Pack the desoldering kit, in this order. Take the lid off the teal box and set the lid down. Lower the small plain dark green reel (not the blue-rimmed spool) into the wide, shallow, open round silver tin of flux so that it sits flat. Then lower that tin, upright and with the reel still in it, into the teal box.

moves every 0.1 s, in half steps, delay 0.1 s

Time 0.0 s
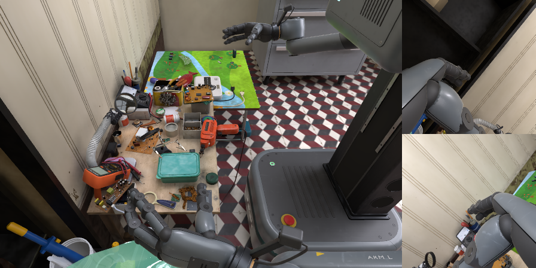C543 R529589471422517439439505579096t517487622i529606624m506607625r482607621e642559422 L483589305462508592590526535096t517513622i529394624m506393625r482393621e606567274

hold
Rt500499499i500502499
Rt500492497i501509496m500505498r500502499
Rt500484492i502520489m500514492r499510495
Rt500481489i502521485m500520487r499514491
Rt500484488i502516487m500514489r498519485
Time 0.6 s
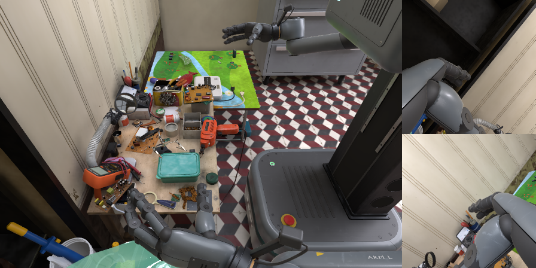C543 R529589471422517439439505579096t517479619i530614620m506613622r482610619e642559422 L483589305462508592590525535096t517513622i529394624m506393625r482393621e606567274

Ri501510490m500511490
Rt500496495i500504495r499509492
Ri500500499
Ri500499500
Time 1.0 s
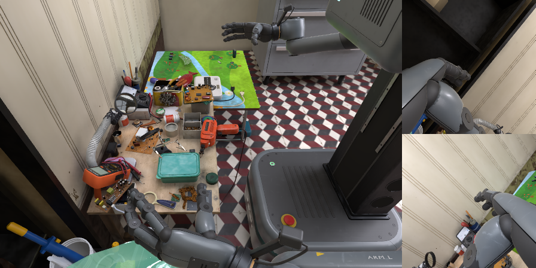C543 R529589471422517439439505579096t517464607i532631606m506630608r480629605e642559422 L483589305462508592590525535096t517513622i529394624m506393625r482393621e606567274

hold
Lr501511502
Lr504542495
Lr505562468
Lr503550450
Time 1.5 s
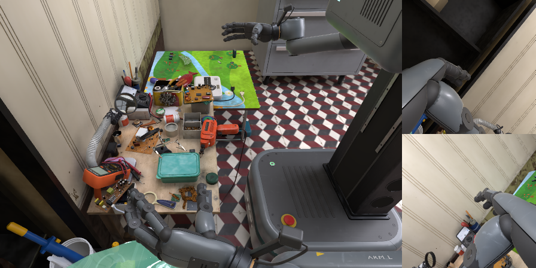C543 R529589471422517439439505579096t517464607i532630606m506631607r480630604e642559422 L483589305462508592590525535096t517513622i529394624m506393625r484411622e606567274

Lr501522458
hold
Lr500501493
Rt500501501i500499501m500499501r500500501 Lr500499495
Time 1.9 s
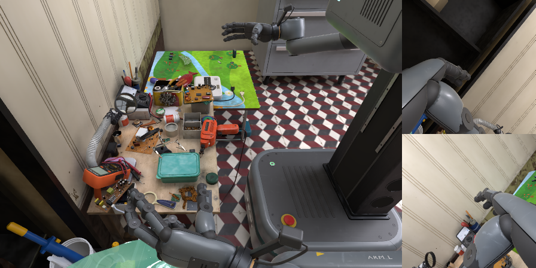C543 R529589471422517439439505579096t517464607i532630606m506631607r480630604e642559422 L483589305462508592590525535096t517513622i529394624m506393625r487461572e606567274

R491506486504494501500t500505505i499494506m500494506r501494506e502500512 L502504506501500496500
R476516466513484502500t500509509i499489510m500488510r501488510e503498533 L505512513501500489500
R463526447520474502500t500511508i499487510m500488510r501488510e500500555 L506520523501500483500
R454532433527466504500t500511506i499490507m500488508r501488508e493502572 L509526533502500476500
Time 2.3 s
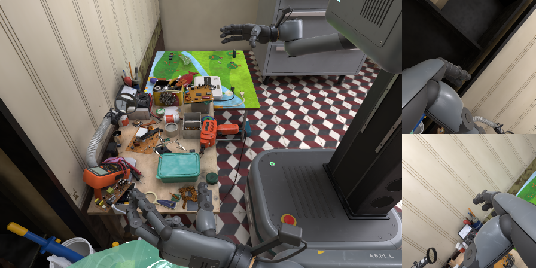C543 R526591468426519436435501576096t517469612i531624612m506625613r480625610e642559426 L484591307463509592591522535096t517513622i529394623m506393625r487460567e607567273

R450536426529462505500t500508503i499492504m500494503r501494504e481510570 L510530537502500470500
R451536424529462505500t500502501i500498501m500499500r500496502e467522553 L509532539500500470500
R455534424530464507500t500505502i500493503m500497500e461528541 L510534541500500470500
R456532426530464509500t500495498i500499501m500498502e459524546 L510534541502500468500
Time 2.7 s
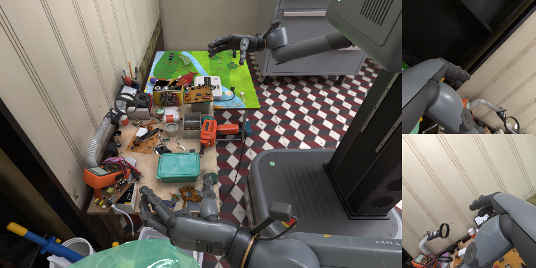C543 R517599451444531423417485554096t517480619i530613619m506615620r481614617e637562439 L486597315465516592594503535096t517513622i529394623m506393625r487460567e608564271

R458532428531464511500t500500499e455522547 L509532539502500468500
R461532429529464511500t500498498e451524542 L509532539502500470500
R463530430529464511500t500501499e446524535 L512534540502500470500
R465528434530464513500t500506502i500497501m500498500e443522532 L512534540502500468500
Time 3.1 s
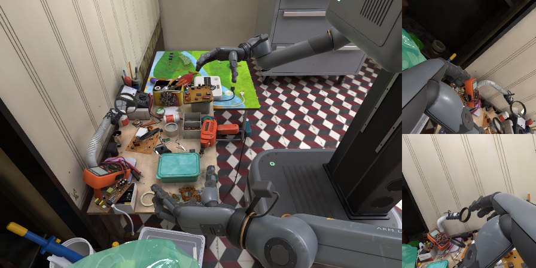C543 R508606435463546419408468524096t517479618i530612620m506613621r481613617e628567449 L488605323469522593591480535096t517513622i529394623m506393625r487460567e606561266

R467530435530464513500t500502501i500500499m500500499e442522528 L509530539500500468500
R469530434528464514500i500501500m500501500 L509526539500500468500
R470528436529464516500m500501500 L509518539502500470500
R473524439529466516500 L509512539502500470500
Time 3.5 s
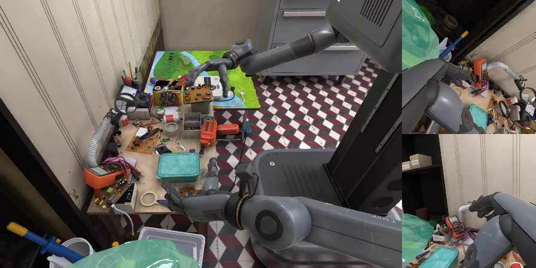C543 R502614420480560423410457490096t517482619i530612620m506613621r481613617e615572455 L490612332475527593584458535096t517513622i529394623m506393625r487460567e598557260

R474520441529466516500 L510514541500502468500
R474514441529464518500 L509522539500502468500
R474512443527464518500 L508532537502500468500
R476512447527466516500 L511540539502500468500e444500504
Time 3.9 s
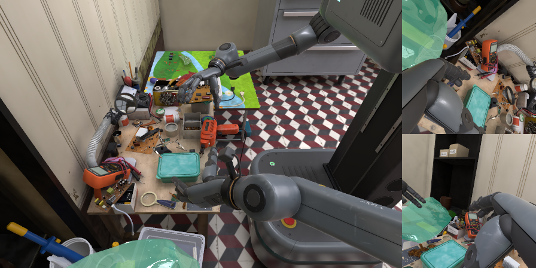C543 R496619408491574434423452457096t517481618i530612620m506613621r481613617e600575460 L493616341482531593572439534096t517513622i529394623m506393625r487460567e584552255

R476518449527466518500 L512542540500500470500e446506510
R478522448527464518500 L510544541500502470500e441506512
R479528450527464518500 L509544539502502470500e439504514
R478534453527466518500 L508544537500500470500
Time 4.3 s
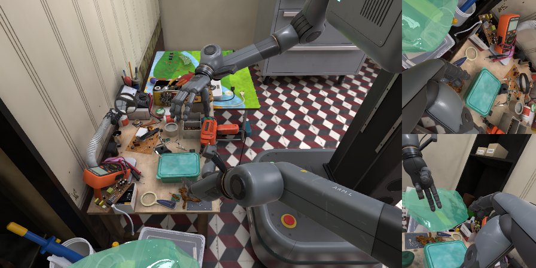C543 R491623397496586449445455429096t517481618i530612620m506613621r481613617e585575462 L495625350489533594555424533096t517513622i529394623m506393625r487460567e572552257

R479538457525466517500 L507538533499500473500
R480540460524468515500 L507532527501500478500
R485534469519476513500 L505524520501500485500
R491522480514484510500 L505516513501500489500
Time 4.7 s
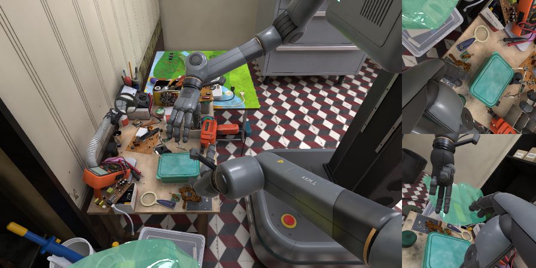C543 R486632388496594465471466411096t517481618i530612620m506613621r481613617e569575460 L497634357496533594539414532096t517513622i529394623m506393625r487460567e562554261

R494512489508490506500 L501508508500500494500
hold
hold
hold
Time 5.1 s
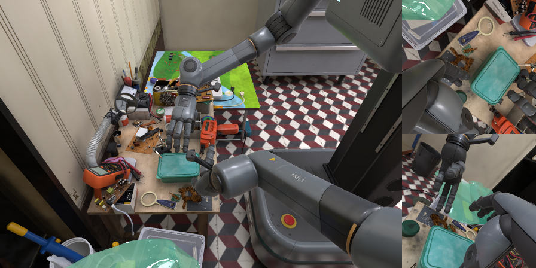C543 R485636385494596472481471406096t517481618i530612620m506613621r481613617e564575458 L498636359497533594534412532096t517513622i529394623m506393625r487460567e559555262

hold
R499504498 L500502500
R498520488 L498514505
R497538478 L494528513
R496550476 L491536516
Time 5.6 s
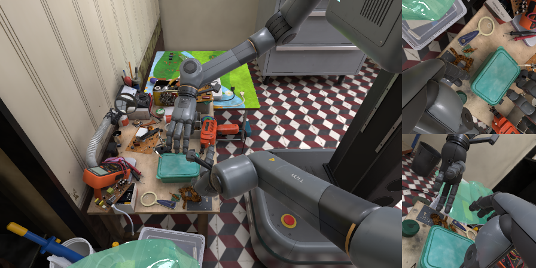C543 R485637384494596471481471406096t517481618i530612620m506613621r481613617e564575457 L497638359497533594534412532096t517513622i529394623m506393625r487460567e559555263

R497556480 L491534516
R500554487 L494528515
R500550494 L496520514
R500538494 L498516513
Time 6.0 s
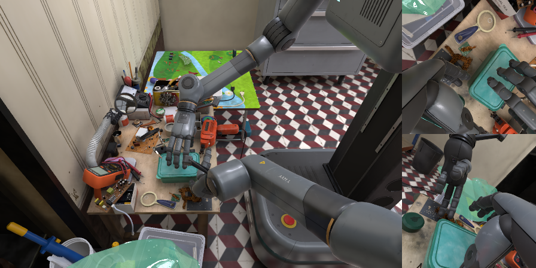C543 R484649380494596471481471406096t517481618i530612620m506613621r481613617e561577449 L496645363497533594534412532096t517513622i529394623m506393625r487460567e557560268

R501524491500500500500 L499512515
R500512494
R499504498 L501500504
Le496496499
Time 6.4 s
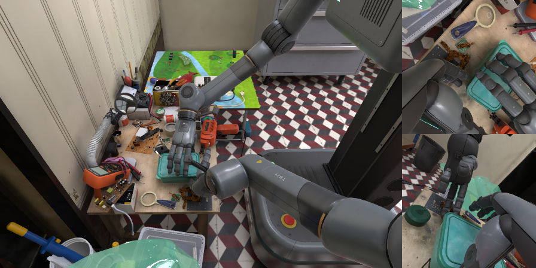C543 R484655379494596471481471406096t517481618i530612620m506613621r481613617e560578445 L495647366497533594534412532096t517513622i529394623m506393625r487460567e557563271

hold
hold
R499500492 L500500506
R501500485 L498498511
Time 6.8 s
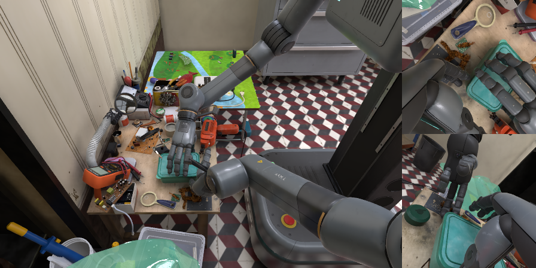C543 R484655378494596471481471406096t517481618i530612620m506613621r481613617e559578445 L495647366497533594534412532096t517513622i529394623m506393625r487460567e556562271

R502500482e502504487 L498498513
R502500482e501504485 L499498515
R502500480e498504488 L500500519
R500500477t501503502 L501498523
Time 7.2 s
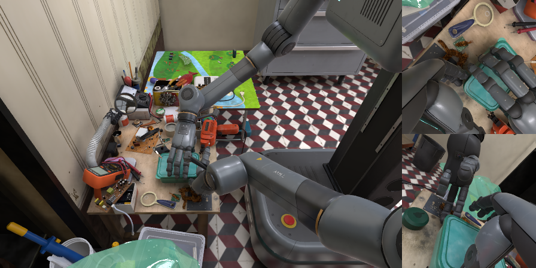C543 R484655376494596472481471406096t516478617i530612620m506613621r481613617e559578443 L495647367497534594534412533096t517513622i529392623m506393624r487460567e556563272

Rt502505503 Li500503501
R502500482t503507504 Li500504502
Rt504510504 Li499506502m500502501
Rt504512505 Lm500503501
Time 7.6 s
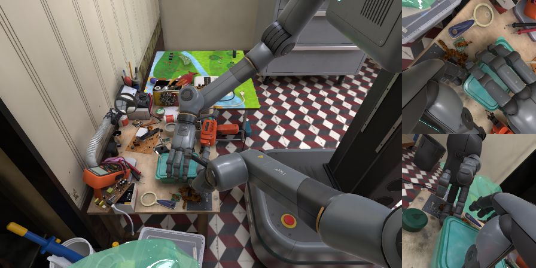C543 R484655375494596473481472406096t514474615i530612620m506613621r481613617e559578442 L495647368496536593534413535096t517513622i529390622m506391624r487460567e557564273

Rt505514505 L503498520i499506502
R504500480t505513505 L502498525i499506502
R504500475t505513505 L501496529
R506500473t505514505 L504496530i499506502
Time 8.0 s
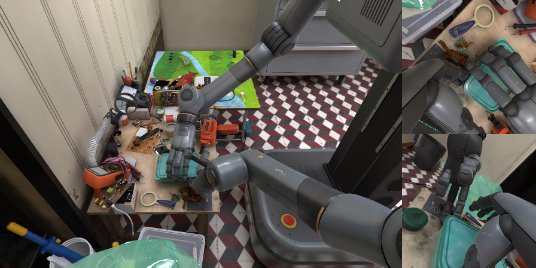C543 R484655375494596473481472406096t515477616i530612620m506613621r481613617e559578442 L495648368495537593533413536096t517513622i529392623m506393625r487460567e557564273

L504496530i499507502m500502500
Rt506515506 L504496530511506501500
Rt506515506
Li499508503m500502501
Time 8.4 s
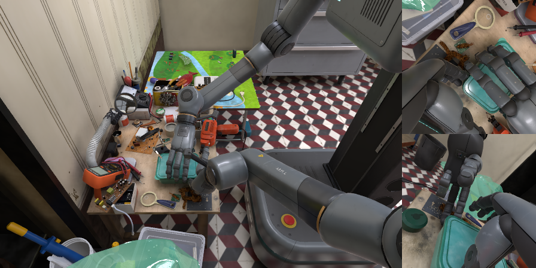C543 R484655374494596474481473406096t516477616i530612620m506613621r481613617e558578442 L494648367494538592533414538096t517513622i529392623m506393624r487460567e558565273

hold
R506500475 L505496534i499509503m500503501
R505502471 L505496539
R505502471 Li499511503
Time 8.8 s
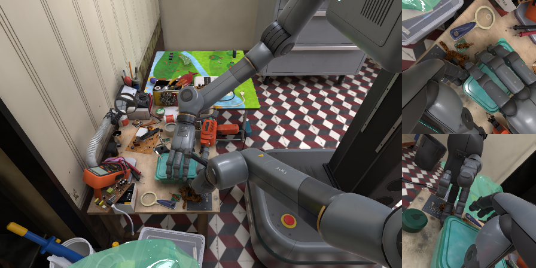C543 R484655374494596474481473406096t516476616i530612620m506613621r481613617e558578442 L494648367494539592533414538096t517513622i529391622m506392624r487460567e558565274

Li499512504
Li499513504m500505502
Rt506516506 Li499514505
R506502473 Lm500506502
R507504470 L505496540i498515505
R506506468 L505496545i498515505m500506502
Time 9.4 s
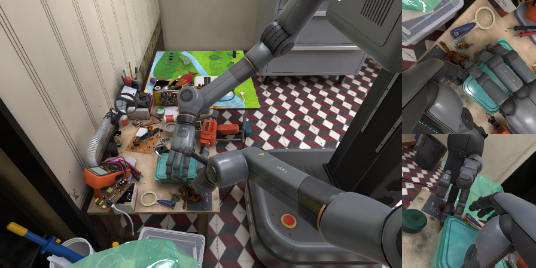C543 R484655374494596474482474405096t516476616i530612620m506613621r481613617e558578442 L494648368494540592533414540096t517513622i529391622m506391624r487460567e558565274

Rt507516506 L505496547i498516505m500506502
Lm500507502
R505502466 Li498516505
Rt507517506 Li498516505
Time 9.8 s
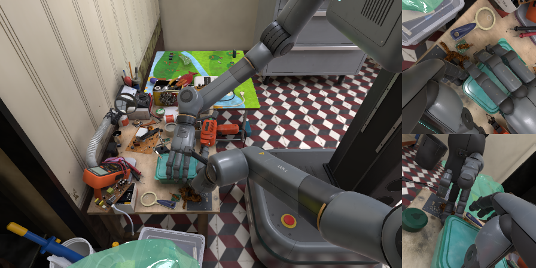C543 R484656374494597475482474405096t516476616i530612620m506613621r481613617e558578442 L494648368493541591533415541096t517513622i529392623m506392625r487460567e559566274

hold
L509494545517510507500i498517505m500507501
L514492546518510515500
Rt507516506 L519492549518512521500
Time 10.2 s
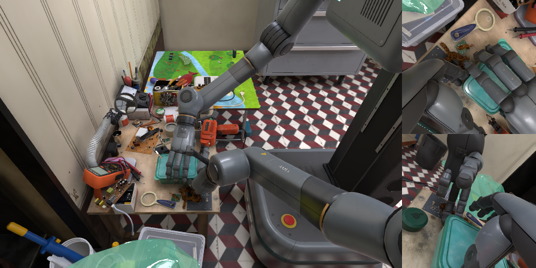C543 R484656374495597475482474405096t516477616i530612620m506613621r481613617e558578442 L494648368492541591536416541096t517513622i529392623m506392624r487460567e560567275

L519490549517512526500i498518505
L516488547518510521500i498520505m500508502
L514486546518510515500m500509502
Li498524507m500510503
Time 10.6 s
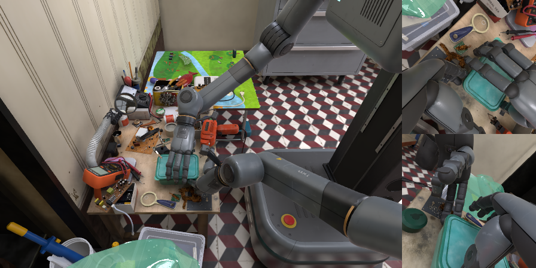C543 R484656373494596474482474405096t516477616i530612620m506613621r481613617e558578441 L497648368487541590547422542096t517513622i530389621m506390624r487460567e571572277

Li497525507m500511503
Li497527507m500512503
Li497527507m500513503
Rt507515507 Li497528507
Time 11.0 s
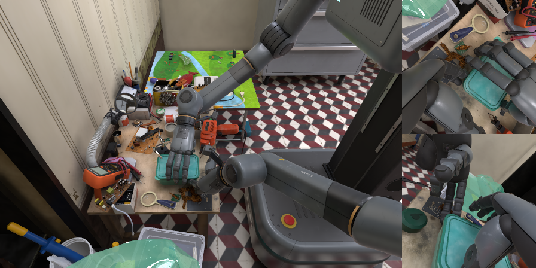C543 R483656373494596474482473405096t516477616i530612620m506613621r481613617e557578441 L497649367486541590548423542096t517513622i530389622m506390624r487460567e574573277

Li497528507m500513502
R507500477t507517507 L500486544519512500500i497529507
R508500487 L496486539519512494500m500513502
R508498491t508521508 L490484533519512487500i497528506
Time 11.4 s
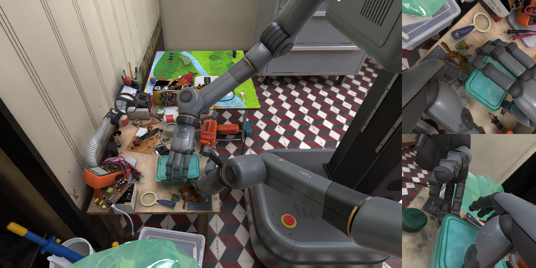C543 R484656374494596474482473405096t516473615i530612620m506613621r481613617e558578441 L497649367487540591546421541096t517513622i529393623m506395625r487460567e573572277

R504498494 L488486527517512482500m500508501e415462485
R505498496t507520507 L489488523515510482500i498522504m500505501e420462487
R504498499t505519507 L494492519513508487500i498519503m500502500e439470493
R503498503 L498494513510508492500i499514502m500494499e461478496
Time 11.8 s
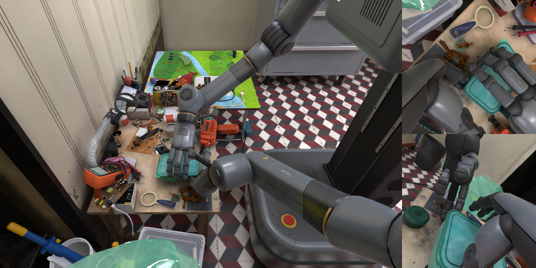C543 R484656376495596473482472406096t520477617i530612620m506613621r481613617e559578443 L495648368493537593535414537094t517513622i528403626m506403626r487460567e560566274

R501496504t502518506 L500494506i499511501m500491498e478486497
R501498504t502516505 L503496503i499506501m500492499
R502498506t501513504 L503496501i500502500
R501498504500500500500t500510503 L502490489i500499500
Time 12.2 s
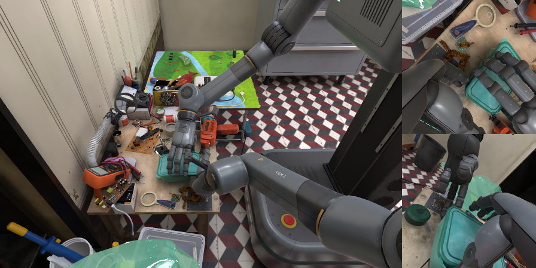C543 R484655378494596472481471406096t520485620i530612620m506613621r481613617e559578444 L495648367496535594533412534096t517513622i528408627m506394625r487460567e556563272

R501498502502498499500 L503480472i500497500
R502500499502496499500t499503501 L503472454i500495499
R503502501502496499500t498494498 L502466444i501491498
R503500501504498499500t497490497 L502470451i501490497
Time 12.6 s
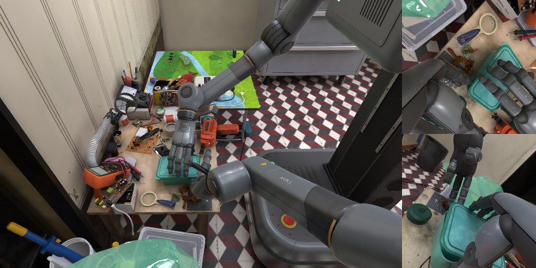C543 R484655379495596473483472405096t520492622i530612620m506613621r481613617e559578445 L496643359497534594534412533096t517513622i528405627m506393625r487460567e557558267

R501500502t498490497 L500478464i501490497
R500500500500498500500 L500488481
L500496494
hold
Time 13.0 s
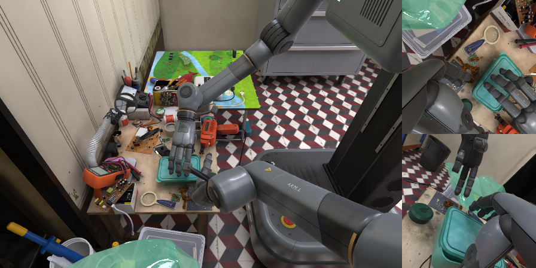C543 R485655379496596474484474405096t517482619i530612620m506613621r481613617e558578445 L496639353497533594534412532096t517513622i529395624m506393625r487460567e557551261

hold
R502502495504496501500t500497498i500502498m500503498r500502499 L499490473e493472486
R507502489506490500500t500496497i500504497m500504497r500504498 L497480442e492446469
R509502484510484499500m500503498 L495474417e490428463
R511506482512480498500 L496470406e486414465
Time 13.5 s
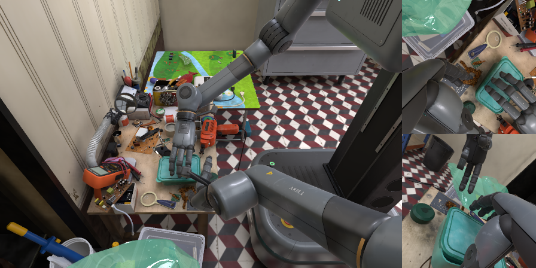C543 R485655378497597476488476404096t517479617i530614619m506616620r481615616e557577444 L495636347497533594534412532096t517513622i529394623m506393625r487460567e556545257

R509506484513480495500 L492468410e478410474
R507508489513484495500 L494472420e483418481
R506510494513486494500 L494474420e502436482
R507510496512486492500 L494472415499500498500e529458480
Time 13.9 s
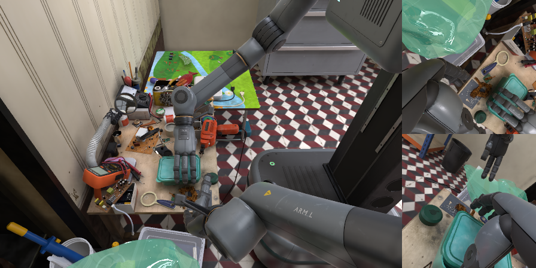C543 R487657375502599486501486401096t517479617i530616617m506617619r481617615e551575442 L494630327497533594534412532096t517513622i529394623m506393625r487460567e553527251

R506510498512488492500 L496472419
R504510499511492494500 L499476435
R502506499508494497500 L498484458500502500500
R500502506 L500494481
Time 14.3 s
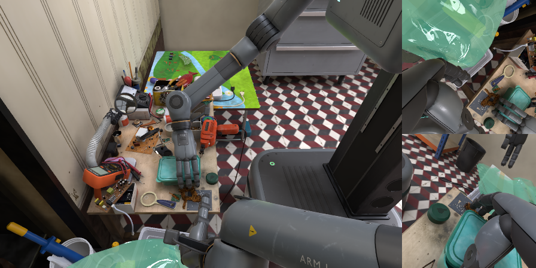C543 R489659375508600495509494401096t517479617i530616617m506617619r481617615e545573439 L493624310496534594534412533096t517513622i529394623m506393625r487460567e560520247

R499500511
R500500513 L500500500
R500500513
R498500513
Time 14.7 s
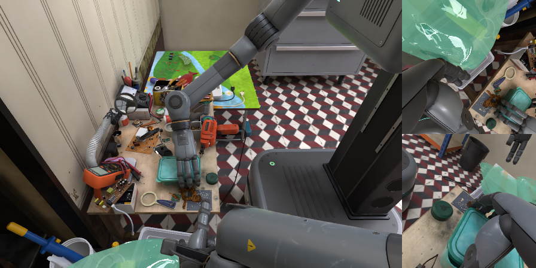C543 R489659377509600497510496401096t517479617i530616617m506617619r481617615e544572439 L493623308497534594534412533096t517513622i529394623m506393625r487460567e561520247

R498500511
hold
R500500500
R501500489
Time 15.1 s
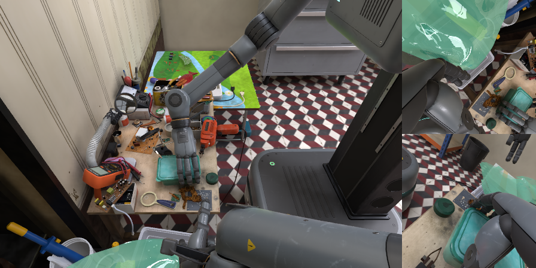C543 R488660379509600496510495401096t517479617i530616617m506617619r481617615e545572440 L493623308497534594534412533096t517513622i529394623m506393625r487460567e561520247

R501500485
hold
R501500497
hold
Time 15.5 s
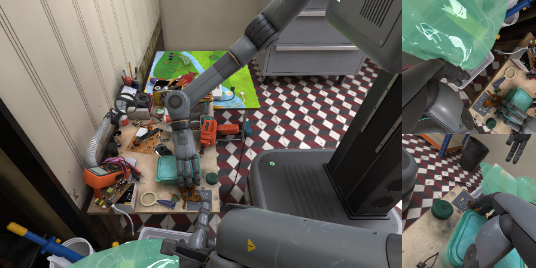C543 R488660377509600497510496401096t517479617i530616617m506617619r481617615e544572439 L493623308497534594534412533096t517513622i529394623m506393625r487460567e561520247

hold
R497500499499502498500t499503503i499495503m500496503r501495503
R496500499499504498500t499504503m500495503r501494503
R494498500500506500500t500504502i499495503m500495503r501495503
R496500501t500499499i500497502
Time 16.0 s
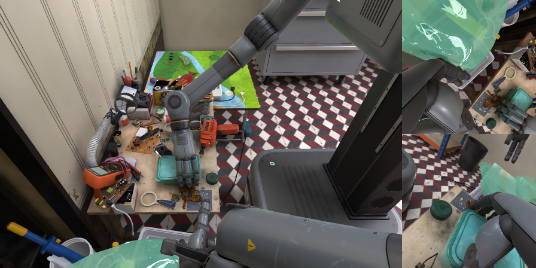C543 R488660377509599496509495400096t517481619i530613620m506614621r481613618e544572439 L493623308497534594534412533096t517513622i529394623m506393625r487460567e561520247

R498500501
Rt500501500
Rt500503501i500498501r500496502
Rt500504502i500497501m500499500r500498501
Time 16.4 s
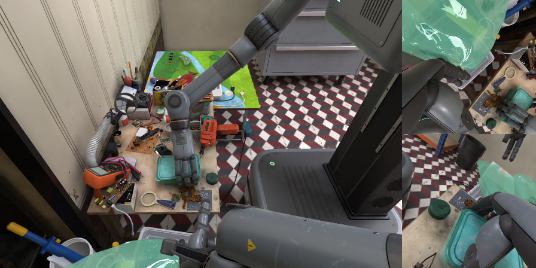C543 R487660377509600496507495400096t517481618i530610621m506611622r482611619e544572439 L493623308497534594534412533096t517513622i529394623m506393625r487460567e561520247

Rt500503501r501495501
Ri500498501r500496501
Rm500499501
Ri500498501
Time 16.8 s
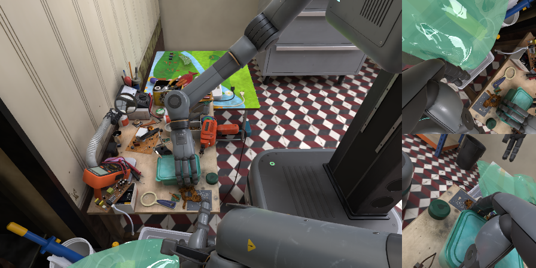C543 R487659377509600496507495400096t517485620i529608622m506610622r482606621e544572439 L493623308497534594534412533096t517513622i529394623m506393625r487460567e561520247

Rr500499500
Rm500499500
hold
Rt500501501
R500496500
R500490500
R500486500t500503501i500497501m500499500r500499500
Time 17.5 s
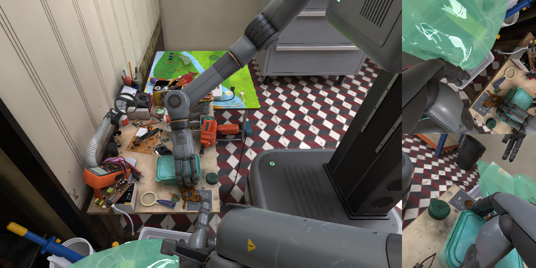C543 R487659377509600496507495400096t517484620i529608623m506609623r482604621e544572439 L493623308497534594534412533096t517513622i529394623m506393625r487460567e561520247

R503486501501500497500m500499501
R504484501500500494500
R506482500499500492500
R506482498501500491500r500498500
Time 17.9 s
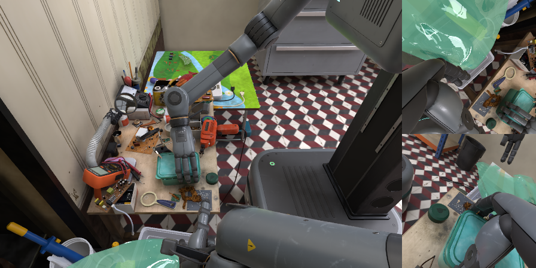C543 R488656377511599496507496400096t517486621i529607623m506608624r482604621e544572441 L493623308497534594534412533096t517513622i529394623m506393625r487460567e561520247

R506484500502500493500t499501500
R503490501
hold
hold
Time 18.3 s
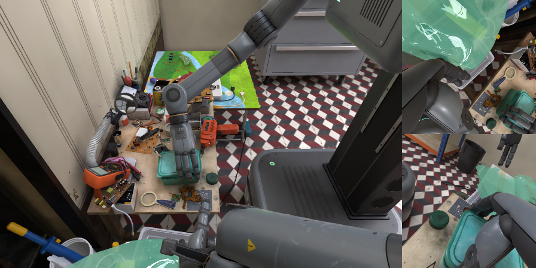C543 R489653377516599497506496400096t517486621i529607623m506608624r482603621e544571442 L493623308497534594534412533096t517513622i529394623m506393625r487460567e561520247

R508500474
R517500450501502502500
R522500433503502501500
R526502428503502501500
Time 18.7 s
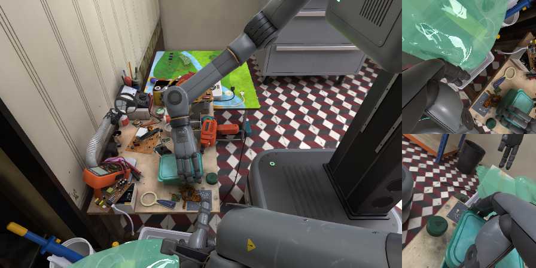C543 R491653372515599497506496400096t517486621i529607623m506608624r482603621e544572441 L493623308497534594534412533096t517513622i529394623m506393625r487460567e561520247

R525500426503502501500r500498501
R526502428503502501500
R521508438503502503500
R516518454504502505500r500499500
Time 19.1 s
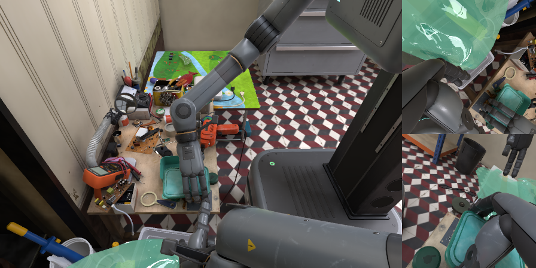C543 R496654356515599499504499400096t517486621i529607623m506608624r482603621e543573434 L493623308497534594534412533096t517513622i529394623m506393625r487460567e561520247

R511530475506502506500
R505542490506500506500t500503501
R504552501506498504500
R502554506501498504500t497510504i500499501m500499500
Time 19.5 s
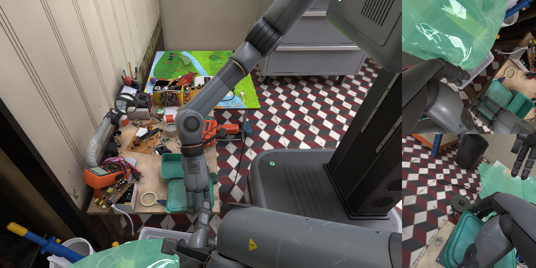C543 R498657349510599505503505400096t520478618i529605623m506608624r482602621e542572428 L493623308497534594534412533096t517513622i529394623m506393625r487460567e561520247

R503538501499500503500
R502514499t500503501
Ri500499500
Rt500505502i500498501m500499501
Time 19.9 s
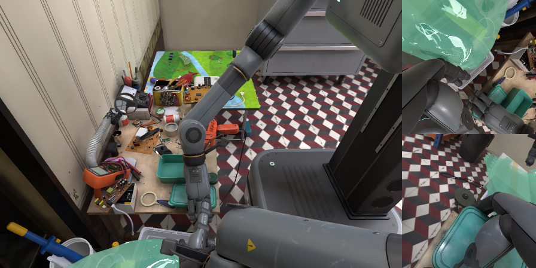C543 R499665349508599508503508400096t517484621i529605624m506607624r482602621e542572423 L493623308497534594534412533096t517513622i529394623m506393625r487460567e561520247

R500500500500500500500t500507503i500498501m500497501
Ri500498501
hold
hold
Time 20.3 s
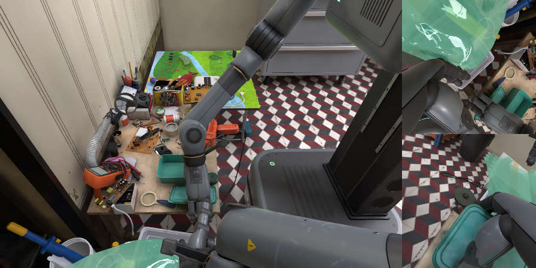C543 R499665349508599509503509400096t517486621i529603625m506605625r482602621e542572423 L493623308497534594534412533096t517513622i529394623m506393625r487460567e561520247

hold
R500498500t500503501
Rt500501500
R499496498t500499500i500501500m500501500r500501500
R499494498t500498500i500502500m500502500r500502500
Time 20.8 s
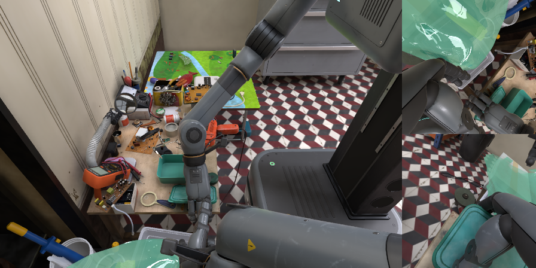C543 R499665349508599509503508400096t517486621i529602625m506604625r482602621e542572423 L493623308497534594534412533096t517513622i529394623m506393625r487460567e561520247

R499492498t500498499i500503499m500503499r500503500
R501492497t500496498i500505498m500504498r500504500
R501492497t500493497i501508496m500508496r499508497
R501492496t500490495i501512493m500512493r499511494
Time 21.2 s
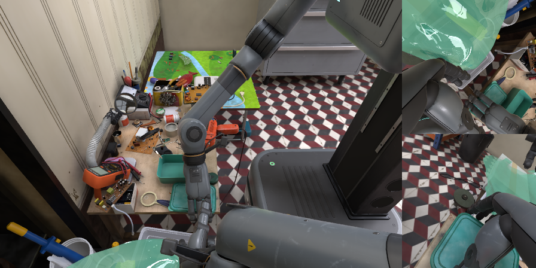C543 R499663348508599508503508400096t517483620i529606623m506608624r482607621e542572424 L493623308497534594534412533096t517513622i529394623m506393625r487460567e561520247

R499492496t500493496m500508495r499510494
R499492498t500497498
hold
R500498500
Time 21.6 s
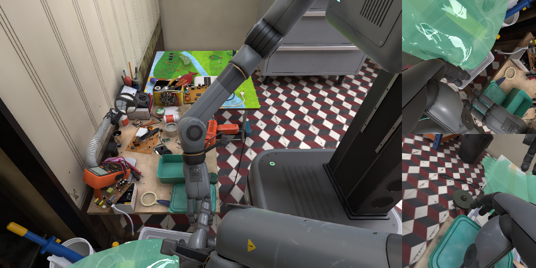C543 R499662348508599508503508400096t517476616i530617617m506618618r481618615e542572425 L493623308497534594534412533096t517513622i529394623m506393625r487460567e561520247

hold
hold
R500480500
R503460503
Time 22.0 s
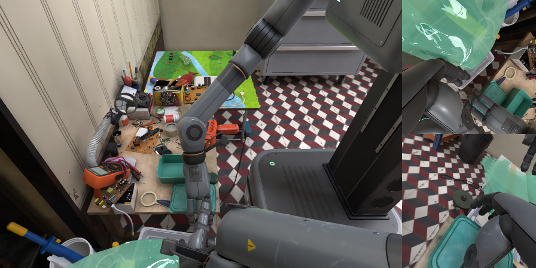C543 R499661348508599508503508400096t517476616i530617617m506618618r481618614e542572425 L493623308497534594534412533096t517513622i529394623m506393625r487460567e561520247

R508452516
R514456529
R514468529
R509478520
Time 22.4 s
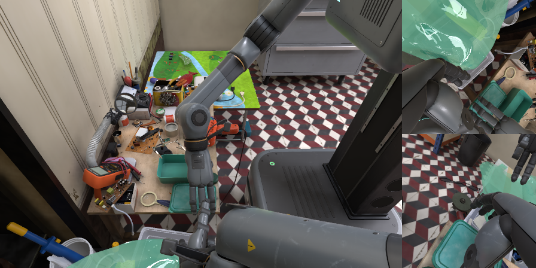C543 R501652352508599508503508400096t517476616i530617617m506618618r481618614e542572435 L493623308497534594534412533096t517513622i529394623m506393625r487460567e561520247

R506490511
hold
hold
hold
hold
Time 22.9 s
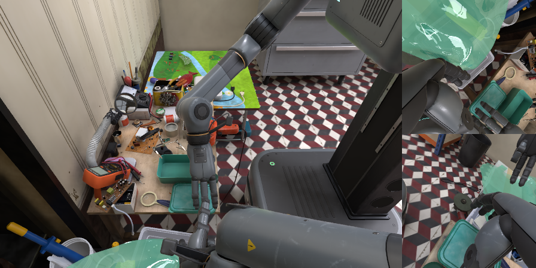C543 R502650354508599508503508400096t517476616i530617617m506618618r481618614e543572439 L493623308497534594534412533096t517513622i529394623m506393625r487460567e561520247

Rt500501501i500498502m500493502r500498501
Rt500504503i499495504m500467501r502481503
Rt500508504i499491505m500437480r505442494
Rt500510504i499490505m500440459r506429464
Rr503451453
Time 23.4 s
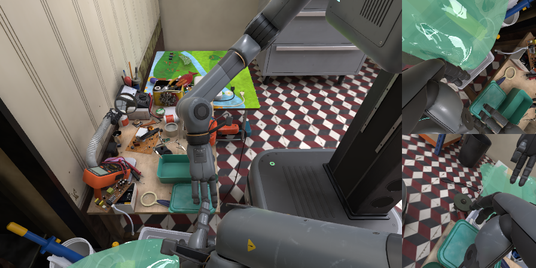C543 R502650354508599508503508400096t517480619i530612620m506579616r483590618e543572439 L493623308497534594534412533096t517513622i529394623m506393625r487460567e561520247

Rm500489478r501482463
Rm500497491
Rr500499494
Rt500509502i500498501
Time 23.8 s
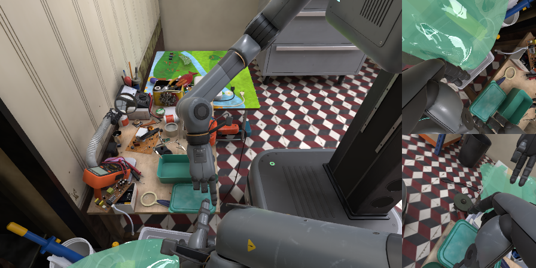C543 R502650354508599508503508400071t517487622i529606624m506544577r487540570e543572439 L493623308497534594534412533096t517513622i529394623m506393625r487460567e561520247

R504498505498494505500t500515502i499492501
R509498514495484510500t500517501i499489501
R512498521492478513500t500513500i499488500
R514498523489474517500t500506500i499488500
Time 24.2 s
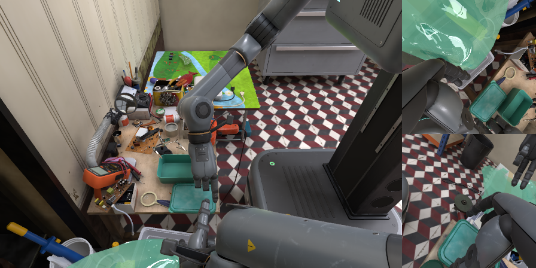C543 R502649355504600507508507401053t517501624i528597625m506544575r487540567e544572441 L493623308497534594534412533096t517513622i529394623m506393625r487460567e561520247

R515498525489472518500t500506500i500493500
R515498526490470520500t500513500i499492501m500500499r500500499
R515498526487470519500t500502500i500498500m500500499
R515500526487470519500t500501500i500497500
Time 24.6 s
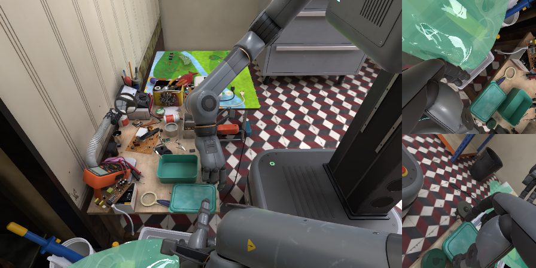C543 R505649360490599498529501404036t517512623i527585625m506544575r487540567e549572448 L493623308497534594534412533096t517513622i529394623m506393625r487460567e561520247

R515500526489472518500t500510499i499488499m500500498r500500498
R515500526489472518500t500499500i500499500m500500501r500500501
R513498525489472518500t500495500i500502500r500500501
R512500523491476516500
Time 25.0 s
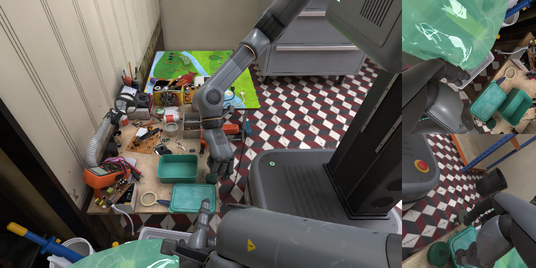C543 R508649365477596486549498413025t517518623i526577625m506544574r487540566e554572455 L493623308497534594534412533096t517513622i529394623m506393625r487460567e561520247

R508500518494482513500
R506500511496488508500
R504500505499494503500
R503500501
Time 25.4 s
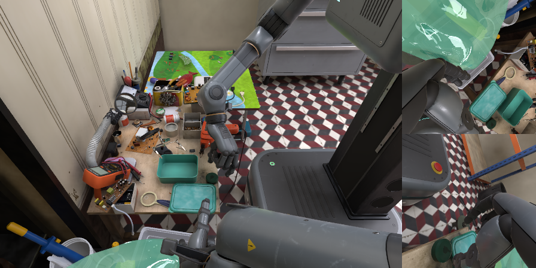C543 R510648369471593477561499421035t517511623i527582625m506544575r487540567e557572459 L493623308497534594534412533096t517513622i529394623m506393625r487460567e561520247

R500500500500500500500
hold
Rt500501500i500499500
R492516501
R483534499
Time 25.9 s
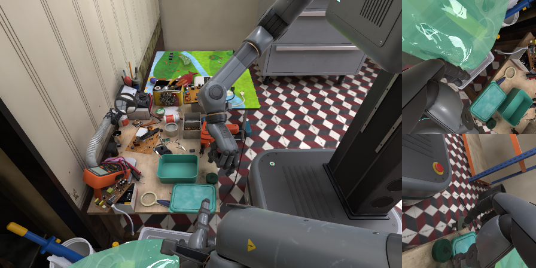C543 R510649369471593476562499422035t517511623i527581625m506544575r487540567e557572459 L493623308497534594534412533096t517513622i529394623m506393625r487460567e561520247

R479540501
R481538500
R487532500
R494528500
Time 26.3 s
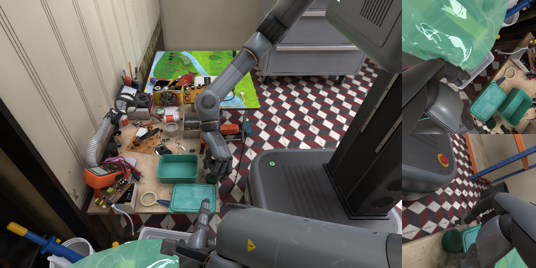C543 R506657369471593476562499422034t517512623i527581625m506544575r487540567e556574453 L493623308497534594534412533096t517513622i529394623m506393625r487460567e561520247

R498524501
R498522501
R500512500
R500504500
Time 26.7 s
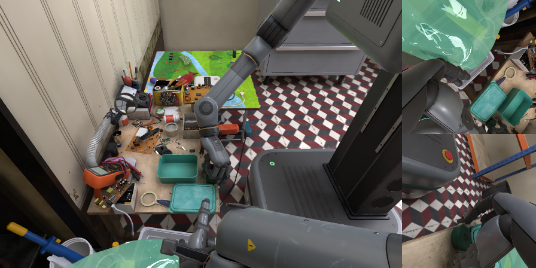C543 R505662369471593476562499422034t517512623i527581625m506544575r487540567e555575450 L493623308497534594534412533096t517513622i529394623m506393625r487460567e561520247

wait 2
Rt500502500i500498500
Rt499507500i499492500
Rt500507500i499492500
Rt500504500i500496500m500500499r500500499
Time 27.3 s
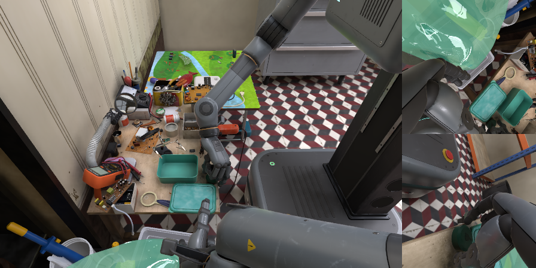C543 R505662369471593476562499422030t517514623i526578625m506544575r487540567e555575449 L493623308497534594534412533096t517513622i529394623m506393625r487460567e561520247

Rt500499500i500498500m500500499r500501500
Rt500503500i500495500
Rt500504500r500500501
Rt501500500i500499500m500500501
Rt501504500i500495499m500500499r500500499
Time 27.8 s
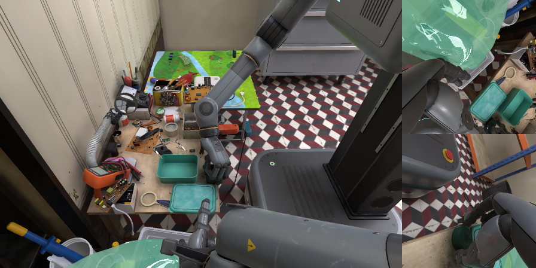C543 R505662369471593476562499421023t516518624i526572625m506544574r487540567e555575449 L493623308497534594534412533096t517513622i529394623m506393625r487460567e561520247

Rt501508499i500491498m500500497r500500497
Rt500511498i499489497
Rm500500497r500500497
Rt501512498i499489497m500500497r500500497
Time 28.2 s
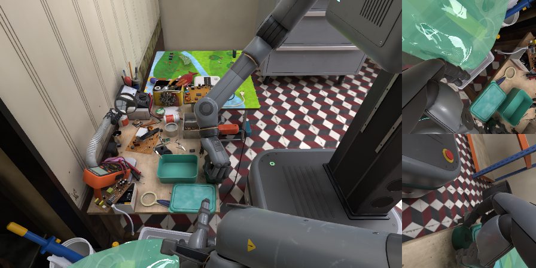C543 R505662369471593476562499421022t516519623i526570625m506544572r487540564e555575449 L493623308497534594534412533096t517513622i529394623m506393625r487460567e561520247

Rm500500497r500500497
Rt503512499m500500497r500500497
hold
Rm500500497r500501497
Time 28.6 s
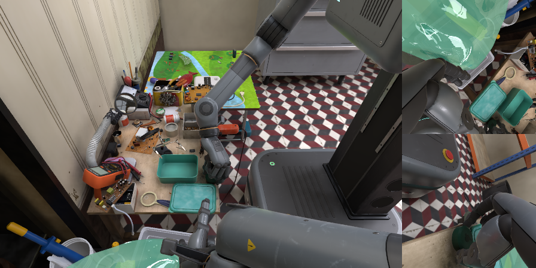C543 R505662369471593476562499421021t515519624i526570625m506544568r487541560e555575449 L493623308497534594534412533096t517513622i529394623m506393625r487460567e561520247

hold
Ri499489498m500500497r500501498
R500496500
R499474503
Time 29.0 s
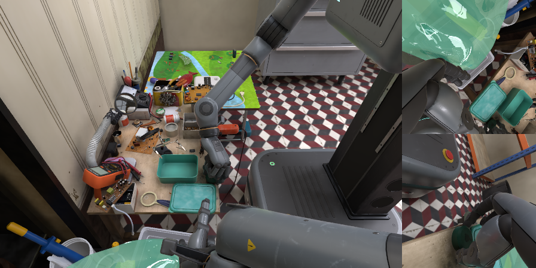C543 R505662369471593476562499421021t516519624i526570625m506544565r487542558e555575449 L493623308497534594534412533096t517513622i529394623m506393625r487460567e561520247

R498452505500502500500m500501499r500501499
R490444520500512500500
R483450537500524500500
R477464550500532500500e531490547
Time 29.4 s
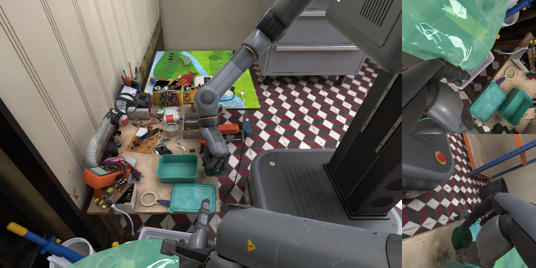C543 R503653372469593479557500418022t516519624i526571625m506545563r486543557e556573456 L493623308497534594534412533096t517513622i529394623m506393625r487460567e561520247

R474476553500536500500
R474482555500536500500
R473482556500536500500
R472482554500536500500
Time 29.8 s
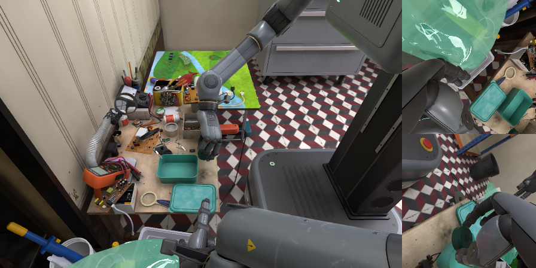C543 R498647384465593488533500406022t516519624i526571625m506545563r486543557e562570465 L493623308497534594534412533096t517513622i529394623m506393625r487460567e561520247

R471484552500536500500
R469488553498536501500
R467490553500536500500
R467494553500536500500
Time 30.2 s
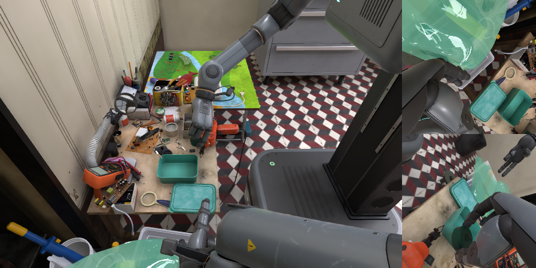C543 R491644396463593497506499400022t516519624i526571625m506545563r486543557e567567471 L493623308497534594534412533096t517513622i529394623m506393625r487460567e561520247

R464494550500536500500
R464498550500536500500
R462500551501536502500
R460502550500536500500
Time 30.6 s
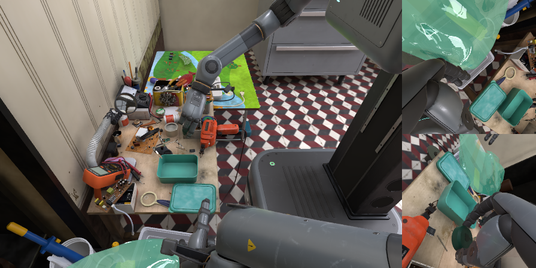C543 R483643408464593507478499402022t516519624i526571625m506545563r486543557e569565474 L493623308497534594534412533096t517513622i529394623m506393625r487460567e561520247

R458502550500536500500
R457504548500536500500
R461506547500536500500
R460506545500532500500
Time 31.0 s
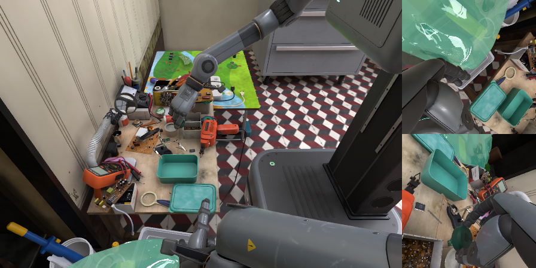C543 R474644419467593517453499412022t516519624i526571625m506545563r486543557e569566474 L493623308497534594534412533096t517513622i529394623m506393625r487460567e561520247

R463510540500526500500
R469516527503516501500
R476520517t504511498
R486512507
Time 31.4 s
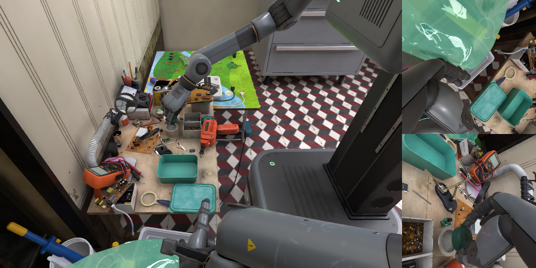C543 R467647427470593523439500421022t516519624i526571625m506545563r486543557e568568471 L493623308497534594534412533096t517513622i529394623m506393625r487460567e561520247

R495504504
hold
hold
R501512497t501511498
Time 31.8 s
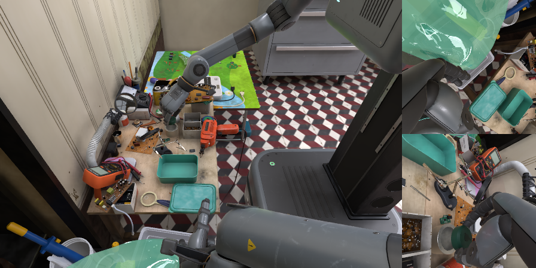C543 R466648428470593523439500421022t518519624i526571625m506545563r486543557e566568470 L493623308497534594534412533096t517513622i529394623m506393625r487460567e561520247

R501524496
R501524497
R499518498
R500514500
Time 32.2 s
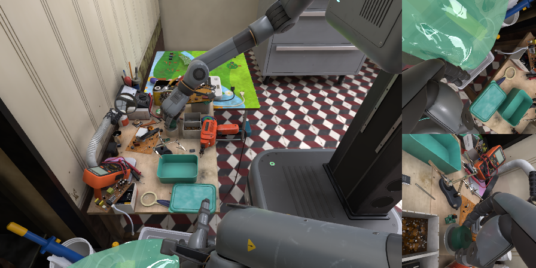C543 R466652427470593523439500421022t517519624i526571625m506545563r486543557e565569469 L493623308497534594534412533096t517513622i529394623m506393625r487460567e561520247

R500510500
R500508500
R500508500
hold
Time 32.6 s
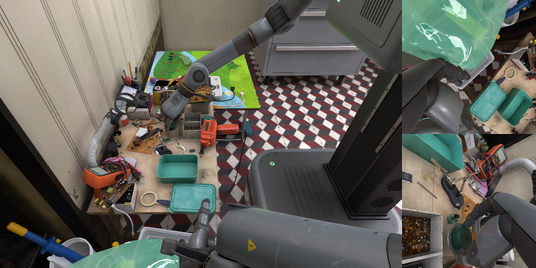C543 R466654427469592523439499421022t517519624i526570625m506545563r486543557e565570467 L493623308497534594534412533096t517513622i529394623m506393625r487460567e561520247

R503508501499500498500
hold
R503508501
Rt501509499i499492499
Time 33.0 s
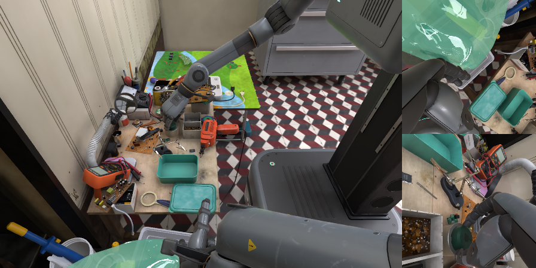C543 R466654427470593522439499421022t517519624i526570625m506545563r486543557e565570467 L493623308497534594534412533096t517513622i529394623m506393625r487460567e561520247

R503506501t501503500i500497500
R503502501t500499500i500501500
Rt500499500i500501500
Rt500499500i500502500
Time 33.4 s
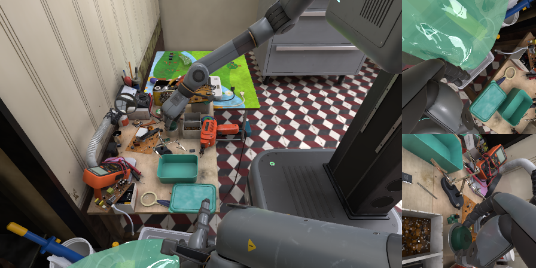C543 R466654427470593522439499421024t517517624i526571625m506545563r486543557e565570468 L493624308497534594534412533096t517513622i529394623m506393625r487460567e561520247

Rt500498500i500503500
R500504500t501495500i501508500m500500502r500499502
R497506499t500490500i501512500m500499506r500499505
R497510499i501511500m500498507r500498506
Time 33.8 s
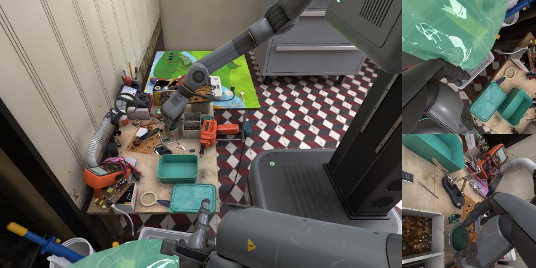C543 R466655427470593522439499421031t517513624i526577625m506545565r487542558e565570467 L493623308497534594534412533096t517513622i529394623m506393625r487460567e561520247

R497514499t500496500m500499507r500499506
R498518501m500500505r500499505
R498518501m500501504
R500516500r500500502
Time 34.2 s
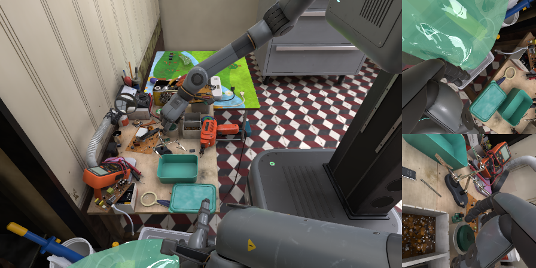C543 R465658427470593522439500421041t517507624i527585625m506543573r487540565e563570466 L493623308497534594534412533096t517513622i529394623m506393625r487460567e561520247

R500508500
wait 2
Ri500498500
Rt500506500i499493500
Rt500510500i499489500
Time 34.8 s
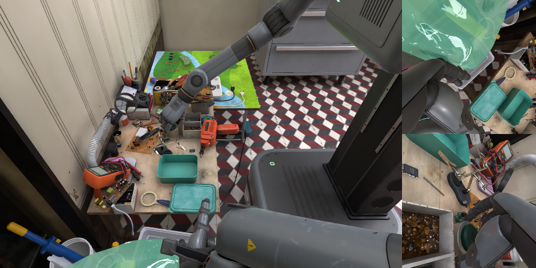C543 R465660427470593522439500421041t517507624i527585625m506544575r487540567e563571464 L493623308497534594534412533096t517513622i529394623m506393625r487460567e561520247

Ri499489500
Rt500497500i500499500
Rt501501500i500496499m500500499r500500499
Rt501508499i499491498m500500497r500500497
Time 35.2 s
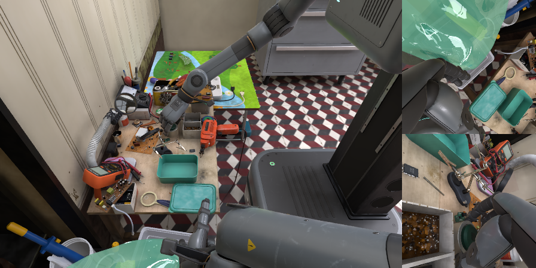C543 R465660427470593522439499421033t516511624i526577626m506544575r487540567e563571464 L493623308497534594534412533096t517513622i529394623m506393625r487460567e561520247

Rt501513499i499488498
Rm500500497r500500497
R500500500t501515499i499486498m500500497r500500497
Rt502515498m500500497r500500497
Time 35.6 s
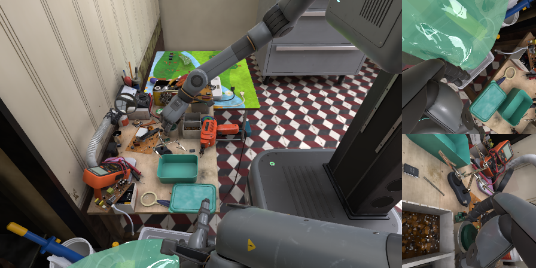C543 R465660427470593522439500421031t516512624i526576625m506544571r487541563e563571464 L493623308497534594534412533096t517513622i529394623m506393625r487460567e561520247

Rm500500497r500500497
Rm500500497r500500497
hold
Rt503513499m500500497r500501498
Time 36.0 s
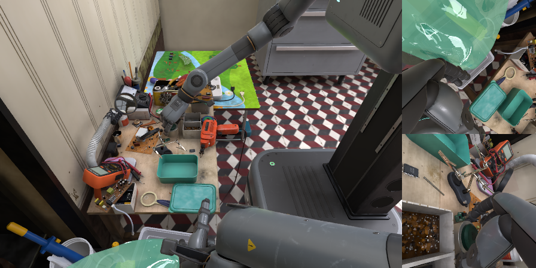C543 R465660427470593522439499421031t515513623i526576625m506544567r487541559e563571464 L493623308497534594534412533096t517513622i529394623m506393625r487460567e561520247

R500496500
R500474500
R500448500500498500500t503514498m500501498r500501499
R506432494500492500500e510476537
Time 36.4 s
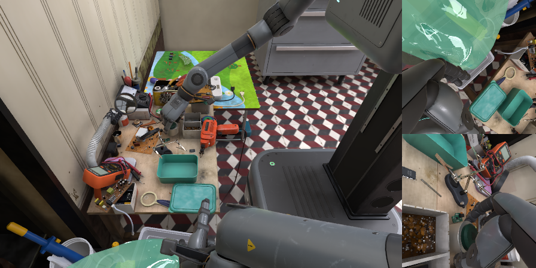C543 R465656427470593522439499421031t516512624i526576625m506544565r487542557e563570466 L493624308497534594534412533096t517513622i529394623m506393625r487460567e561520247

R514432487500484500500e509472539
R521448480500474500500
R527468474500466500500
R528478469500464500500
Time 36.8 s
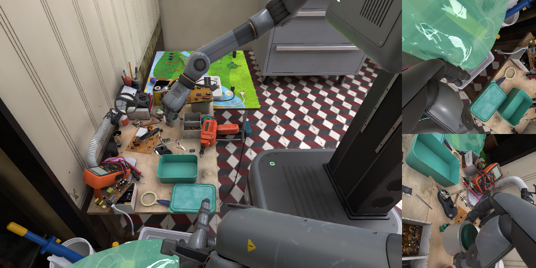C543 R469644424467593518452500412031t517513623i526576625m506545563r486542557e566565473 L493623308497534594534412533096t517513622i529394623m506393625r487460567e561520247

R528484469500464500500
R525488468500462500500
R523488467500462500500
R517490464500464500500
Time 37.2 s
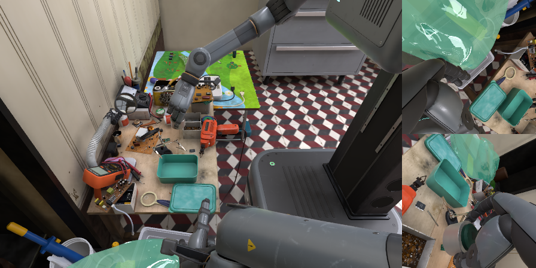C543 R474640416463593508478500402031t517513623i526576625m506545563r486542557e566564475 L493623308497534594534412533096t517513622i529394623m506393625r487460567e561520247

R515494463500464500500
R512496462500464500500
R510496461500464500500
R507496459499462498500
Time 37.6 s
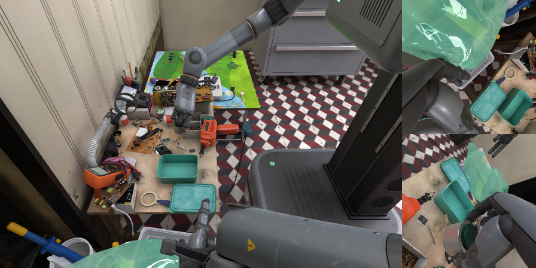C543 R478639408462593498506500400031t517513623i526576625m506545563r486542557e563565473 L493623308497534594534412533096t517513622i529394623m506393625r487460567e561520247

R507498459499462498500
R507500458500464500500
R507500458500464500500
R505498458500464500500
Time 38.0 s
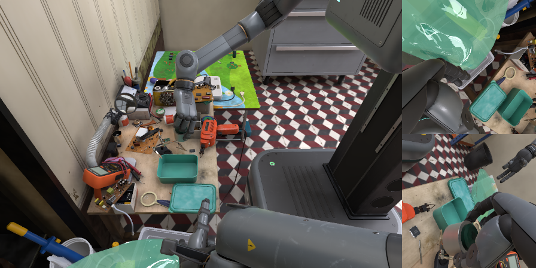C543 R479639398465593487533499406031t517513623i526576625m506545563r486542557e556565468 L493623308497534594534412533096t517513622i529394623m506393625r487460567e561520247

R504500456500464500500
R505502454500464500500
R505504452500466500500
R501514447500472500500
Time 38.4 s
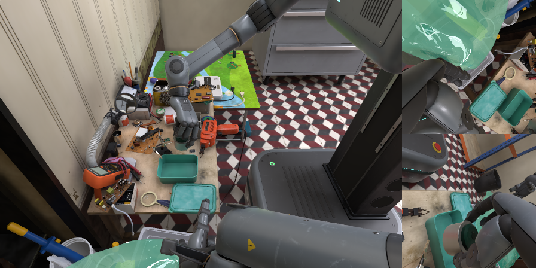C543 R480639388470593478558499418031t517513623i526576625m506545563r486542557e547566461 L493623308497534594534412533096t517513622i529394623m506393625r487460567e561520247

R498522446500480500500
R500524456
R498518469
R499510484
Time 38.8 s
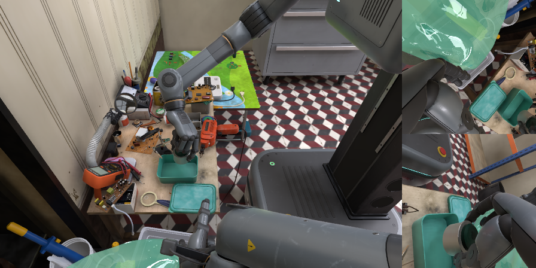C543 R480644378473593474567499426031t517513623i526576625m506545563r486542557e541566450 L493624308497534594534412533096t517513622i529394623m506393625r487460567e561520247

hold
hold
hold
R501518504
R501538504
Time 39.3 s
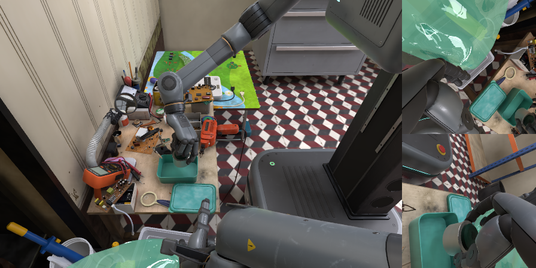C543 R480645376473593474567499426031t517513623i526576625m506545563r486542557e540567448 L493623308497534594534412533096t517513622i529394623m506393625r487460567e561520247

R501548502
R500546500
R501538502
R501526502
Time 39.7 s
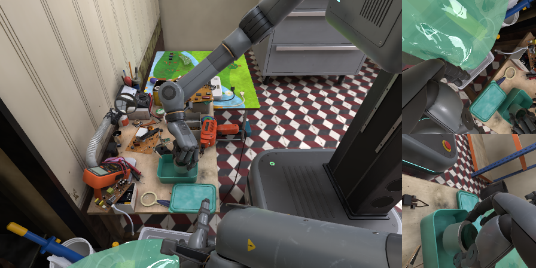C543 R480654377473593474567499426031t517513623i526576625m506545563r486542557e540569443 L493624308497534594534412533096t517513622i529394623m506393625r487460567e561520247

R500518500
R500514500
hold
R500502500t501513499i499486497
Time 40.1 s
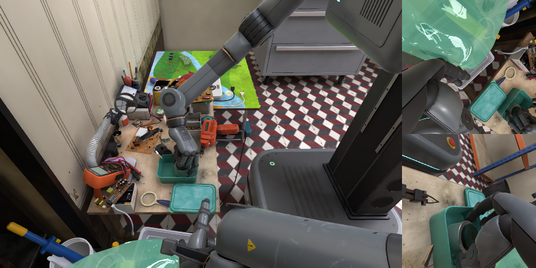C543 R480659377473593474567499426031t517512623i526576625m506545563r486542557e539569439 L493623308497534594534412533096t517513622i529394623m506393625r487460567e561520247

hold
hold
R500502500t502511499i499490498
Rt501504500i500497500
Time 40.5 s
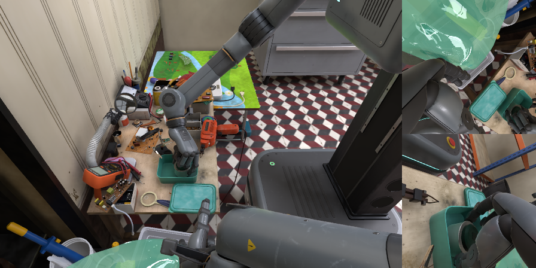C543 R480659377473593474567499426032t516511623i526575625m506545563r486542557e539569439 L493623308497534594534412533096t517513622i529394623m506393625r487460567e561520247

Rt501500500i500501500
Rt500499500i500501500
Rt500498500i500502500
Rt500498500i500502500
Rt501496500i501507500m500499502r500499502
Rt501498500m500499505r500499505
Rt501501500m500500506r500498506
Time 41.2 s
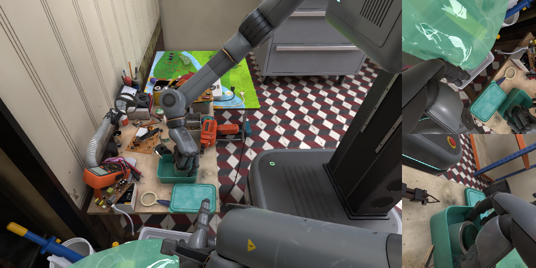C543 R480659377472593474567499426039t516507623i527581625m506545564r487542558e539569439 L493623308497534594534412533096t517513622i529394623m506393625r487460567e561520247

Ri500501500m500500506r500499506
Rm500500506r500499505
Rm500499505r500500503
R500496500
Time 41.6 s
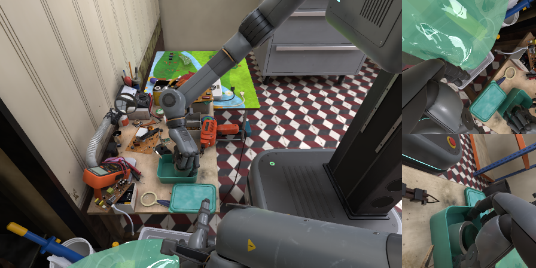C543 R480659377472593474567499426038t517509623i527584625m506544572r487540565e539569439 L493623308497534594534412533096t517513622i529394623m506393625r487460567e561520247

R500474500r500500501
R501448502
R510434505
R524430509e523494560
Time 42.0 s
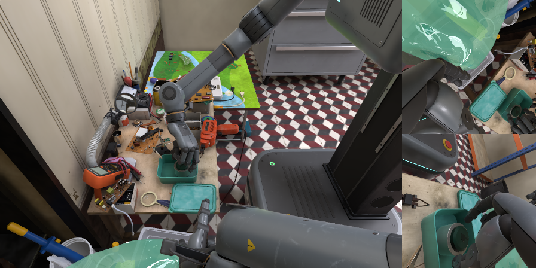C543 R480651377472593474567500426038t517509623i527584625m506543574r487540567e540568444 L493623308497534594534412533096t517513622i529394623m506393625r487460567e561520247

R545428514
R564426520
R573430522
R568438519
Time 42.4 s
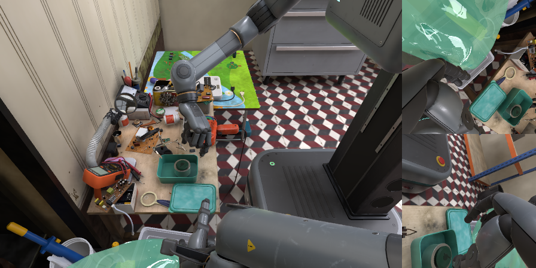C543 R492636381472593475567500426038t517509623i527584625m506543574r487540567e547566459 L493623308497534594534412533096t517513622i529394623m506393625r487460567e561520247

R551454514
R533470510
R515486506
hold
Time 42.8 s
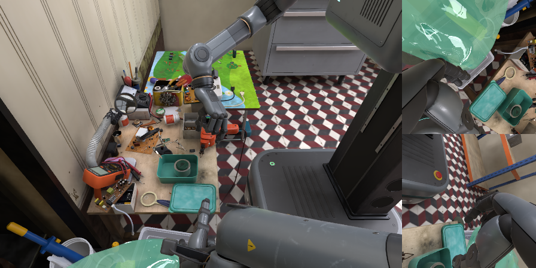C543 R501627383472593474567500426038t517509623i527584625m506543574r487540567e554563470 L493623308497534594534412533096t517513622i529394623m506393625r487460567e561520247

hold
hold
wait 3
R500498500
hold
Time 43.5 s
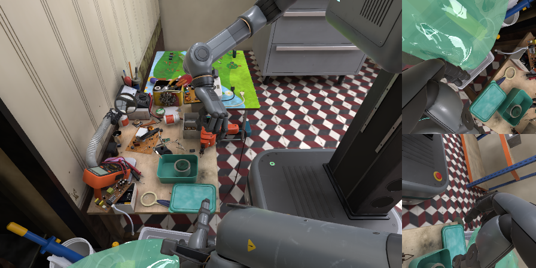C543 R501627383473593474567499426038t517509623i527584625m506543574r487540567e554562471 L493623308497534594534412533096t517513622i529394623m506393625r487460567e561520247

hold
hold
hold
hold
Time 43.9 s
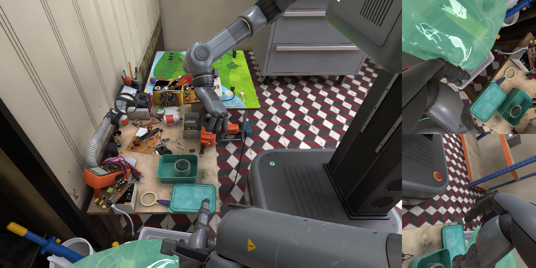C543 R501626383473593474567499426038t517509623i527584625m506543574r487540567e554562471 L493623308497534594534412533096t517513622i529394623m506393625r487460567e561520247

hold
hold
hold
hold
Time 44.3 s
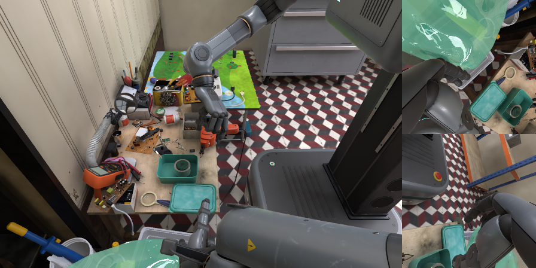C543 R501626384473593474567499426038t517509623i527584625m506543574r487540567e554562471 L493623308497534594534412533096t517513622i529394623m506393625r487460567e561520247

done
